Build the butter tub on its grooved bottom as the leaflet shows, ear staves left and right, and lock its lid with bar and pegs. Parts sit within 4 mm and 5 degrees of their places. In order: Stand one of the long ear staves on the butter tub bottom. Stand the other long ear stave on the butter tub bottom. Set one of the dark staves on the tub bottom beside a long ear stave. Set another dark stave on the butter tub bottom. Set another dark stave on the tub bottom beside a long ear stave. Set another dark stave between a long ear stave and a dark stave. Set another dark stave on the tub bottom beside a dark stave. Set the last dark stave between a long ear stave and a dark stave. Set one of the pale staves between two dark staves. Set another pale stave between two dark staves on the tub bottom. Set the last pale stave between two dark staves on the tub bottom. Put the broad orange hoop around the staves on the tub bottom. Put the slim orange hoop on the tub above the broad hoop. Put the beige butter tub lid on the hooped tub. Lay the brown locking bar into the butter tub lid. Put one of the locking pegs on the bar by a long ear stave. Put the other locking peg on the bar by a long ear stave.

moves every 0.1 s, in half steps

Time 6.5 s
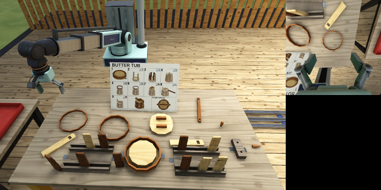C542 R389639417500600500400500505096e398590439

hold
R500496500
R500486500e500486500
R500472500e500472500
R500456500e500456500
R500444500e500444500
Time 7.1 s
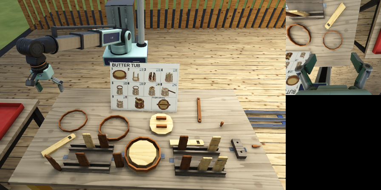C542 R389635417500600500400500505096e398586439

R500432500e499432498
R500432500e499432498
R500436500e500436500
R500442500e500442500
R500446500e500446500
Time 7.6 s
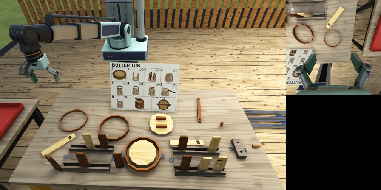C542 R389621417500600500400500505096e398572439

R500452500e500450500
R500448500e500448500
R500446500e500446500
R500444500e500444500
R500446500e500446500
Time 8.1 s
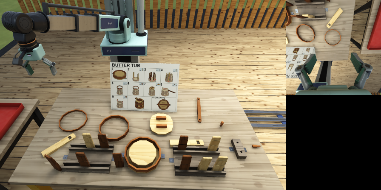C542 R389610417500600500400500505096e398561439

R500448500e500448500
R500452500e500450500
R500458500e500456500
R500470500
hold
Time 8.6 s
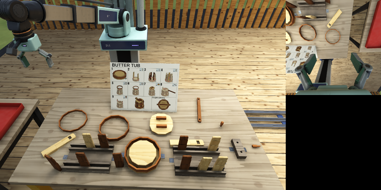C542 R389600417500600500400500505096e398551439

hold
hold
R500522491496506500500
R497550483489512501493
R497588470483520503500
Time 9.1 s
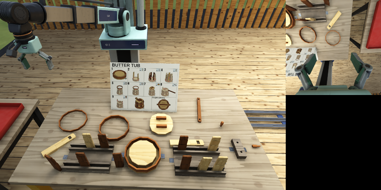C542 R389604416500600497400500509095e398554439

R495612462477526504488
R494630456472530504500
R493640451470534508496
R492644449470534508500
R492644449469536510495
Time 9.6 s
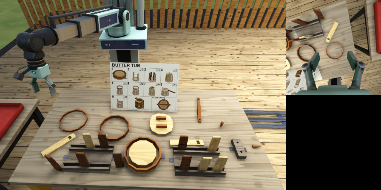C542 R387632406493597479405500532077e400578441

R492644449470534512500
R493644451471534514496
R492644452472534516500
R491644450472534516495
R491644450473534517500
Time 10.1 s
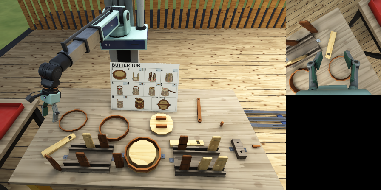C542 R386662396476590464416499554065e406607440

R491644450474534519496
R492640452476534518500
R494634456478532519500
R495612466483524514500
R498588476490516510500
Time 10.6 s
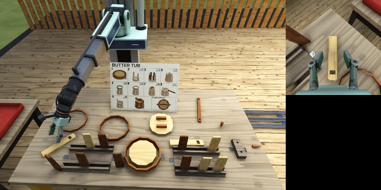C542 R384690386456580458430499571061e414637435

R499552489494508506500
R500526496
hold
hold
hold
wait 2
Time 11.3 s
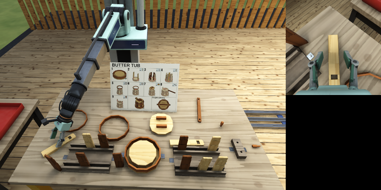C542 R384695386454578458432500573061e416644433

R500514500
R497528499503502501500
R497542499504502503500
R498542497
R499530498
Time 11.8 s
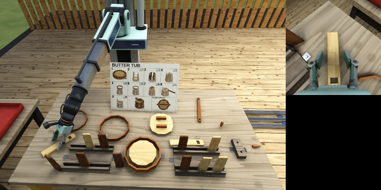C542 R383701385453578459432498574061e416649432

hold
hold
hold
R500500500500500500460
R500500500500500500460
R500500500500500500460
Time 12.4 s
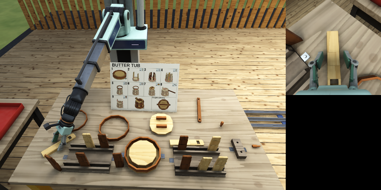C542 R383702385453578459432498574054e416651432

R500500500500500500460
R500500500500500500460
R500500500500500500490
R500500500500500500490
R500500500500500500490
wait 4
R500476500
R507452501502502499500
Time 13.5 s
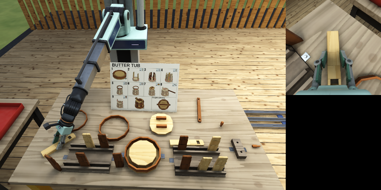C542 R383701385453578459432498574039e416650432

R533432507510508490500
R567430513520514478500
R604442522525520468500
R628458532528524464500
R643470539529526461500
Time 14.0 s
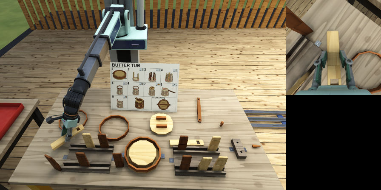C542 R401689389464590476441498581039e424634428

R647474542528526459500
R649474541526526456500
R649474541525526454500
R651474537525526454500
R653472532524526452500
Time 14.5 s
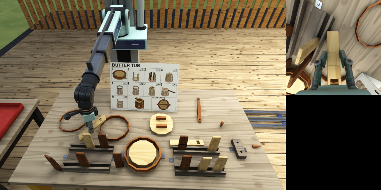C542 R432683397491600498457498590039e438624424

R652472518521526452500
R653472504519526448500
R651470482516528447500
R648470466516528447500
R643470445515528448500
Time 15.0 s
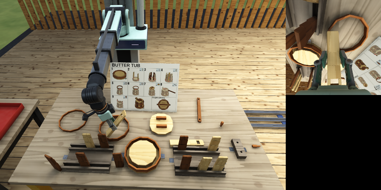C542 R463677396527596509474499597039e448620417

R638472432512526448500
R633472421508526449500
R631472418506526449500
R630472416506526449500
R630472416504526450500
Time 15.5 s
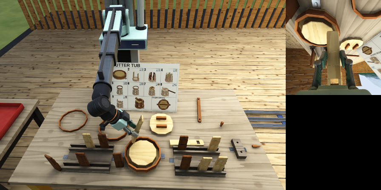C542 R491671380561579506492499600039e455622403

R626472418502526451500
R617474423500526454500
R591492438499520462500
R562512456499514473500
R534520474498508485500
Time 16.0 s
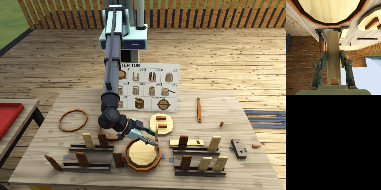C542 R511668367580560497505499600039e464630394

hold
hold
hold
hold
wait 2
R501516502500498500500
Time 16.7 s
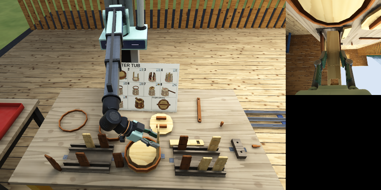C542 R512670366581559495506499600039e465632393

R500530504500494500500
R500542504
R501542502
R501540502500498500500
R500538500
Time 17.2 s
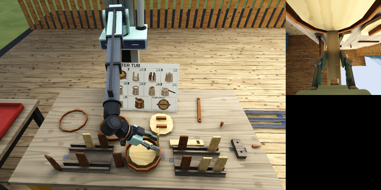C542 R512678366581558497504500600039e465639393

R500542500
R500542500
R500530500
hold
R500504500
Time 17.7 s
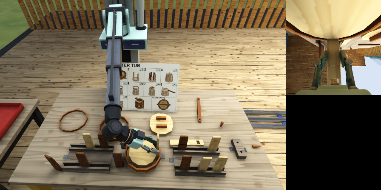C542 R512684366581558497503500600039e465645392

hold
hold
R500504500500500500521
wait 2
R500502500
hold
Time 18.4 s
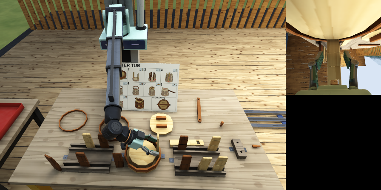C542 R512684366581558497503500600061e465646392

hold
hold
hold
hold
R500496500
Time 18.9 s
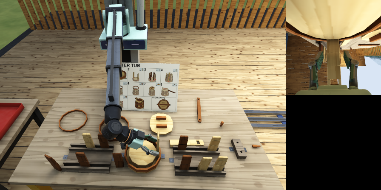C542 R512684366581558497503500600060e465646392

R500478500
R500452500
R500420500
R500396500
R500382500
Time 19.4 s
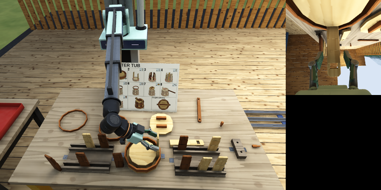C542 R512670366581558497503500600061e465636393

R500378500
R500392500
R500416500
R500450500500500500500
R500476500
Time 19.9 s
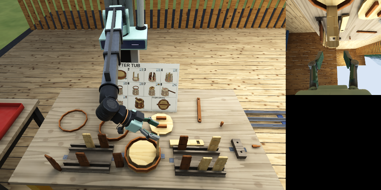C542 R512652366581559497503500600060e465617393

hold
hold
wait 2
B500503500
B500512500
B500525500
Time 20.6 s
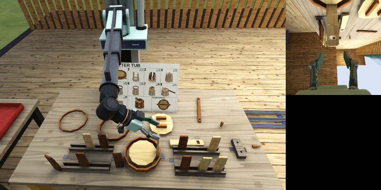C542 R513651366581558497503500600060e466617393

B500540500
B500551500
B501560500
B501564499
B500565499
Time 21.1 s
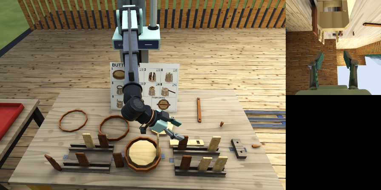C542 R540652364581558497503500600060e492617391

B500562500
B500555500
B500545500
B500533500
B500519500
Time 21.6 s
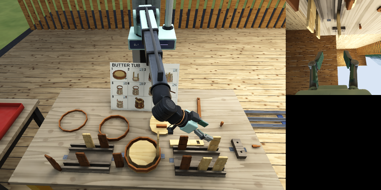C542 R566651363581559497504500600061e519617390

hold
hold
hold
hold
hold
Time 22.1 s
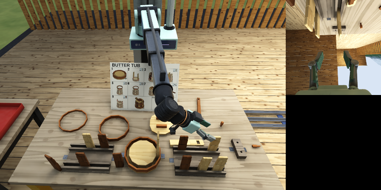C542 R567651363581558497504500600060e520617390

hold
R506516519499500519497
R516534541497502540492
R527554569495502565500
R533566587495504581490
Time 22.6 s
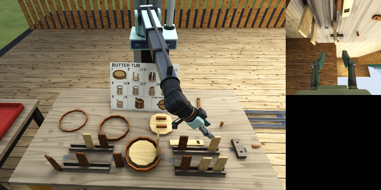C542 R570658370565576496504502600050e528614396

R531574593493504591500
R528578587494506595500
R518590565492504596500
R508602539492504592500
R500612516493502566500
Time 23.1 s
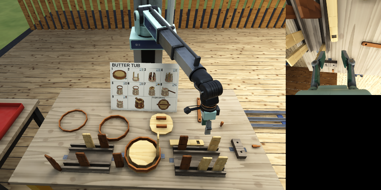C542 R575676385505599490504509599049e562616414

R498614505497502536500
R498604501
R498586501
R500556500
hold
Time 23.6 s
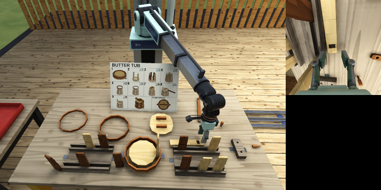C542 R575695385495599490503510599049e569633415

hold
hold
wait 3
R499510498
R499520498
R498530497
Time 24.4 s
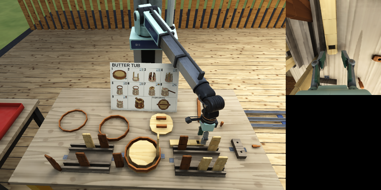C542 R575697385495599490503510599049e569635414

R498532497
R496532497
R497530499
R499522498
hold
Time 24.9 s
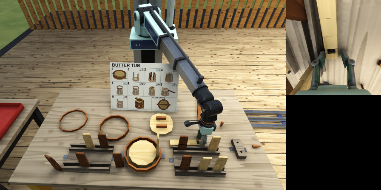C542 R574703385495599490503510599049e569641414

hold
hold
R500500500500500500460
R500500500500500500460
R500500500500500500460
R500500500500500500460
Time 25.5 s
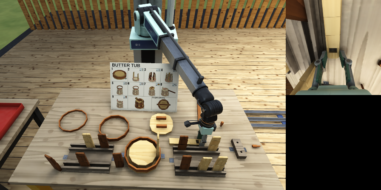C542 R574703385495599490503510599037e569641413

R500502500500500500490
R500502500500500500490
R500502500500500500490
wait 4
R503494514500498500500
R514486529500494500500
R536484544503486501500
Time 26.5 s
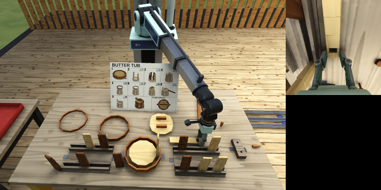C542 R575702387495599490501510599037e569640415

R561490551503478501500
R580498556505470502500
R588500559505466502500
R588500559507466501500
R582500553507470501500
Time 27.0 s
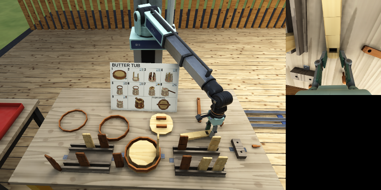C542 R592701399496600493480506598037e582639425

R562508541504476500500
R542514527
R519514514502492499500
hold
R503502501
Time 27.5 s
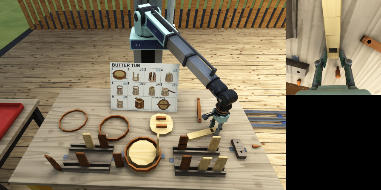C542 R599703403497600494471505596037e589641429

hold
hold
R500500500498500501523
hold
hold
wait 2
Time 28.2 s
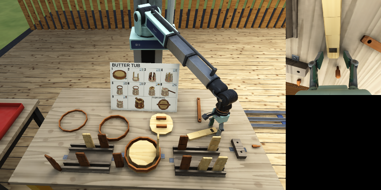C542 R599703403497600494471505596060e589641429

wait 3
R497482499501500502500
R492464498499500507500
R486458496494502531500
R483466494487502555500
R480476493484502573500
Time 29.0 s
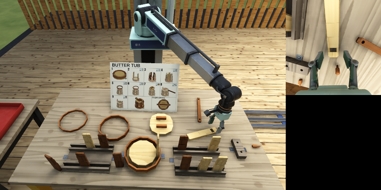C542 R597697403483598491471503596060e594637429

R477480492480502580500
R476482493481502577500
R480486493483504569500
R485492494488502552500
R491498496493502536500
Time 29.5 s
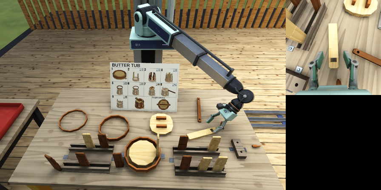C542 R593694401437576482472500596060e614645432

R492506498
R495510498
R497508499499500503500
hold
hold
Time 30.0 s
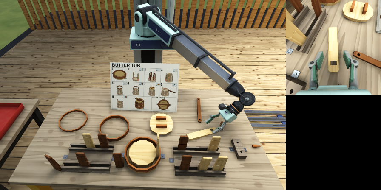C542 R592695401431570481472499596060e617649432

hold
R500516500
R499530498
R499544498
R499544498498502501500
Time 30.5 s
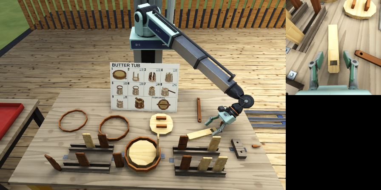C542 R592700401431570480472499596060e617653432

R500530500
R500516500
hold
hold
R500500500502500499460
R500500500502500499460
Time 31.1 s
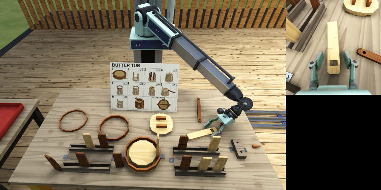C542 R592703401431569481473500596060e617657432

R500500500500500500460
R500500500
R498502501500500500460
R500502500502500499490
R500502500502500499490
R500502500500500500490
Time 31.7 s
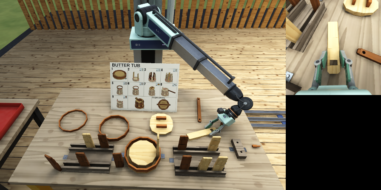C542 R592703401431570480473500596038e617656432

hold
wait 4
R500476500
R496452500502498499500
R479428503503486494500
R456424506506472485500
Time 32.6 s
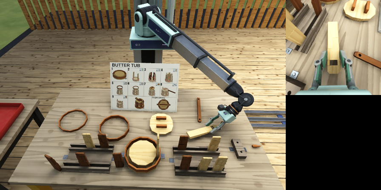C542 R590695401433571479469499595038e616650432

R422432512511450475500
R396442515517434465500
R380452519524422461500
R376454521530420463500
R376456521533418468500
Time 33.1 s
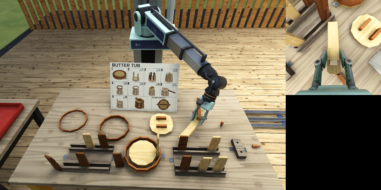C542 R568684405467588467428499569038e580631445

R376456521537418472500
R376456519540418478500
R376454516542418481500
R379454505545418486500
R381454496546418493500
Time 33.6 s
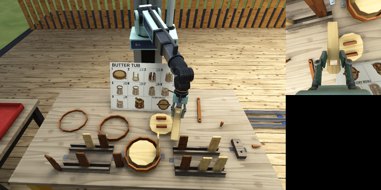C542 R542674408497599485401500517038e542617443

R385456479547418499500
R387454467549416505500
R393454452547416510500
R394454438548416517500
R397454427545418523500
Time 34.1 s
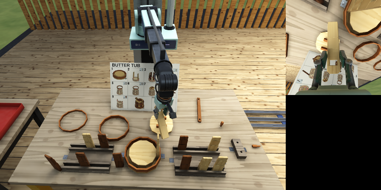C542 R519664400492598517409500458038e523608418

R399454417542418527500
R400452411538418531500
R400450407534418536500
R400450407530418541500
R400454407524418544500
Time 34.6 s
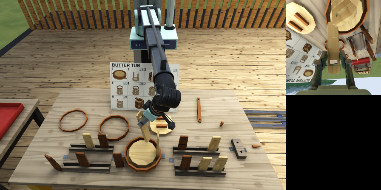C542 R498655381457586526448500415038e520605393

R403466412519418547500
R412484421513420548500
R437514444508436539500
R463538466504456528500
R485538485
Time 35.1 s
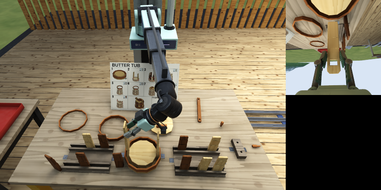C542 R483655369428569507491500400038e522613390

R495524496
hold
hold
hold
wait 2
R502516499500498500500
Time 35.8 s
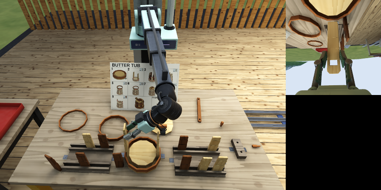C542 R482657369427568505493500400038e522616391

R501530497502498499500
R501540497
R499538498
R500536500
R500536500
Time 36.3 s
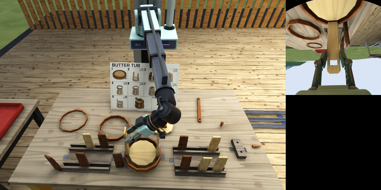C542 R482664368427569505494501400038e522622391

R500540500
R500540500
R500530500
hold
hold
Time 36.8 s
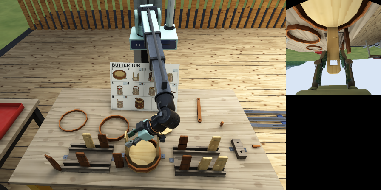C542 R482671368427568505494501400038e522628390

hold
R501502502
hold
hold
R501502502502500499522
hold
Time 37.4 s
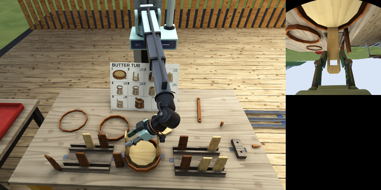C542 R482671368427568505494500400038e522629391

hold
hold
hold
hold
hold
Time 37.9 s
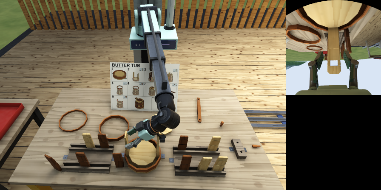C542 R483671369427569505494501400060e522629391

hold
hold
R500478500
R500454500
R500428500
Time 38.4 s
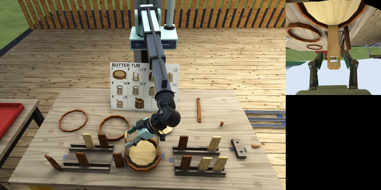C542 R483667368427569505494501400060e522626391

R500414500498498497490
R498406497499498482500
R492410490497496463480
R472440470498494444500
R450482448498494430490
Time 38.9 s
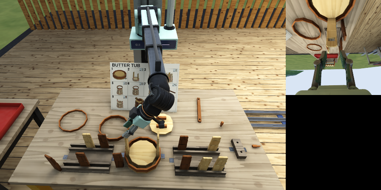C542 R480650366444583502497501400037e515605390

R433528430498492423500
R431558426497492421500
R447572442499494428500
R468576463498494439500
R489566484499496457500
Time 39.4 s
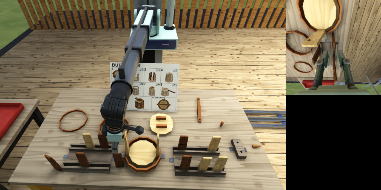C542 R469662354492600500502500400030e480604379

R497552495499498473500
R500534500
R500522500
hold
hold
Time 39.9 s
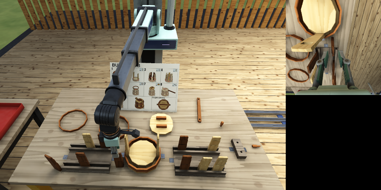C542 R469668354500600500502500400030e473611379

hold
hold
R500516500
R500530500
R500542500
R500542500
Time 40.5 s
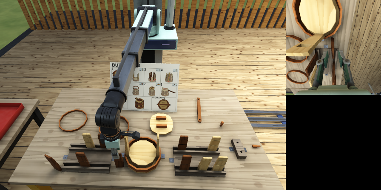C542 R469672354500600500502500400030e474614379

R500530500
hold
hold
R501500502502500499500
R501500502502500499470
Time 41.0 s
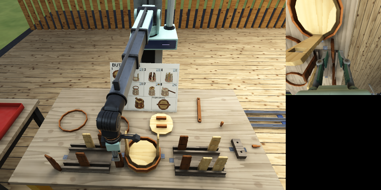C542 R469676354500600500502500400030e474618379

hold
hold
hold
hold
hold
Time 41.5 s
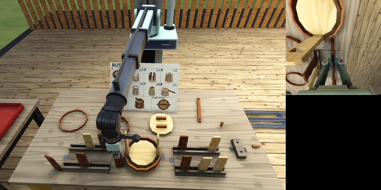C542 R469676354500600500502500400007e473617378

hold
hold
R500476500
R500450500
R506418499500508500500
R520402498500516500500
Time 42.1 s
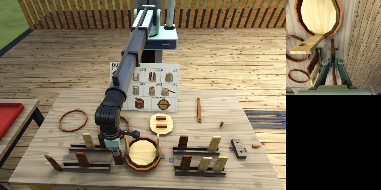C542 R470667354500600500500500400007e474612378

R552396499500526500500
R583398497500532500500
R606400501500538500500
R613400501500540500500
R612400511500540500500
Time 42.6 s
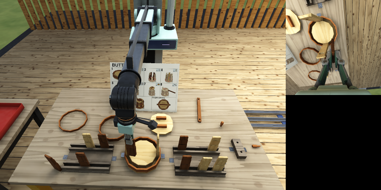C542 R488646354500600500476500403007e488593378

R609398524500540500500
R602398539500542500500
R595396555502542499500
R586398571502542499500
R577410585502544499500
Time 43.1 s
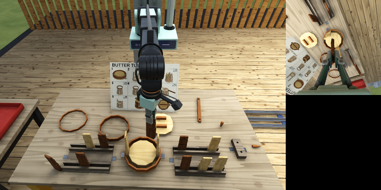C542 R508624363500600500448500415007e507574386

R573446594500552500500
R566494594500562500500
R550558568500562500500
R529608539500556500500
R510636513501546497500
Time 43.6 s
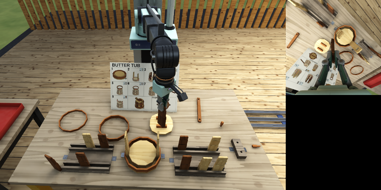C542 R519631378500600500418500442007e518575403

R498638501499538498500
R488622495499526498500
R482602492500514500500
R479578491
R482556492
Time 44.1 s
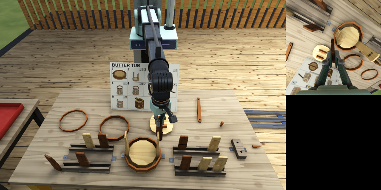C542 R517654377501600500411501455007e516597402

R487534493
R491522496
hold
hold
R500500500
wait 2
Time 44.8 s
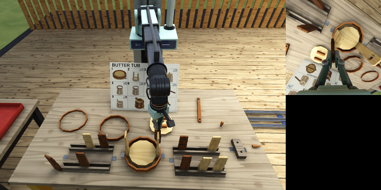C542 R515657376500600500411501455007e514601401

R496516497
R491532496
R489546492
R490548494498500501500
R494546497
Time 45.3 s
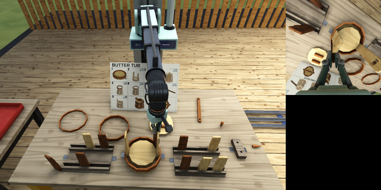C542 R514665375500600500411500455007e513606401

R497542499
R499544498
R500544500
R500534500
hold
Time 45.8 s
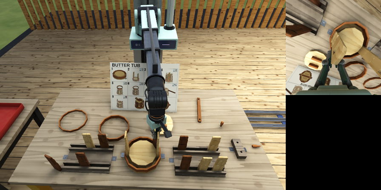C542 R513673375500600500411500455007e513614401

hold
hold
R500502500500500500519
hold
hold
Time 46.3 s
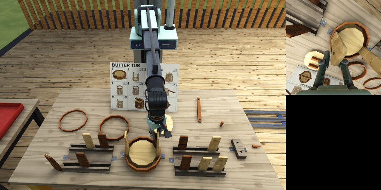C542 R513673375500600500411500455026e513615401

hold
hold
hold
hold
hold
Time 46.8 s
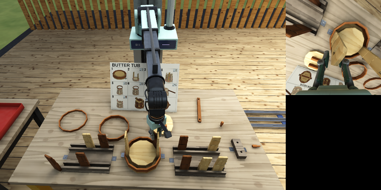C542 R513673375500600500411500455026e513615401

hold
hold
hold
hold
hold
hold
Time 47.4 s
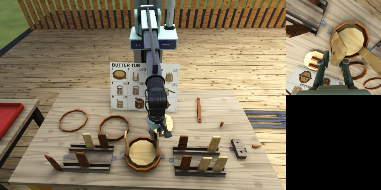C542 R513673375500600500411500455026e513615401

R500476500
R500448500500498500500
R500412500500488500500
R503388501500476500500
R513370502500462500500
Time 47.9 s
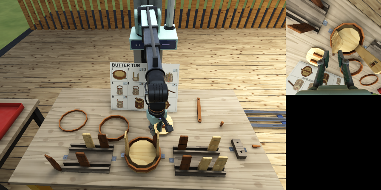C542 R513662375500600499413500450026e513605401

R529368507500452500503
R568400515500442500500
R603444520500438500504
R630500519501440502500
R635536507501444502500
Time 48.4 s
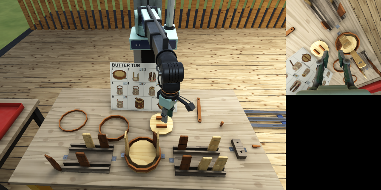C542 R528643378500600499439499421030e526589403

R618564473502444499500
R592574435502442499500
R554574396500444500500
R525566376500450500500
R505556378499458498500
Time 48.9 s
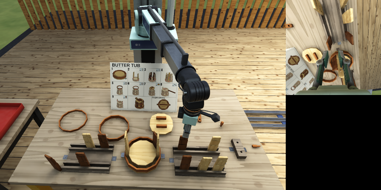C542 R546657365499600500475500403030e542601389

R496546390499464498500
R495538421500474500500
R496532447500482500500
R497524474
R498518488
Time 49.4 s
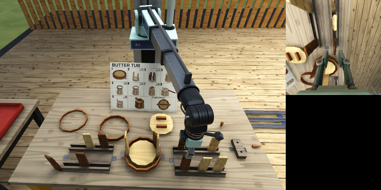C542 R545666348500600501494501400030e541608373

hold
hold
hold
hold
R500516500
R500530500
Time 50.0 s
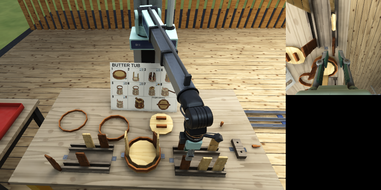C542 R545667348500600500494500400030e541610372

R499542498498500501500
R499542498
R500530500
hold
hold
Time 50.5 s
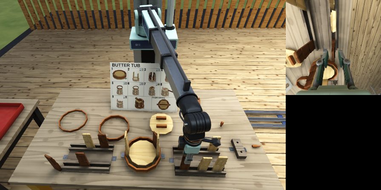C542 R545674348500600499494499400030e541616373

R500500500
R500500500500500500470
hold
hold
hold
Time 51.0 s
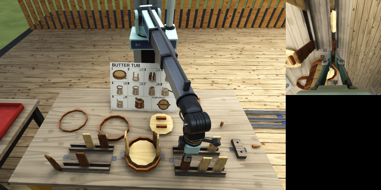C542 R545674348500600499494499400007e541616373

hold
hold
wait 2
R500478500
R497454499
R487426501
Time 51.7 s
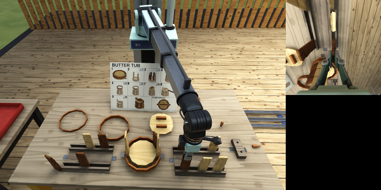C542 R545670347500600499494499400007e541614373

R467416502
R429430503
R395450504
R369468507
R359476506
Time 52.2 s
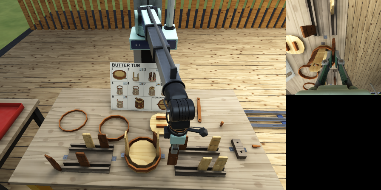C542 R526658348500600499494499400007e527602374

R359478506
R362478506
R377482505
R396488506
R429500503
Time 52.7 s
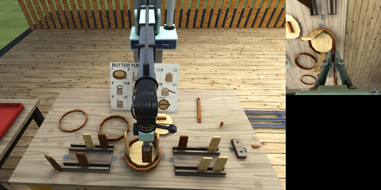C542 R500654350500600499494499400007e503598375

R455512502
R478518501
R491516500
R497510499
R500504500
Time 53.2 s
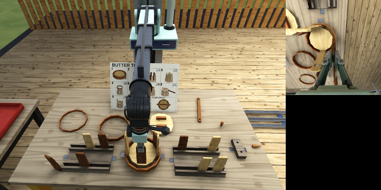C542 R496657350500600499494499400007e498600375

hold
hold
R500516500
R499534498
R499546498
R499548498
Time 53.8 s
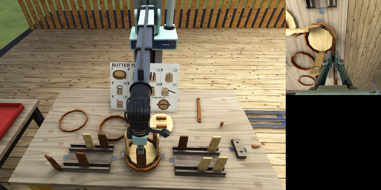C542 R496661350500600499494499400007e498604375

R500546500
R500544500
R499544498
R500544500
R500534500
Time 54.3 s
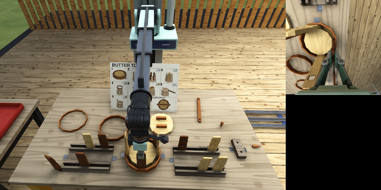C542 R496671349500600499494499400007e498613375

hold
hold
hold
R500502500500500500519
hold
hold
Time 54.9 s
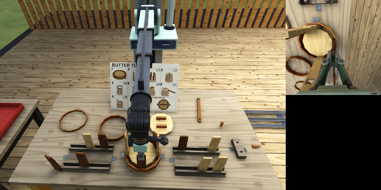C542 R496673350500600499494499400008e498615375

hold
hold
hold
hold
hold
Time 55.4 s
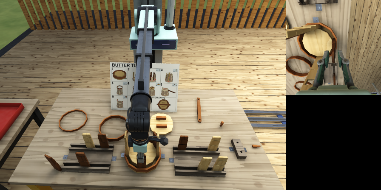C542 R496673350500600499494499400026e498615375

hold
hold
R500478500
R497454502
R484424509
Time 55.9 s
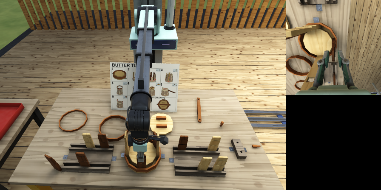C542 R496670350500600499494499400026e498612375

R468408520500500500503
R441410538500500500503
R416420551
R396450565
R386476571
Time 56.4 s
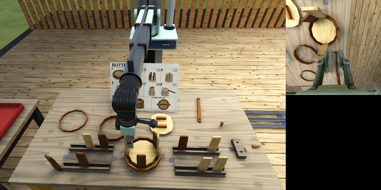C542 R483653357500600499494499400029e486597383

R379498574
R377508575
R381520573
R389532569
R409548555
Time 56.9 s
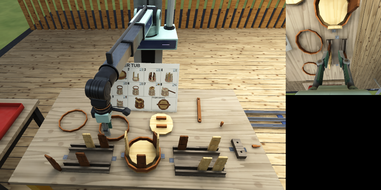C542 R458655373500600499494499400029e465599398

R431558541
R458556523
R479546512
R491532505
R497520502
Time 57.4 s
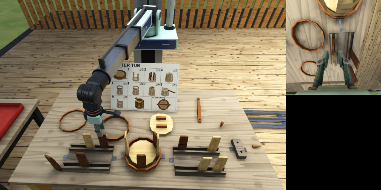C542 R449666378500600499494499400029e457608403

hold
hold
hold
hold
R500516500502502499500
R500530500
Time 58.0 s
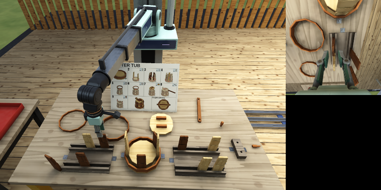C542 R449667379500600499494499400029e456610403

R498542501
R498542501502500499500
R498528501
R500516500
hold
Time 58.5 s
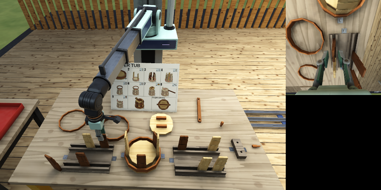C542 R449674379500600501494501400029e456616402

hold
R500500500500500500471
hold
hold
hold
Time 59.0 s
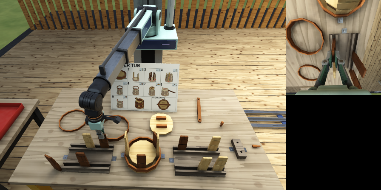C542 R449675379500600501494501400007e456616402

hold
hold
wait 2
R500476500
R503450496500504500500
R519430485500520500500
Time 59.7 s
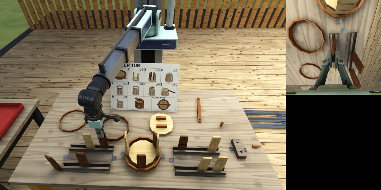C542 R449670378500600501492501400007e456613402

R538426470500542500500
R558432452500564500500
R570436440500580500500
R578440434500588500500
R579442433500592500500
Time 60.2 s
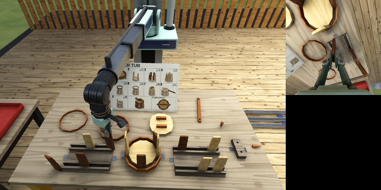C542 R462656368500600500446500416007e465601393

R580444435500592500500
R576452439500588500500
R570484457499570498500
R559518474499548498500
R544540494
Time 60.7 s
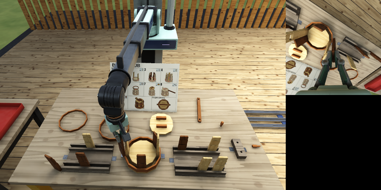C542 R476652358501600500411501454007e479595383

R529542502
R516534505500502500500
R509524504
hold
hold
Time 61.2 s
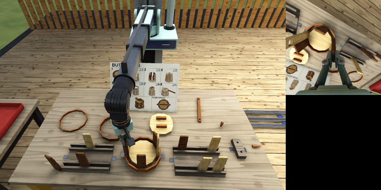C542 R479657358501600500410501456007e482601383

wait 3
R498500501
hold
hold
R502516503
R506532506
R508546507
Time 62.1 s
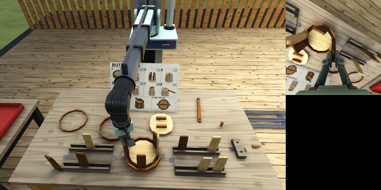C542 R480660359501600500410501456007e482603384

R508548507
R505546504
R502544503
R501544502
R500546500
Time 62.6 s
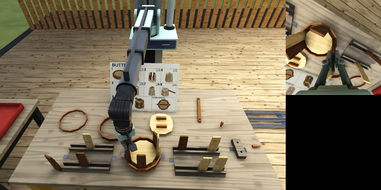C542 R481670360501600500410501456007e483611385

R500534500
hold
R500504500
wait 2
R500502500500500500519
hold
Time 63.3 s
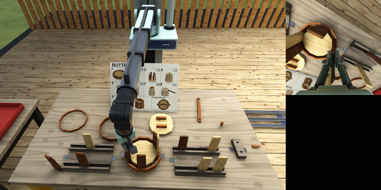C542 R481673360501600500410501456007e484615385

hold
hold
hold
hold
hold
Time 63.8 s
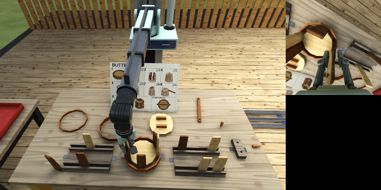C542 R481673360501600500410501456026e484615385

hold
R500474500
R500448500
R500418500
R498402501500498500500
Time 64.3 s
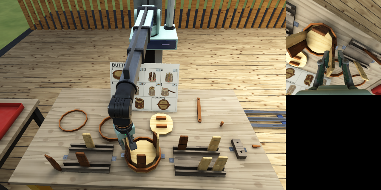C542 R481665360501600500410501456026e484609385

R495396498500488500500
R483402498502474499500
R444444494500454500500
R400492489500436500503
R364530486500424500500
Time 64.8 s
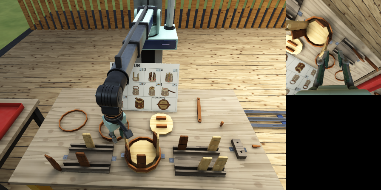C542 R470652359501600500426501433029e477595384

R350544485500420500500
R347548485500418500500
R350548485498420501500
R360544487498424501500
R377538489498434501500
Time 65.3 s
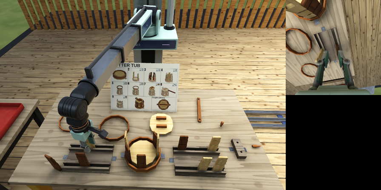C542 R439661356501600500474500404029e449603380

R408534492499450503500
R437530494501466502500
R466524496501480502500
R486518499
hold
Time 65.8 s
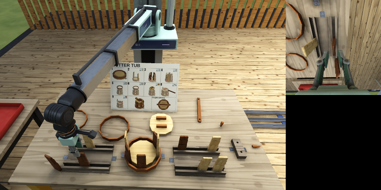C542 R428667355500600501494501400029e437609378

R500506500
hold
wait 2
R500514500
R502528499
R501540497
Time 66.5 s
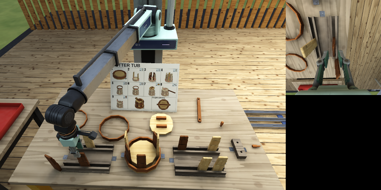C542 R429669355500600500494500400029e437611378

R501542497497500499500
R502530499
hold
hold
R500500500
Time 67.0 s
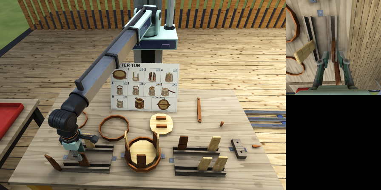C542 R429674355500600499494499400029e437616379

R500500500500500500471
hold
hold
hold
hold
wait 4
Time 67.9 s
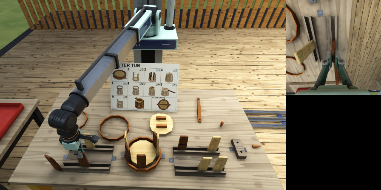C542 R429674355500600499494499400007e437616379

hold
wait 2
R500476500
R500450500500504500500
R507428505500520500500
R518422513500540500500
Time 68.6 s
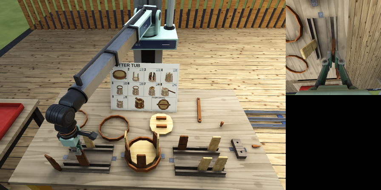C542 R429666355500600499488499401007e437610379

R538436522500564500500
R555450529500578500500
R569464537502588499500
R574472541502590499500
R574474543500592500500
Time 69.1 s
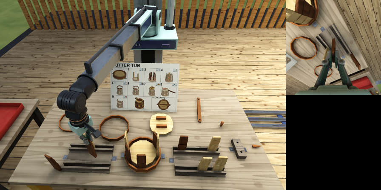C542 R441657362500600500436500423007e448601385

R576474542500592500500
R576476542500592500500
R576476542499592498500
R576478542499592498500
R576476542499592498500
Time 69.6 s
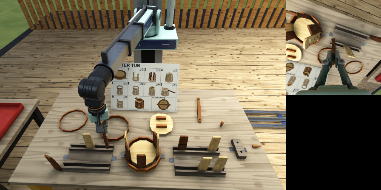C542 R457652370500600499402499479007e462596394

R574476543500592500500
R576476542502592499500
R573480540502592499500
R572488535500588500500
R564512524500568500500
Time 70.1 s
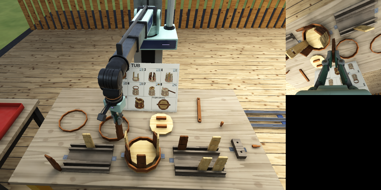C542 R473648379499600500410499543007e477593403

R554534511500544500500
R540548498500522500500
R526546493
R514534492
R509522495
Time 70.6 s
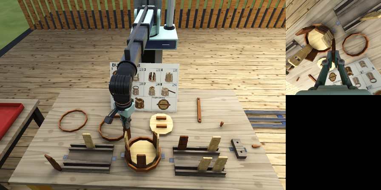C542 R480656378499600500417499555007e484599404

hold
R502504499
hold
hold
R503516498
R507534496502500499500
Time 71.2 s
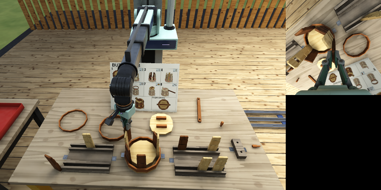C542 R481658378499600500417499555007e485601403

R510546494
R510548494
R508546498
R504544500
R500544500
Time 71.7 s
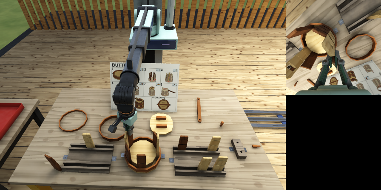C542 R482668377499600500417499555007e486609402

R500546500
R500534500
hold
hold
hold
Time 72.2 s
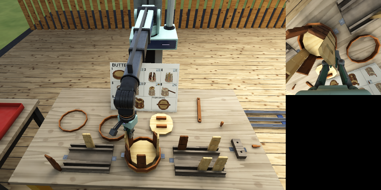C542 R482673377499600500417499555007e486615402

R500502500500500500519
hold
hold
hold
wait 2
R498476501
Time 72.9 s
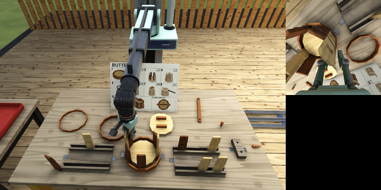C542 R482673377499600500417499555026e486615402

R498448501
R498418501
R499404498500498500500
R496398497500488500500
R484402495500476500500
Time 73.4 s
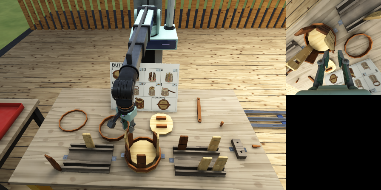C542 R482658377499600500416499554026e486601402

R446436485500456500500
R402478472500440500500
R368512461502428499500
R355528457502422499503
R352530457499420498500
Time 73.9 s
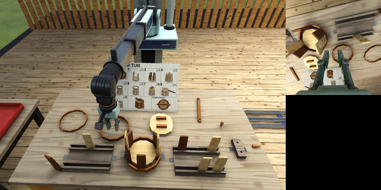C542 R463652372500600500401500515026e468596396

R351532455499420498500
R349532456498422501500
R350532458498422501500
R350530458498422501500
R350530458500420500500
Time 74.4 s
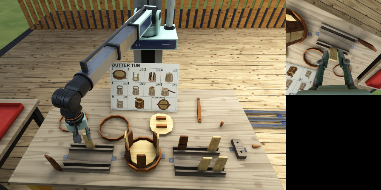C542 R432659363501600500409500459029e440602387

R350530458500420500500
R353532458501422502500
R364528461500428500500
R380526466498436501500
R410522475498452501500
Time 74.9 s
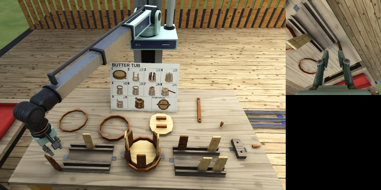C542 R402665354501600500443501418029e412608377

R438520484498466501500
R467518491
R486516496501492502500
R496512497
hold
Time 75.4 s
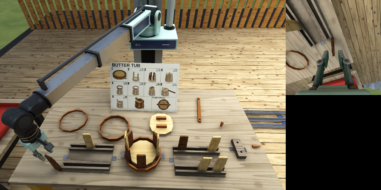C542 R394669352501600500456500410029e405611375

hold
hold
hold
R501514502
R501528502500498500500
R501540502500496500500
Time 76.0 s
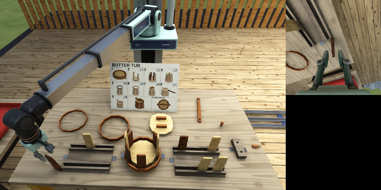C542 R394671352500600500456500410029e405613375

R500540500
R500526500498496501500
R500514500
R500504500
R500502500500500500500
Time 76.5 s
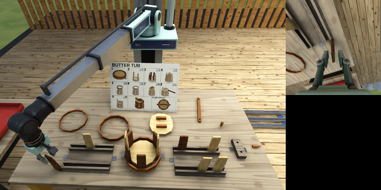C542 R394676352500600500458500409029e405618375

R500500500
R500500500500500500471
hold
hold
hold
hold
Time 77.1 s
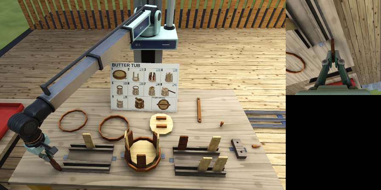C542 R394676352500600500458500409007e405618375

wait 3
R500476500
R500448500
R503414501500498500500
R512398505500496500500
R548402517502492499500
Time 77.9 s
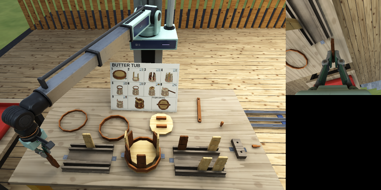C542 R394665353500600500459499409007e406607375

R586418527500490500500
R621438540500488500500
R636452543500488500500
R640460546500488500500
R643464546502488499500
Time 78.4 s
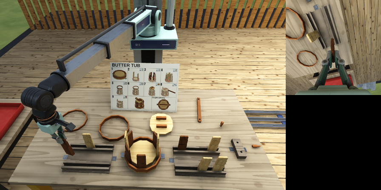C542 R417651360500600500466499406007e427595383

R643464546500488500500
R643464546499488498500
R643466546499488498500
R643466546501488497500
R642466545502490499500
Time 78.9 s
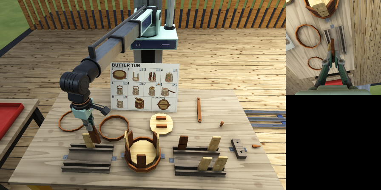C542 R447644369500600499475499403007e454589394

R642464545500490500500
R643464546500488500500
R643466546500488500500
R643470546500488500500
R640482546500488500500
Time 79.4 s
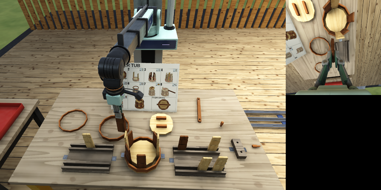C542 R477636379500600499483499402007e481582404

R629520542502486499500
R609560535501484497500
R574592523501486497500
R541600512499488498500
R515584506
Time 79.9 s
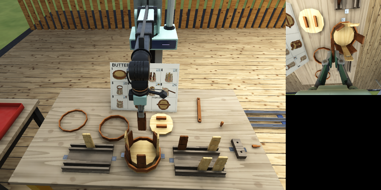C542 R498648385500600500492500400007e499592411

R503564501
R500540500
R500524500
R500512500
R500506500
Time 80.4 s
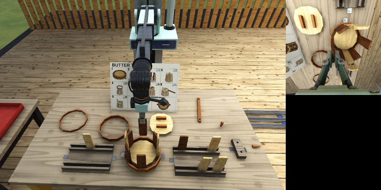C542 R498657386500600499494499400007e500601411

hold
R500500500
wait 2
R500516500
R500534500501498502500
R498546501
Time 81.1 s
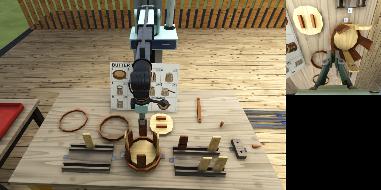C542 R498659386500600499494499400007e500603411

R500548500
R498546501
R500544500
R500544500
R500544500
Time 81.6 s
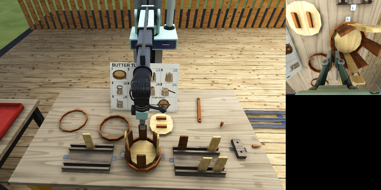C542 R498669386500600500495500400007e500611411

R500532500
hold
R500506500
hold
hold
R500502500500500500519
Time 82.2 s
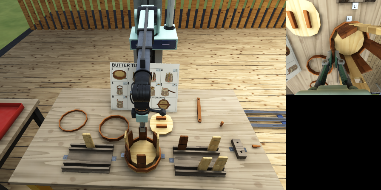C542 R498673386500600500495500400007e500615411

hold
hold
hold
hold
hold
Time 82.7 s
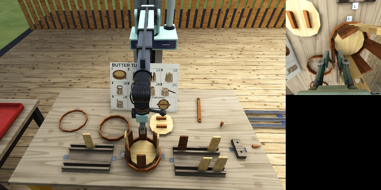C542 R498673386500600499495499400026e500615411

hold
hold
hold
R500476500
R504450500
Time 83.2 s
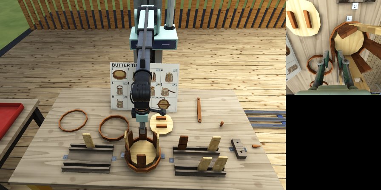C542 R498672386500600500495500400026e500614411

R522418495
R546402488500500500503
R580408478
R608424472
R632458465
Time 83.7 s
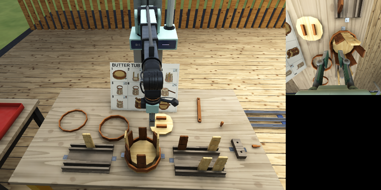C542 R512654382500600499495499400029e509599408

R643486464
R646510462
R642524462
R622544468
R595560477502500499500
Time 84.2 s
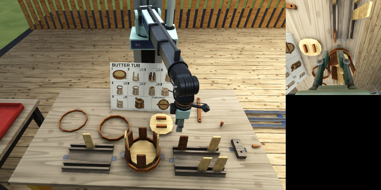C542 R540657374499600500495500400029e535600400

R558562486
R532552491
R514536497
R506524499
hold
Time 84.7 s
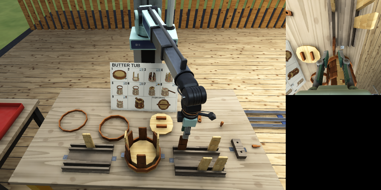C542 R546667373500600501495500400029e542609397

hold
hold
hold
R498516501
R497530499499502498500
R499542498
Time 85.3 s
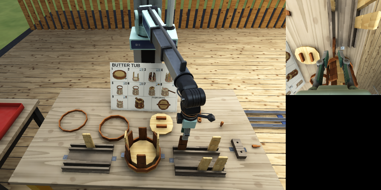C542 R546670373500600500494500400029e542611397

R499542498
R499528498
R500516500
hold
hold
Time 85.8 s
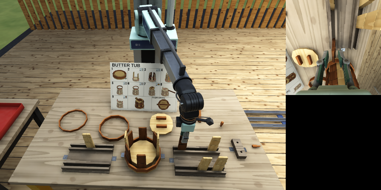C542 R546675373500600500494500400029e542616397

R500500500500500500471
hold
hold
hold
hold
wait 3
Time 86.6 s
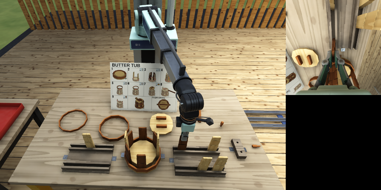C542 R546675373500600500494500400007e542616397

R500476500
R496450497500496500500
R482430487498480501500
R460426474500458500500
R438432459500436500500
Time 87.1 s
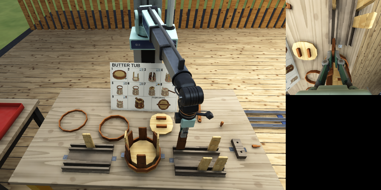C542 R542664370500600500508500400007e539608396

R423436449500420500500
R414440445500412500500
R413442443500410500500
R413444443500408500500
R416454448500412500500
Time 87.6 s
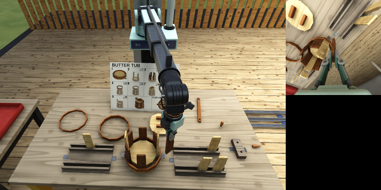C542 R525651359501600500565500424007e524596385

R426484466498430501500
R438518484498454501500
R458540498498476501500
R472542504500490500500
R485534506
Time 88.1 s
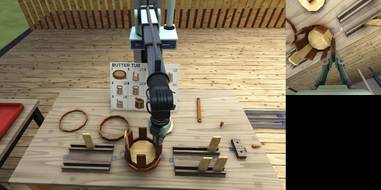C542 R514655356501600500583499445007e514598381

R491524505
hold
R498504501
hold
hold
R497516502
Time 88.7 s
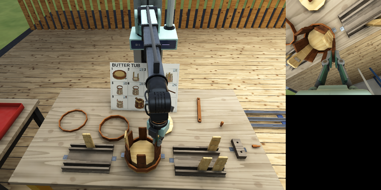C542 R513657357501600500583499445007e513601382

R493532504
R491546505
R493548504
R495546503
R498544501
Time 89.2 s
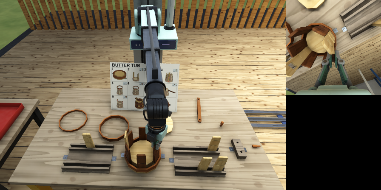C542 R512666357501600500583499445007e511608382

R498544501
R500544500
R500532500
R500516500
hold
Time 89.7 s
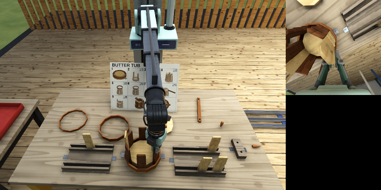C542 R512673357501600500583499445007e511615382

hold
R500502500501500502500
R500502500501500502519
hold
hold
hold
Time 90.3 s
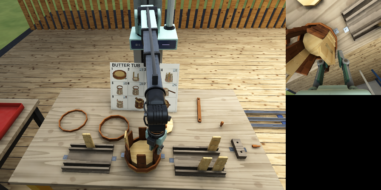C542 R512673357500600500583500445026e511615382

hold
hold
R500474500
R500444500
R500406500500508500500
R501380502500516500500
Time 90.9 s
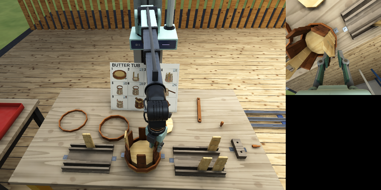C542 R512666357500600500583500444026e512608382

R500360500500524500500
R500348500500528500500
R500342500500530500500
R502340499500530500503
R504340500500532500500
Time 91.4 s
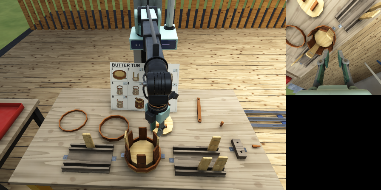C542 R512635357500600500570500429026e512581382

R517348497500534500500
R551384492500542500500
R588432485500548500500
R616498481500546500500
R625550478500540500500
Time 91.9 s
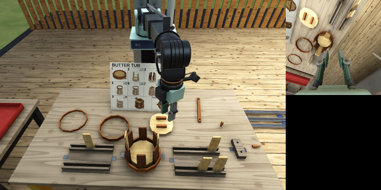C542 R524613355500600500546500411029e522562380

R625586478500534500500
R625598478500532500500
R624602481500530500500
R624602479499530498500
R622602480499530498500
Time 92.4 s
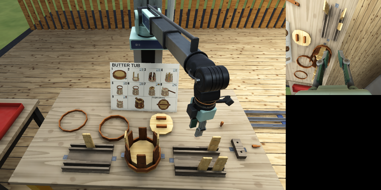C542 R550633351499600500524500403029e546579376

R624602479499530498500
R622600480500528500500
R620600481500528500500
R607596482500526500500
R588592485500524500500
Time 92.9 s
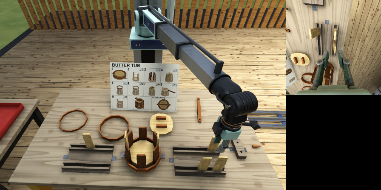C542 R575654347499600500503500400029e568598371

R557576491499518498500
R529560495499512498500
R509542500
R500528500500504500500
hold
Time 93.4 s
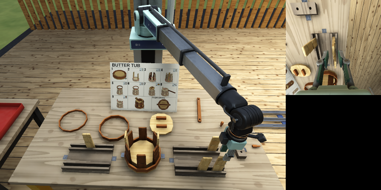C542 R582666346500600500494500400029e575609370

hold
hold
R500514500
R498530501
R498542501
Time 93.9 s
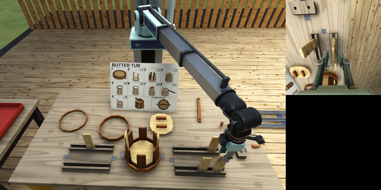C542 R582670346500600500494500400029e575611370

R498542501502498499500
R498530501
hold
hold
hold
R500500500500500500471
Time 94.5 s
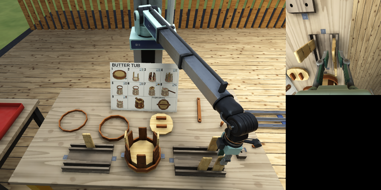C542 R582674346500600500495500400029e574616369

hold
hold
hold
hold
hold
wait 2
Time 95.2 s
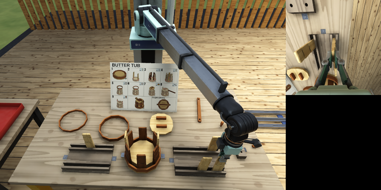C542 R582674346500600500495500400007e574616369

R500476500
R500450500
R500418500500498500500
R500396500500494500500
R499378498500488500500
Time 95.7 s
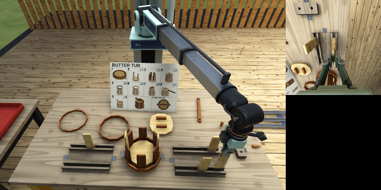C542 R582661346500600500496500400007e574606369

R495362498500482500500
R478360501500478500500
R456366499500476500500
R420396501500474500500
R390428500500474500500
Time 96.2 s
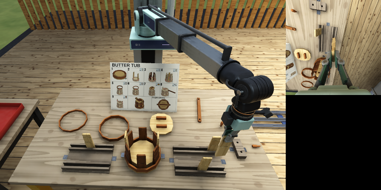C542 R573634346500600500513500401007e569582369

R365470500500476500500
R355498499500478500500
R350518499500480500500
R352526498500480500500
R352528498500480500500
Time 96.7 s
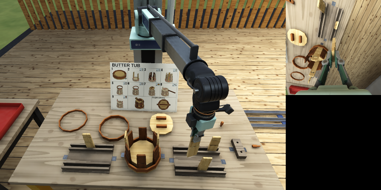C542 R543635345501600500528500404007e542580370

R353526500501480502500
R353526500501480502500
R356528500501480502500
R372542500500482500500
R395558501500482500500
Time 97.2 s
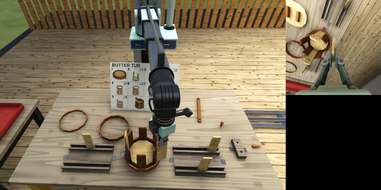C542 R514642345500600501542501409007e515586370

R431572511
R460576518
R480568522
R490552519
R493534513
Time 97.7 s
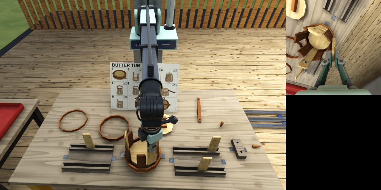C542 R506655349500600501545501411007e507598373

R496522509
hold
hold
hold
R499516503
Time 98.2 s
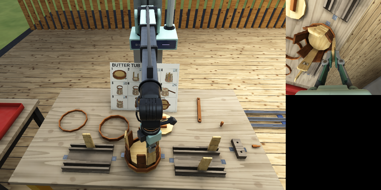C542 R506657350500600501545501411007e506601374

R497532506
R493546508
R493548508498500501500
R496546505
R499542503
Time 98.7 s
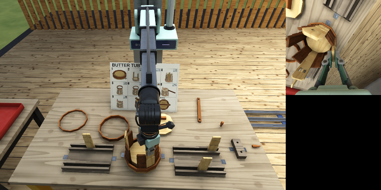C542 R505666351500600500545500411007e505608376

R500544500
R500544500
R500534500
hold
R500504500
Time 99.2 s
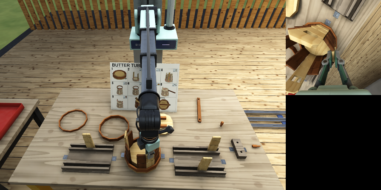C542 R505673351500600500545500411007e505615376

hold
hold
R500502500500500500519
hold
hold
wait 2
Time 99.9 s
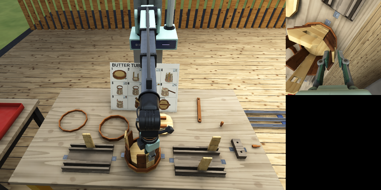C542 R505673351500600500545500411026e505615376

hold
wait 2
R500478500
R504456500
R526434497500508500500
R553430496500516500500
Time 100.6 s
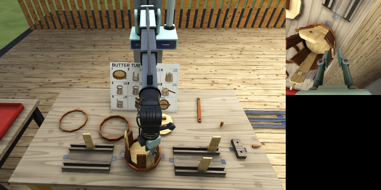C542 R507666351500600500543500410026e506610376

R591448491500524500500
R618470489500530500503
R637488488500532500500
R642496487500532500500
R644496486500532500500
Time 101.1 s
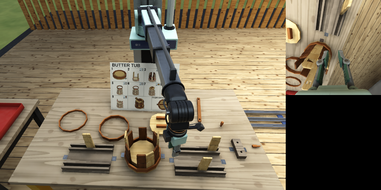C542 R532660348499600500523500403029e527604374

R644496486500532500500
R644496486499532498500
R637498488499532498500
R618510489499528498500
R594524491500524500500
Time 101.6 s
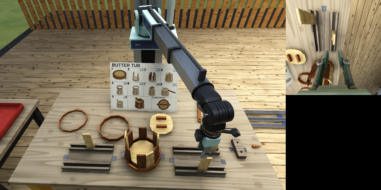C542 R560661346500600500501500400029e553603371

R561534494500518500500
R533534498
R513528499
R504520500499502498500
hold
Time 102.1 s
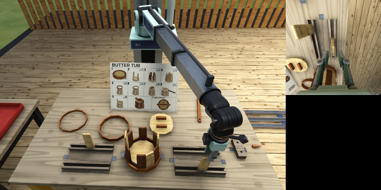C542 R566667345500600500494499400029e560609370

hold
hold
hold
R500516500
R498530501503500501500
R498542501
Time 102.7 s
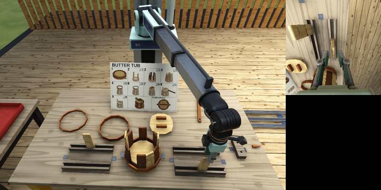C542 R566670345500600500494500400029e560611370

R497542499
R499530498
hold
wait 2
R501500502500500500471
hold
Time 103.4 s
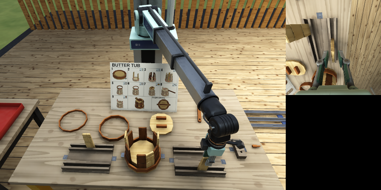C542 R566674345500600500494500400029e560616369

hold
R500500500
hold
hold
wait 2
R500476500
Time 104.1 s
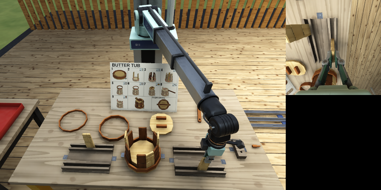C542 R566674345500600501494501400007e560616369

R497452502
R485424511500506500500
R468414525500512500500
R438426548500520500500
R409442571500526500500
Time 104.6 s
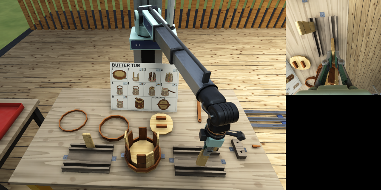C542 R561661348500600500489500401007e556604373

R390460586500530500500
R381466591500532500500
R384468592500532500500
R381468591501530502500
R383468590503530501500
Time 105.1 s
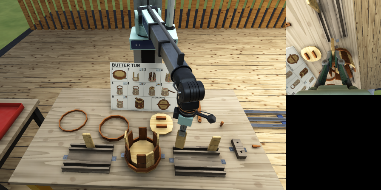C542 R538653367500600500467500406007e534597392

R383468590503530501500
R385470589500530500500
R389476585500530500500
R407504559500522500500
R429534528501516502500
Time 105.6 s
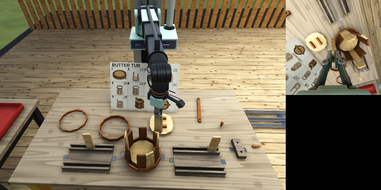C542 R514648385501600500448501415007e514593410

R455550502
R476548490
R488532491
R494522494
hold
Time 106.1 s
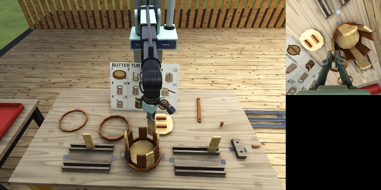C542 R508656385500600501445501416007e509600409

R499504498
hold
hold
R497516495
R495534491
R492548490
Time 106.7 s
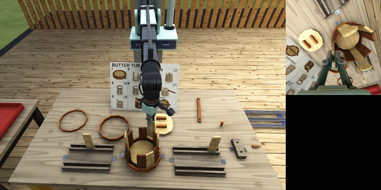C542 R508659384500600501445500416007e508603408

R493548492499500498500
R495546496
R498542497
R501544497
R502546499
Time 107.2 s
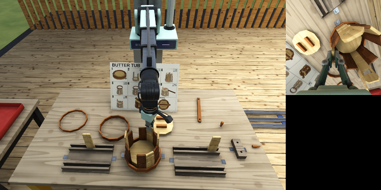C542 R507669383500600500445500416007e507611407

R500534500
R500518500
hold
hold
R500502500500500500519
hold
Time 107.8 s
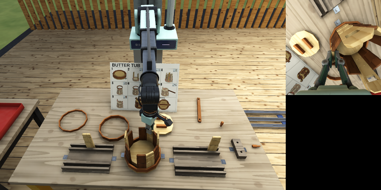C542 R507673382500600500445501416007e507615407

hold
hold
hold
hold
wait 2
R500476500
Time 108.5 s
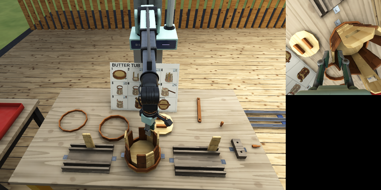C542 R507673382500600500445500416026e507615407

R505454502
R529434502500492500500
R559434508500486500503
R596456515500478500500
R624480525500476500500
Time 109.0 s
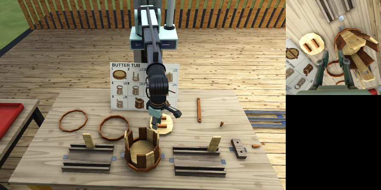C542 R517662384500600500452500412029e514605408

R641498527500474500500
R648504523500474500500
R650506510500472500500
R649506497500472500500
R646506478500472500500
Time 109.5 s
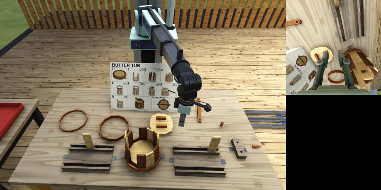C542 R548663387500600500470500404029e541605412

R643506461499474498500
R637506446501474497500
R632506438501474497500
R616504437500476500500
R598504445500480500500
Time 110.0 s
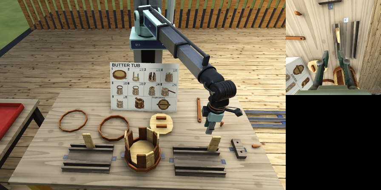C542 R576664375500600500489500401029e566607400

R572508460500486500500
R546512472499490498500
R526514485
R510514494
R503510498
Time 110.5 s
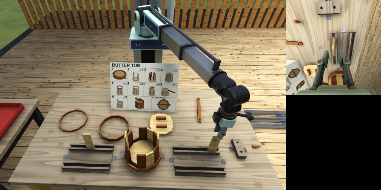C542 R584666371500600500494500400029e575608394

hold
hold
hold
R500516500
R499530498
R499542498
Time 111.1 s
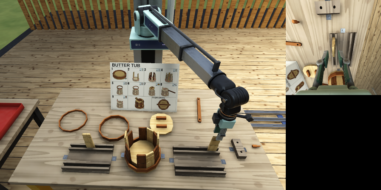C542 R584669370500600500494500400029e575611394

R499544498
R500530500
R500516500
hold
hold
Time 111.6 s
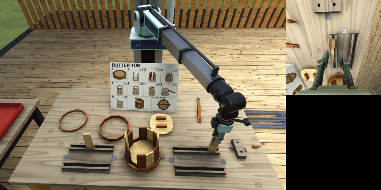C542 R584674370500600500494500400029e575616394

R500500500501500502471
hold
hold
hold
hold
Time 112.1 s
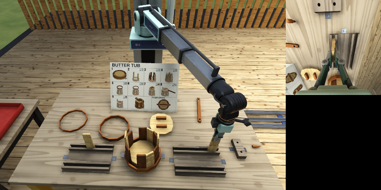C542 R584674370500600500494500400007e575616394

hold
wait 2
R500476500
R497450502500504500500
R481422504500520500500
R461412508500540500500
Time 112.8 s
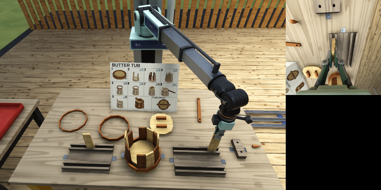C542 R583668370500600500491500400007e575610394

R427420513500562500500
R397436521500578500500
R377448525500588500500
R368454526500592500500
R366454527500592500500
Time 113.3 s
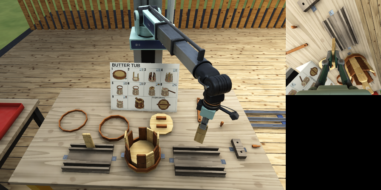C542 R563654374500600500441500419007e556598399

R366456527500592500500
R366456527500592500500
R366456527501594502500
R368456526501594502500
R368456526501592502500
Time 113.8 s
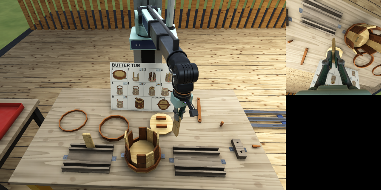C542 R535645380500600500404500474007e531590405

R368454526500592500500
R366456527500592500500
R368458526500592500500
R370462525500592500500
R378480524500592500500
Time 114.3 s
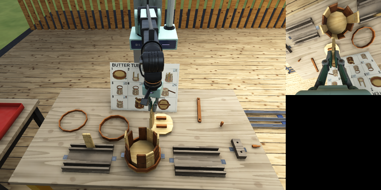C542 R507636386501600500408501539007e507582410

R388506521501592502500
R405544519501592502500
R424576512501588502500
R453594499500566500500
R479592487500538500500
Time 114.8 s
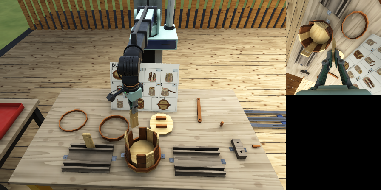C542 R488644389500600500449500586007e490590414

R498576480500516500500
R506558483
R507538487
R505522493
R503512496
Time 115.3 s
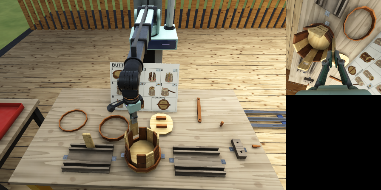C542 R488657386500600500455500589007e491600411

hold
hold
hold
R503516496
R504532491
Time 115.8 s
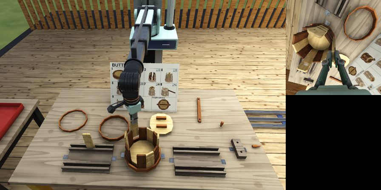C542 R488658385500600500455500589007e491601410

R507546487
R507546487
R505544493
R501542497
R500544500
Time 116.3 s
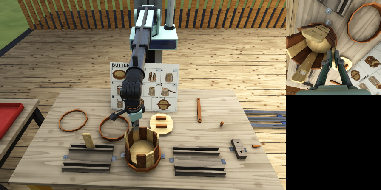C542 R489668384500600500455500589007e492609408

R500546500
R500534500
R500518500
hold
hold
hold
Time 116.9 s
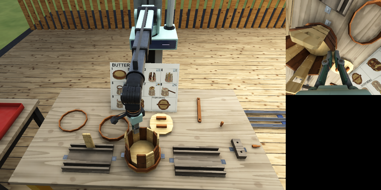C542 R489673384500600500455500589007e492615408

R500502500500500500519
hold
hold
hold
hold
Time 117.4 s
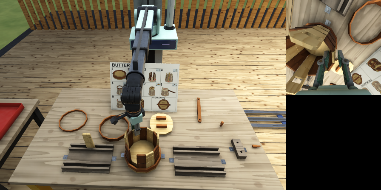C542 R489673384500600500455500589026e492615408

hold
hold
hold
R500478500
R497454502
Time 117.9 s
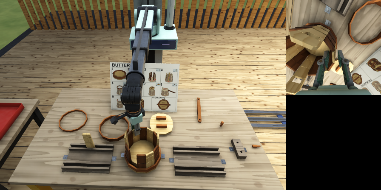C542 R489673384500600500455500589026e492614408

R482434508500508500500
R461432517500516500503
R425456530500524500500
R395480538500528500500
R370500538500532500500
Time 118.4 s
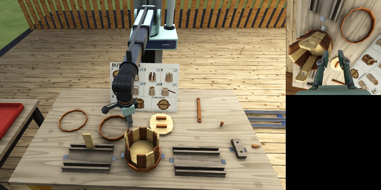C542 R479662388500600500466500594029e483605412

R362506527500532500500
R358508508500534500500
R359508489501534502500
R363508469501534502500
R372508455501532502500
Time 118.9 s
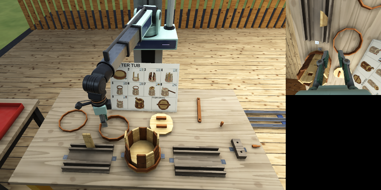C542 R450663389501600500489500599029e457606413

R387506449498528501500
R406506451498522501500
R436508463498516501500
R459512475501510502500
R479514487
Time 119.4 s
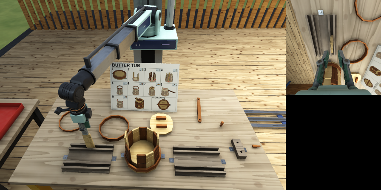C542 R431665380500600500505500600029e440608404

R490514494500502500500
hold
hold
hold
hold
R500516500
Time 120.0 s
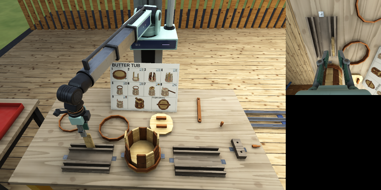C542 R430667379500600500506500600029e439609403

R500532500
R500544500501500502500
R500544500
R500530500
hold
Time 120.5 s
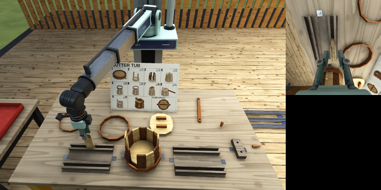C542 R430674380500600500506500600029e440616403

hold
hold
R500500500500500500471
hold
hold
hold
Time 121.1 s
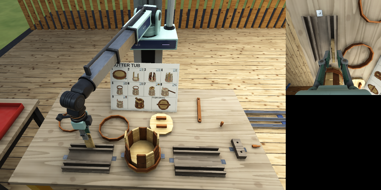C542 R430675379500600500506500600011e440616403

hold
hold
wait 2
R500474500
R503448498500502500500
R521420488500508500500
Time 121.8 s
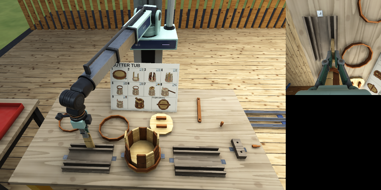C542 R430671379500600500506500600007e440613403

R544412476500516500500
R578424454500524500500
R605442434500530500500
R625458424500534500500
R633462419500536500500
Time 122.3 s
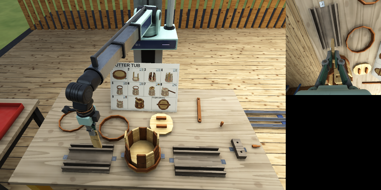C542 R446657370499600500523500597007e454600394

R633462419500536500500
R633464419500536500500
R632466420500534500500
R627470424500534500500
R609494446500528500500
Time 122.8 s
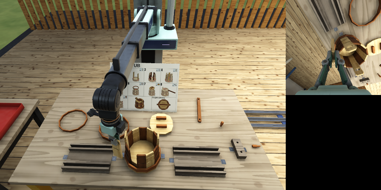C542 R474649353499600501547500588007e478594377

R586524470499520498500
R556546494499512498500
R532546508
R514536513
R506526510
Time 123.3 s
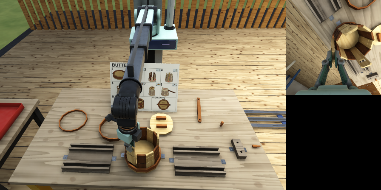C542 R486656350499600500555500583007e489599375

hold
hold
hold
hold
R502516503
R504532507
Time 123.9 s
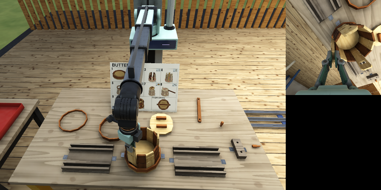C542 R486658351500600500555500583007e489601376

R505546509
R505546509498498501500
R503544505
R502542503
R500544500500500500500
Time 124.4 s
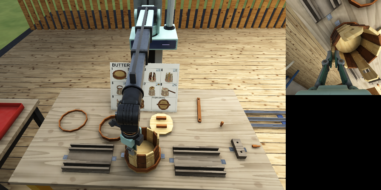C542 R487667352499600500554501584007e490610377

R500546500
R500534500
hold
hold
hold
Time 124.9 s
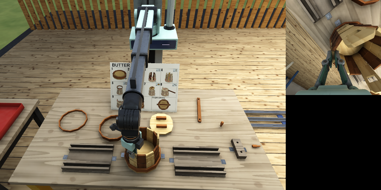C542 R487673352499600500555501584007e490615377

hold
hold
R500502500500500500519
hold
hold
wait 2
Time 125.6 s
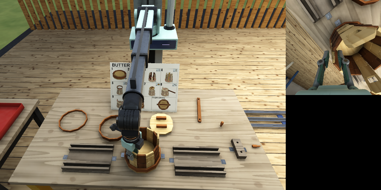C542 R487673352499600500555501584026e490615377

hold
hold
hold
R500474500
R497448504500498500500
R492412518500484500500
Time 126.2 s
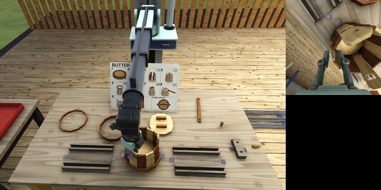C542 R487670352499600500554501584026e490612377

R482392538500468500503
R473380559500454500503
R465382577500446500500
R454410599502440499500
R446450617502438499500
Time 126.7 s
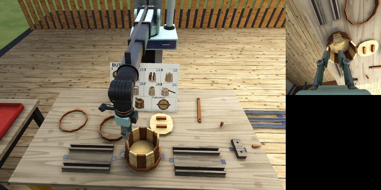C542 R481647364499600499526501596029e485592390

R444508621502436499500
R447558610500436500500
R460604584500438500500
R469632563501440502500
R476646548501442502500
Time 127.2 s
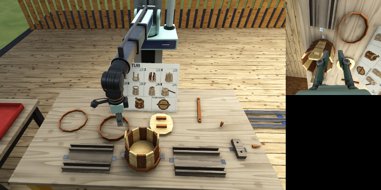C542 R472659386500600500481500598029e477602411

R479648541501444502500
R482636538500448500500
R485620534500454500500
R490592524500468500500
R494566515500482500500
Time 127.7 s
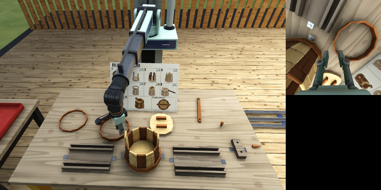C542 R468686393500600500448500585029e474626418

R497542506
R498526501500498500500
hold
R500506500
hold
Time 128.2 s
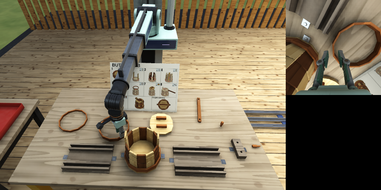C542 R467692394500600500445500584029e473631418

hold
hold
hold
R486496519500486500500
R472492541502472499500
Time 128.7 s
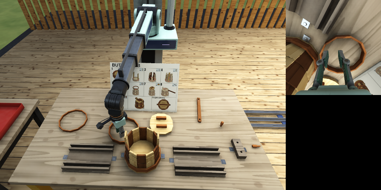C542 R467692394500600500444500583029e473631419

R449488569502454499500
R437484588500440500500
R434486592500436500500
R440488586500442500500
R456500561500458500500
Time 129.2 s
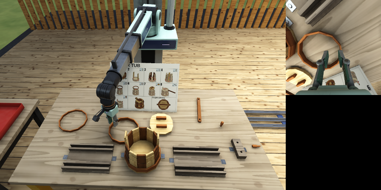C542 R455689411500600500417500556029e463629435

R473512538500472500500
R486518519
R495518507
hold
hold
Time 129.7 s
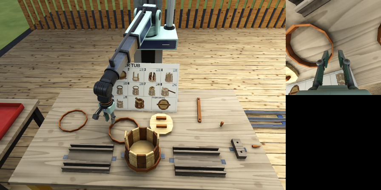C542 R452692416500600500411500545029e460631440

hold
R500500500
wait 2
R502516499
R502530499
R503542498
R503542498
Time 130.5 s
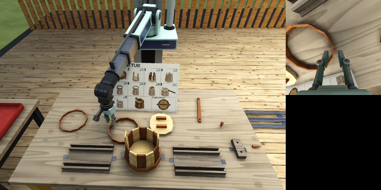C542 R452696416500600500411500545029e460634439

R503530498
hold
hold
hold
R500500500500500500471
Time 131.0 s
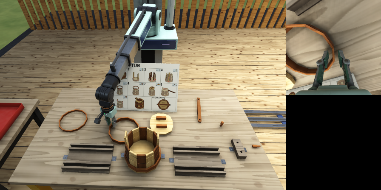C542 R453700416500600500411500545029e461637439

hold
hold
hold
hold
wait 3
R500476500500502500500
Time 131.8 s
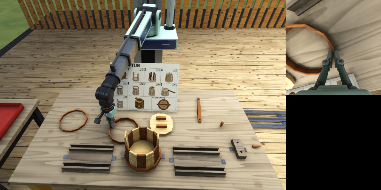C542 R452700416500600500411500545005e461637439

R500446500500504500500
R500406500500510500500
R500378500500518500500
R500358500500524500500
R500348500502528499500
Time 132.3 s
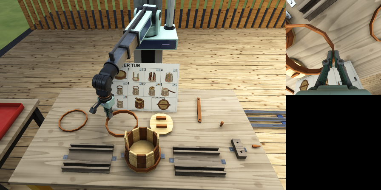C542 R452678416500600500416500554005e461621439

R502344499502528499500
R508346493500530500500
R526354476500534500500
R548370459500536500500
R576406435500538500500
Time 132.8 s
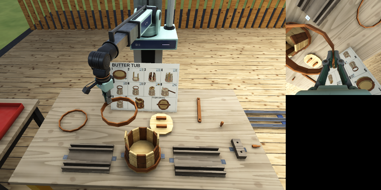C542 R457647412500600500431500572005e464595436

R598444418500536500500
R612480405500534500500
R616502401499530498500
R607512408499526498500
R596516421499522498500
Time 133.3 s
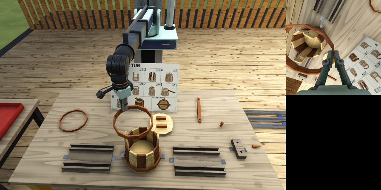C542 R479644392500600500449500586005e482589419

R571518442499518498500
R549518461
R525516479500506500500
R511514491
hold
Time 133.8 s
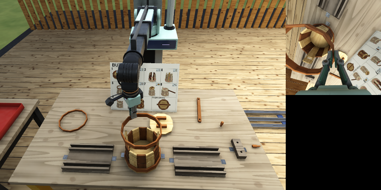C542 R488648386500600501455499589005e491592410

R500506500
R500502500499500498500
hold
hold
hold
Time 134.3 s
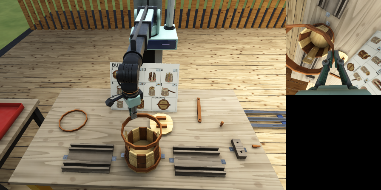C542 R488648386501600500455500589005e490593411

R500514500498500501500
R500528500
R501540502
R500544500
R500550500
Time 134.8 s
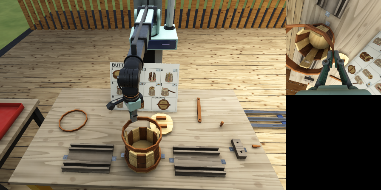C542 R488655386500600500455500589005e491598411

R500558500
R500558500
R500550500
R500542500
R500536500
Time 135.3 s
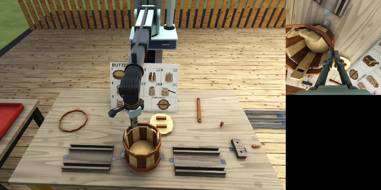C542 R488666386500600500455500589005e491607411

R500524500
hold
hold
hold
R500500500500500500514
hold
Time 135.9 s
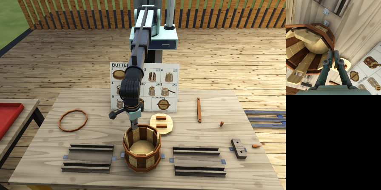C542 R488668386500600500455500589005e491610411

hold
hold
hold
hold
hold
hold
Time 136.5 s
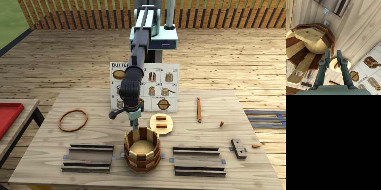C542 R488668386500600500455500589020e491610411

hold
hold
R495478503
R485460506500498500500
R449470519500494500500
R412500531500488500503
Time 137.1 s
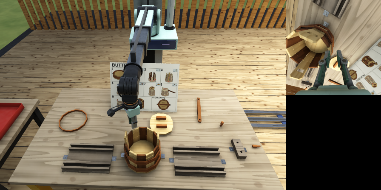C542 R485663387500600499454500589020e488606412

R379532542500484500500
R366546547500480500504
R361550550500480500500
R361552550501480502500
R359552551501480502500
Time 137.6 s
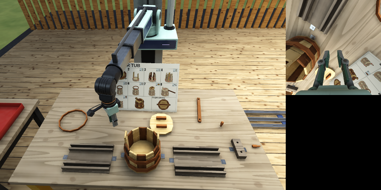C542 R459672396501600500443501582024e465613421

R361550550501480502503
R359552551500480500500
R360550548500482500500
R360552548500482500500
R363550549501482502503
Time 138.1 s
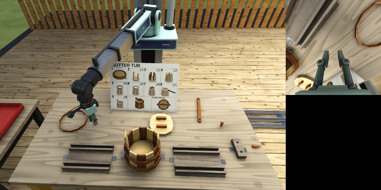C542 R429683407501600500432501573027e439623430

R374546545501482502500
R390542541499484503500
R423540529501488502500
R451536518
R477528508
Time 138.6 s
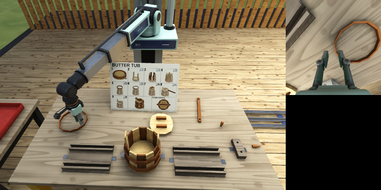C542 R408692415500600500425500566030e421631436

R490522503
hold
hold
hold
hold
R500516500
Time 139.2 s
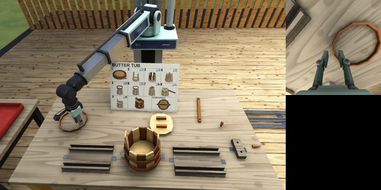C542 R407694415500600500425500566030e420633436

R500530500
R500542500499498498500
R499542498
R500530500
R500516500
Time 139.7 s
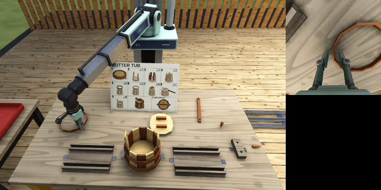C542 R407701415500600500424500565030e420639436

hold
hold
R500500500500500500470
hold
hold
hold
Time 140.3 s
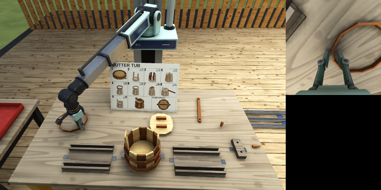C542 R407702415500600500424500565017e420640436

hold
hold
hold
hold
R502476499500498500500
R508448498498490501500
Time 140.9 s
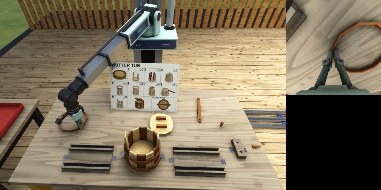C542 R407700415500600500424500565005e420639436

R527414492498470501500
R550394486500446500500
R573386480500426500500
R589388475501416502500
R605396471500412500500
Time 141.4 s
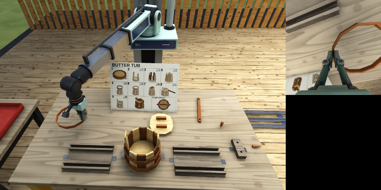C542 R419678411500600499403500526005e429621434

R614408466500412500500
R625422462502414499500
R632434461500414500500
R636440461500416500500
R636444461500416500500
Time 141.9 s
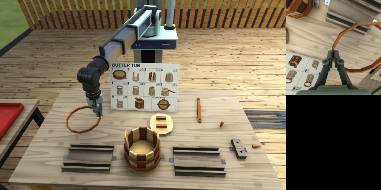C542 R446663404500600500407500465005e452607428

R638444460500416500500
R638444460502416499500
R638444460500416500500
R638444460500418500500
R638446460499418498500
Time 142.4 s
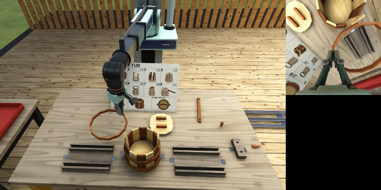C542 R475651395499600500444500417005e477596420

R636448461501418497500
R622464464502422499500
R604484469500430500500
R571508479500448500500
R542524488499466498500
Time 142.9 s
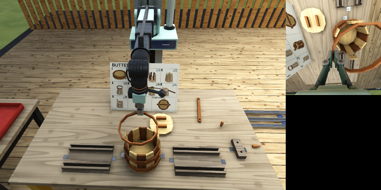C542 R497646388499600500490500400005e498591413

R516528496
R505522497
R500514500
R500506500
hold
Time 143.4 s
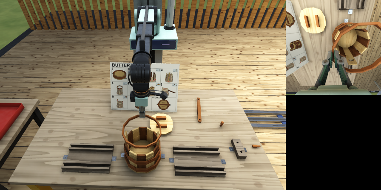C542 R498650388500600500495500400005e500594413

hold
R499516498
R498532497501502502500
R500546496
R501548497
R500556500
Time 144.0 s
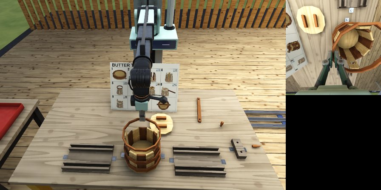C542 R498656387500600501494501400005e500600412

R500562500
R500560500
R500550500
R500532500
hold
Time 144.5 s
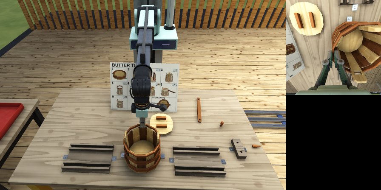C542 R498667387500600501494501400005e500610412

hold
hold
hold
R500500500500500500514
hold
hold
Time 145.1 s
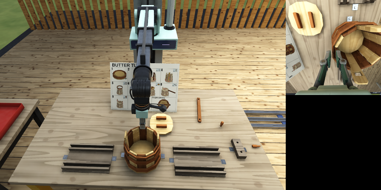C542 R498668387500600500494500400020e500610412

hold
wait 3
R503476505
R511460512500500500529
R535472538
R562504566500500500540
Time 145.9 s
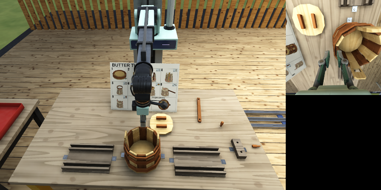C542 R500663389500600500494500400029e502606414

R582536589500500500540
R592554600500500500540
R589572597500500500524
R582588589
R566594573
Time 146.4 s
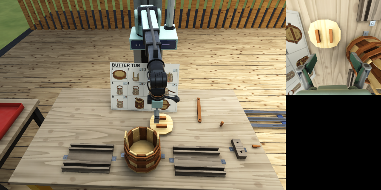C542 R518675408499600500494500400094e517616433

R551592554
R530576534
R517558518
R507538508
R504526503
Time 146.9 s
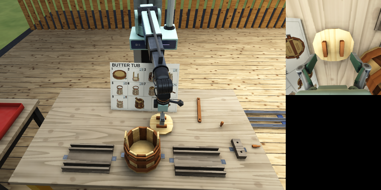C542 R525690416499600500494500400094e523629440

hold
hold
hold
hold
R500514500
R500530500499500498500
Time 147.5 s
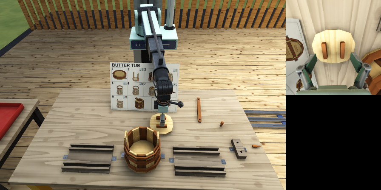C542 R525692416499600500494500400094e523631440

R499542498
R499542498
R499528498
hold
hold
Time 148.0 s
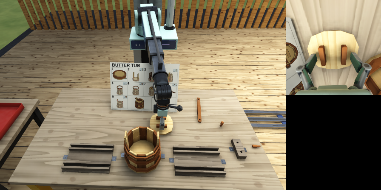C542 R525699416500600500494500400094e523637440

hold
R500500500500500500460
R500500500500500500460
R500500500500500500460
R500500500500500500460
R502500499500500500460
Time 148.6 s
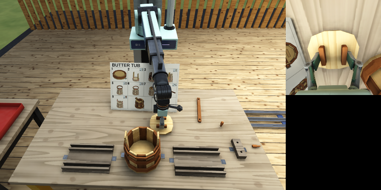C542 R525699416500600500494500400073e523637440

R502500499500500500490
R500500500500500500490
R500500500500500500490
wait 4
R499474498
R495446496
R487406489
R478378480
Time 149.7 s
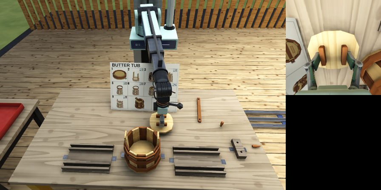C542 R524692415500600500494500400073e522631440

R467360470
R461356462
R446368448
R430386432
R411418415
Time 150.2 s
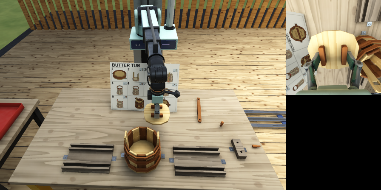C542 R515664406500600500494500400073e514607431

R402448403
R412480400
R431500406
R459510422
R479512441
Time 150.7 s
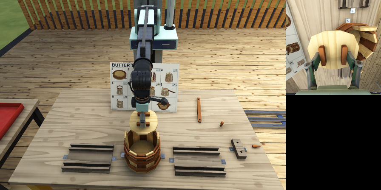C542 R498659387501600501494501400073e500602412

R492508461
R498506476
hold
R502502495
hold
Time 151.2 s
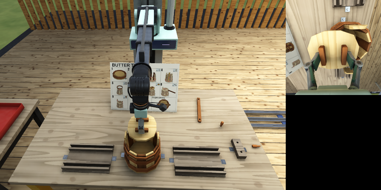C542 R497660381500600500494500400073e499603406

hold
hold
R499500482
R499502466
R499504453
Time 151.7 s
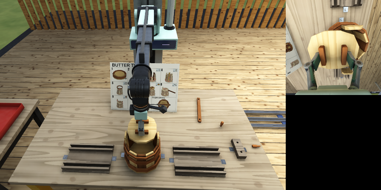C542 R497661378500600500494500400073e499604404

R500504450501498502500
R499504453
R499504457
R498510464
R499514473
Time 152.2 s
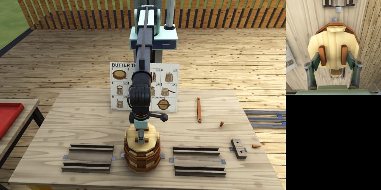C542 R497662369499600501495501400073e499605394

R498520485
R499522494
R500516500
R500508500
hold
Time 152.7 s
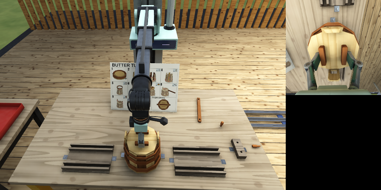C542 R497666368500600500495500400073e499608392

hold
R500502500500500500515
hold
hold
hold
hold
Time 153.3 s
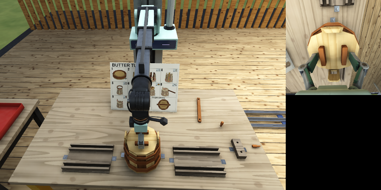C542 R497666368500600500495500400089e499608392

hold
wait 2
R500476500
R504448503500502500495
R514418513500512500500
R530408529501524497488
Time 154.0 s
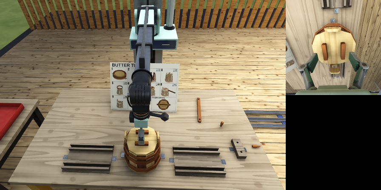C542 R498657368500600500491500400083e499602393

R563434552500538496500
R592472570499548494493
R615512583499552494500
R623534585499552494494
R623544585496550493500
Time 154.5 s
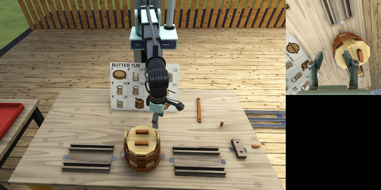C542 R518654383504600499458500409063e513597407

R625546584496550493494
R623548585496550493500
R623548585497550495494
R620548589497550495500
R618548592497550495496
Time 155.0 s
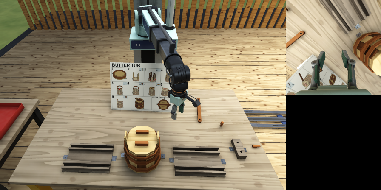C542 R544664401506600494429500430047e535606427

R610548599495552496500
R604548605495552496500
R596550611495552496500
R590548617494550494500
R582548622494550497500
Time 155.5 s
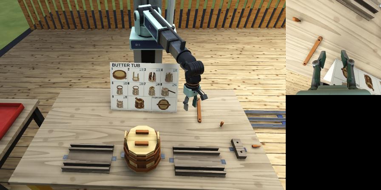C542 R566675424505599488408500460046e553615451

R577548626494550497497
R576548627495550498500
R574548628494550497495
R574548628495550498500
R573546627495550498500
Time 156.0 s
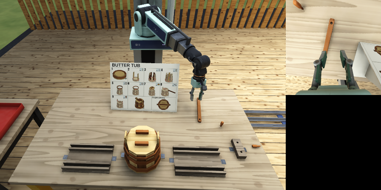C542 R581685450500598482400500496041e567624479

R567544616495546498500
R559540602495540498500
R541536573497530499500
R528534546500518500500
R513528520
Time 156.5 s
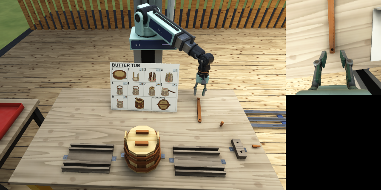C542 R592693468496598479402500519041e578631498

R505522509
R502514503
hold
hold
hold
hold
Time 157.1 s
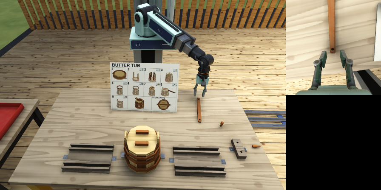C542 R592695468496598480402500520041e579633498

R502512495500502500500
R502528492
R504540491500504500500
R502542495
R502530499
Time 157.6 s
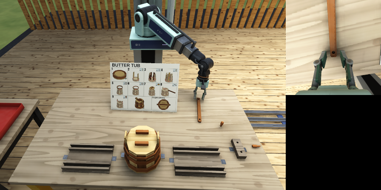C542 R593702467495598480402500521041e580638497

R500516500
hold
hold
R500500500500500500460
hold
hold
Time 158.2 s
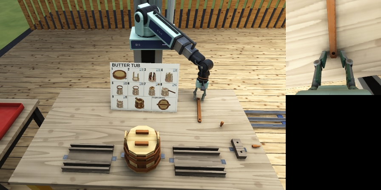C542 R593703467495598480402500522035e580639497

hold
hold
hold
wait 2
R498478492500502500500
R495456475500508500500
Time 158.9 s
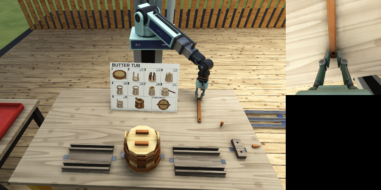C542 R592701466495598480402500522019e580639497

R488444438500524500500
R482444398500540500500
R476450367500552500500
R474450354500556500500
R472450351498558501500
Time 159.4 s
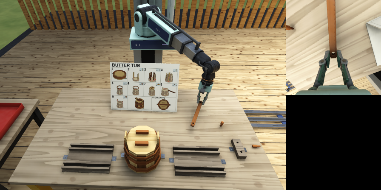C542 R588690444490598483414500550019e580630477

R472448351498560501500
R472450351498560501500
R472448351498558501500
R472450351498558501500
R473450353498558501500
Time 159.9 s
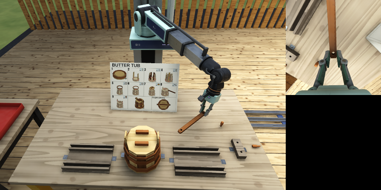C542 R582679413483598488443500582019e581622445

R473450353500558500500
R473450353500558500500
R473450350500558500500
R472450351498558501500
R474450354498558501500
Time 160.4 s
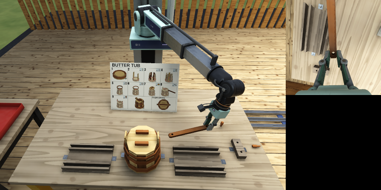C542 R576669381480598496482500598019e579613410

R472454364500554500500
R467468395500542500500
R460484428500528500500
R469494465
R482498485498506501500
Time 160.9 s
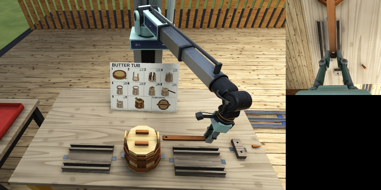C542 R569663363480598501507500600019e573607387

hold
R500500500
hold
hold
hold
R487502501
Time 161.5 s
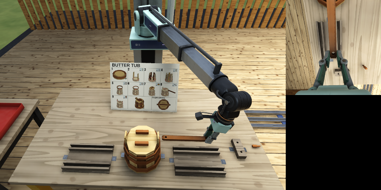C542 R569663363479598501507500600019e573607387

R473502501503498501500
R463502503
R460502502
R455500502
R448500501
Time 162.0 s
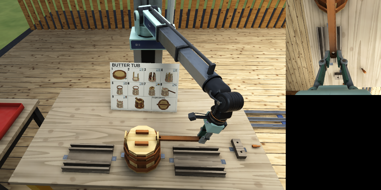C542 R562664364479598502506499600019e567608387

R436500504
R424500503
R416500506
R413500505
R412500506
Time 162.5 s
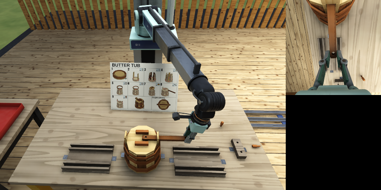C542 R545664365479598502506499600019e553608388

R415500504
R424500503
R437500503
R447500504
R455500502
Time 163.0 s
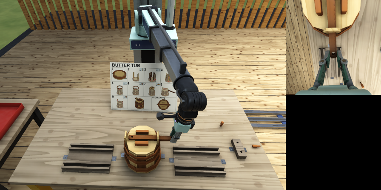C542 R531664366479598502506499600019e540608389

R458500503
R457500501
R455500502
R458500503
R471500502
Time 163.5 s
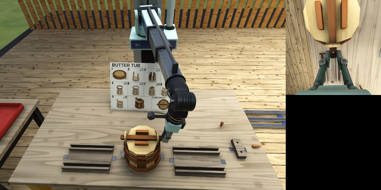C542 R522664366479598502506499600019e532608390

R485500502
hold
hold
R500500500500500500517
hold
hold
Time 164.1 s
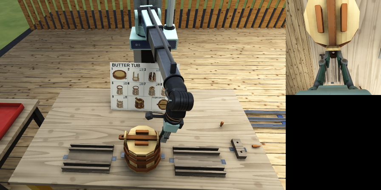C542 R521664366479598502506499600025e530608390

hold
hold
hold
R504476500
R513456499500496500500
R535450501500480500500
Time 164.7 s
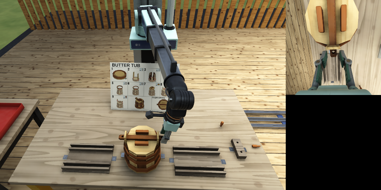C542 R522661366479598502506499600037e531605390

R558466505498462501500
R582494507499438503500
R601516508499422503500
R613530510501412502500
R618538510500410500500
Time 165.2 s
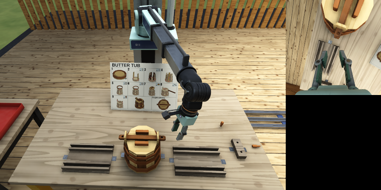C542 R538659367479598493464499593037e545604396

R618538510500410500500
R618538510499408498500
R619538509497408499500
R618538510497408499500
R619538512498408501500
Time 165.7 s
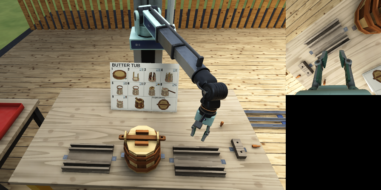C542 R563667369488597481414500551037e563611404

R619538512500408500500
R620536511500408500500
R620536511499408498500
R619536512499408498500
R620538513499408498500
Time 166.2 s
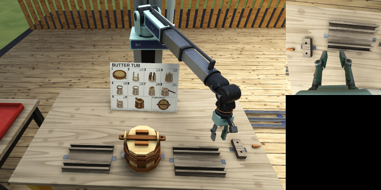C542 R588675371503597477401500487037e578618408

R617538513499408498500
R620538513499408498500
R617538513499408498500
R620538513499408498500
R620536513498408497500
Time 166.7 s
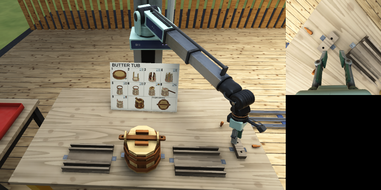C542 R613683374517597483430500429037e593625406

R620536513498408497500
R617536513499408498500
R611538514499412498500
R588544510501430497500
R559546508501454497500
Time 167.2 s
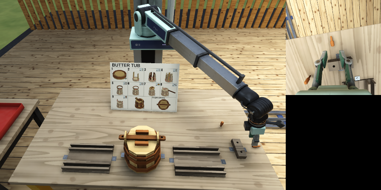C542 R637691377525597497486500401037e610632400

R530534504500476500500
R513518502500490500500
hold
hold
R497500499
hold
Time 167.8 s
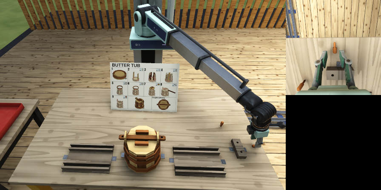C542 R641695377526597500497501400037e614636399

hold
R499514498
R500528496
R501542493500502500500
R500542491
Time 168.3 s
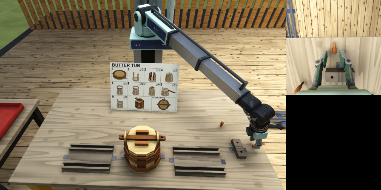C542 R641699377526597500497501400037e614640398

R499528494
hold
R500504500
R500502500497500499464
hold
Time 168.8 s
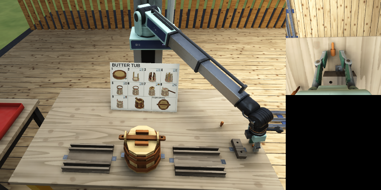C542 R640703376526597499496500400037e613643398

R500500500
hold
hold
hold
hold
hold
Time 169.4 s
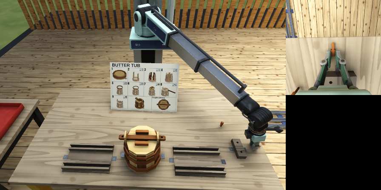C542 R640703376526597498496499400013e613643398

R496476500
R486452499502500503500
R450434496501500518500
R411432492502500536500
R375438490503500551500
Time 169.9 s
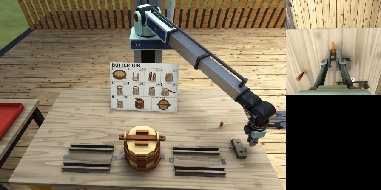C542 R631693375515599499496500400013e611634398

R357438486503502558500
R347438485502502561500
R345440486503502563500
R345438486503500563500
R345438486503500563500
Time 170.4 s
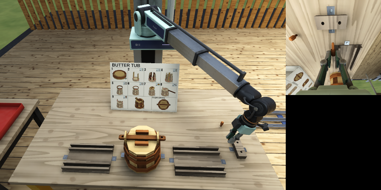C542 R600680372473596501495500400013e605623394

R345438486503500563500
R345438486503502563500
R345438486503502563500
R347436485503502563500
R347436485503500563500
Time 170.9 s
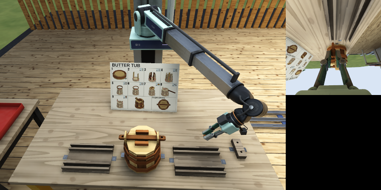C542 R568667370434575503494500400013e596621391

R347436485505500562500
R348436486505500562500
R348436486505500562500
R353440486503500563500
R361448488503500558500
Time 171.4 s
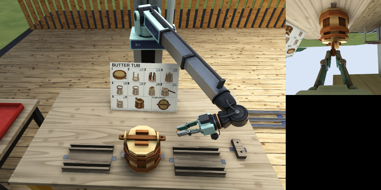C542 R536654367409541505494500400013e581627387

R385474491503500542500
R413498496502500524500
R449512499501500511500
hold
hold
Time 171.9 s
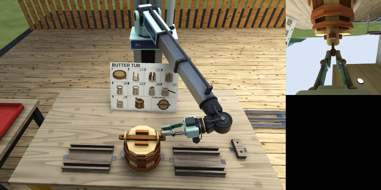C542 R522653366404526506494500400013e569634386

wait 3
R500500500
hold
hold
R500510500
R500520500
R500530500
R500532500
R500530500
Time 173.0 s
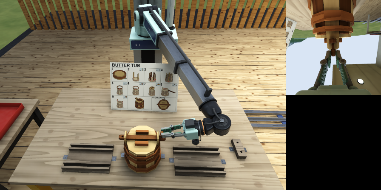C542 R522657366404526506494500400013e569637386

R500528500
R500520500
hold
hold
R500500500
hold
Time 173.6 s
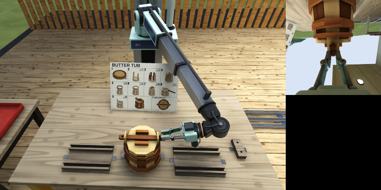C542 R522660366404527506494500400013e569641386

hold
R500500500500500500516
hold
hold
hold
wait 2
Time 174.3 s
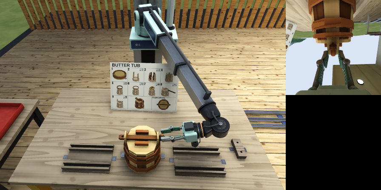C542 R522660366404527506494500400030e569641386

R525492500
R553488500499500498500
R586496514498498485500
R604514534497496470503
R618530556497492454503
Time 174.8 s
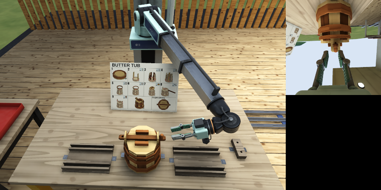C542 R536661369407536504495500400030e579637388

R626542569498492444500
R634550576500492438500
R635552578501492436500
R636552580501492433500
R636550580501490433500
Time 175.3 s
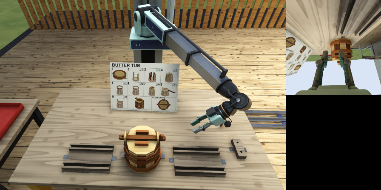C542 R563671385431573499502500400033e591627406

R638550579501490433500
R640550578504492434503
R638550579504492434500
R638548579507492434500
R635546578505492435500
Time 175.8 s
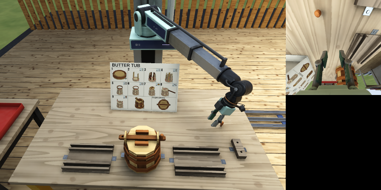C542 R592681401472596498508500400036e596624423

R628546573505492440500
R600548556505494451500
R567550538504496466500
R533538518
hold
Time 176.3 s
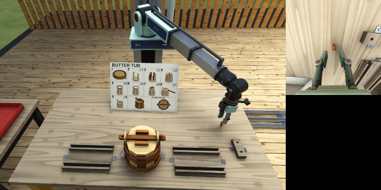C542 R609690411499600500511500401036e597629432

hold
hold
hold
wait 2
R502516499
R501530497501498497500
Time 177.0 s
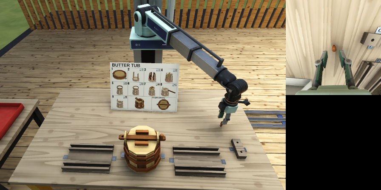C542 R610692411499600500512500401036e597630432

R503542496
R503540496
R503528496
R502514499
hold
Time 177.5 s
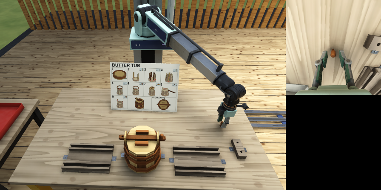C542 R610698410501600500512500401036e597636431

hold
R500500500500500500465
hold
hold
hold
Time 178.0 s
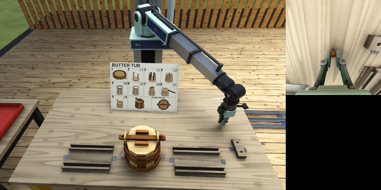C542 R610698410501600500512500401014e597636431

hold
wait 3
R498474501
R493450499
R467426491500502500500
R436420481500504500500
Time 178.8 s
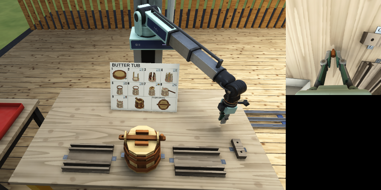C542 R607690409500600500512500401014e596631431

R400428469
R376440462500504500500
R360452459500504500500
R357456456500506500500
R355456457500506500500
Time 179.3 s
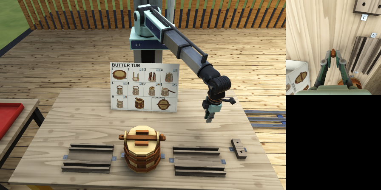C542 R581678401501600500508500400014e574619425

R355456457501506502500
R354456456
R354456456499504503500
R355456457498506501500
R357456456
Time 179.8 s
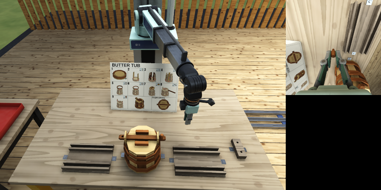C542 R550668392501600500505500400014e547611418

R357456456500506500500
R357458456
R355456457501506502500
R355456457
R355456457500506500500
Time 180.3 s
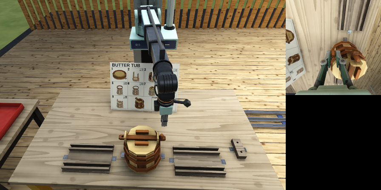C542 R520659384501600500501500400014e521603409

R356456455500506500500
R354456456500506500500
R355456457
R355458457498504501500
R358460458498506501500
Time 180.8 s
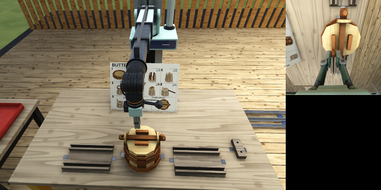C542 R490650374501600500498500400014e494595400

R367476459
R386498465501506502500
R435526474
R482540485
R510534494
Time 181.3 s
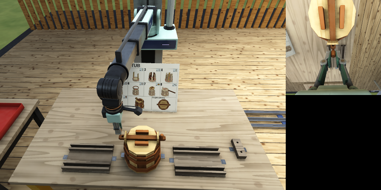C542 R473652369501600500494500400014e476595393

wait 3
R502502499
hold
hold
R500500500
hold
hold
R501510502
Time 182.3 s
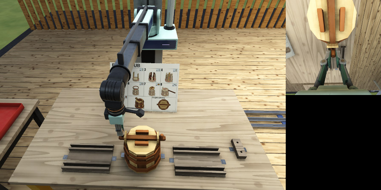C542 R474653368501600500494500400014e478597393

R499518503
R501526502
R501528502
R501528502
R500526500
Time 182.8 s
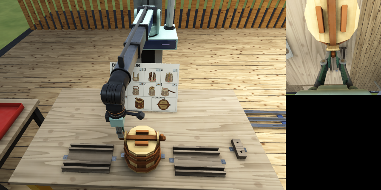C542 R474658369501600500494500400014e478602394

R500518500
hold
hold
hold
R500500500498500501516
hold
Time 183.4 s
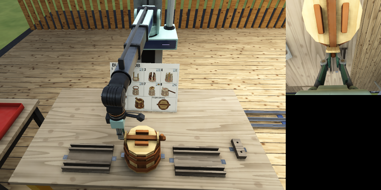C542 R474661369501600500494500400014e478604394

hold
hold
hold
hold
R498478501
R497454499500500500509
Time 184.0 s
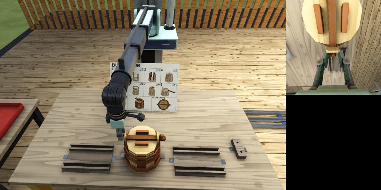C542 R474660369500600499494499400030e478603394

R488428500
R478416501500500500523
R463410503
R455408502500500500507
R458422503
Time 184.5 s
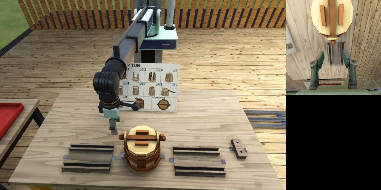C542 R469643369500600499494499400058e474588394

R467440502
R478464501
R487476501
hold
R498496501503500501503
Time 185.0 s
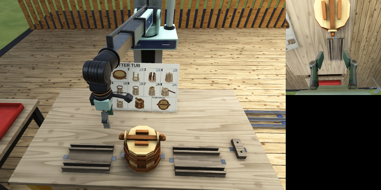C542 R464634369500600499495499400058e470581394

R500500500
hold
hold
hold
hold
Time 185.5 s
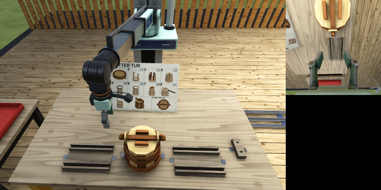C542 R464634369500600500494500400061e470580394

hold
hold
hold
hold
hold
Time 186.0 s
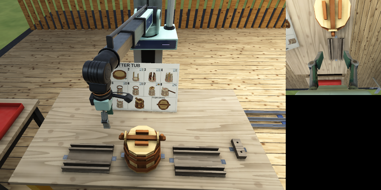C542 R464634369500600500494500400061e470580394

done
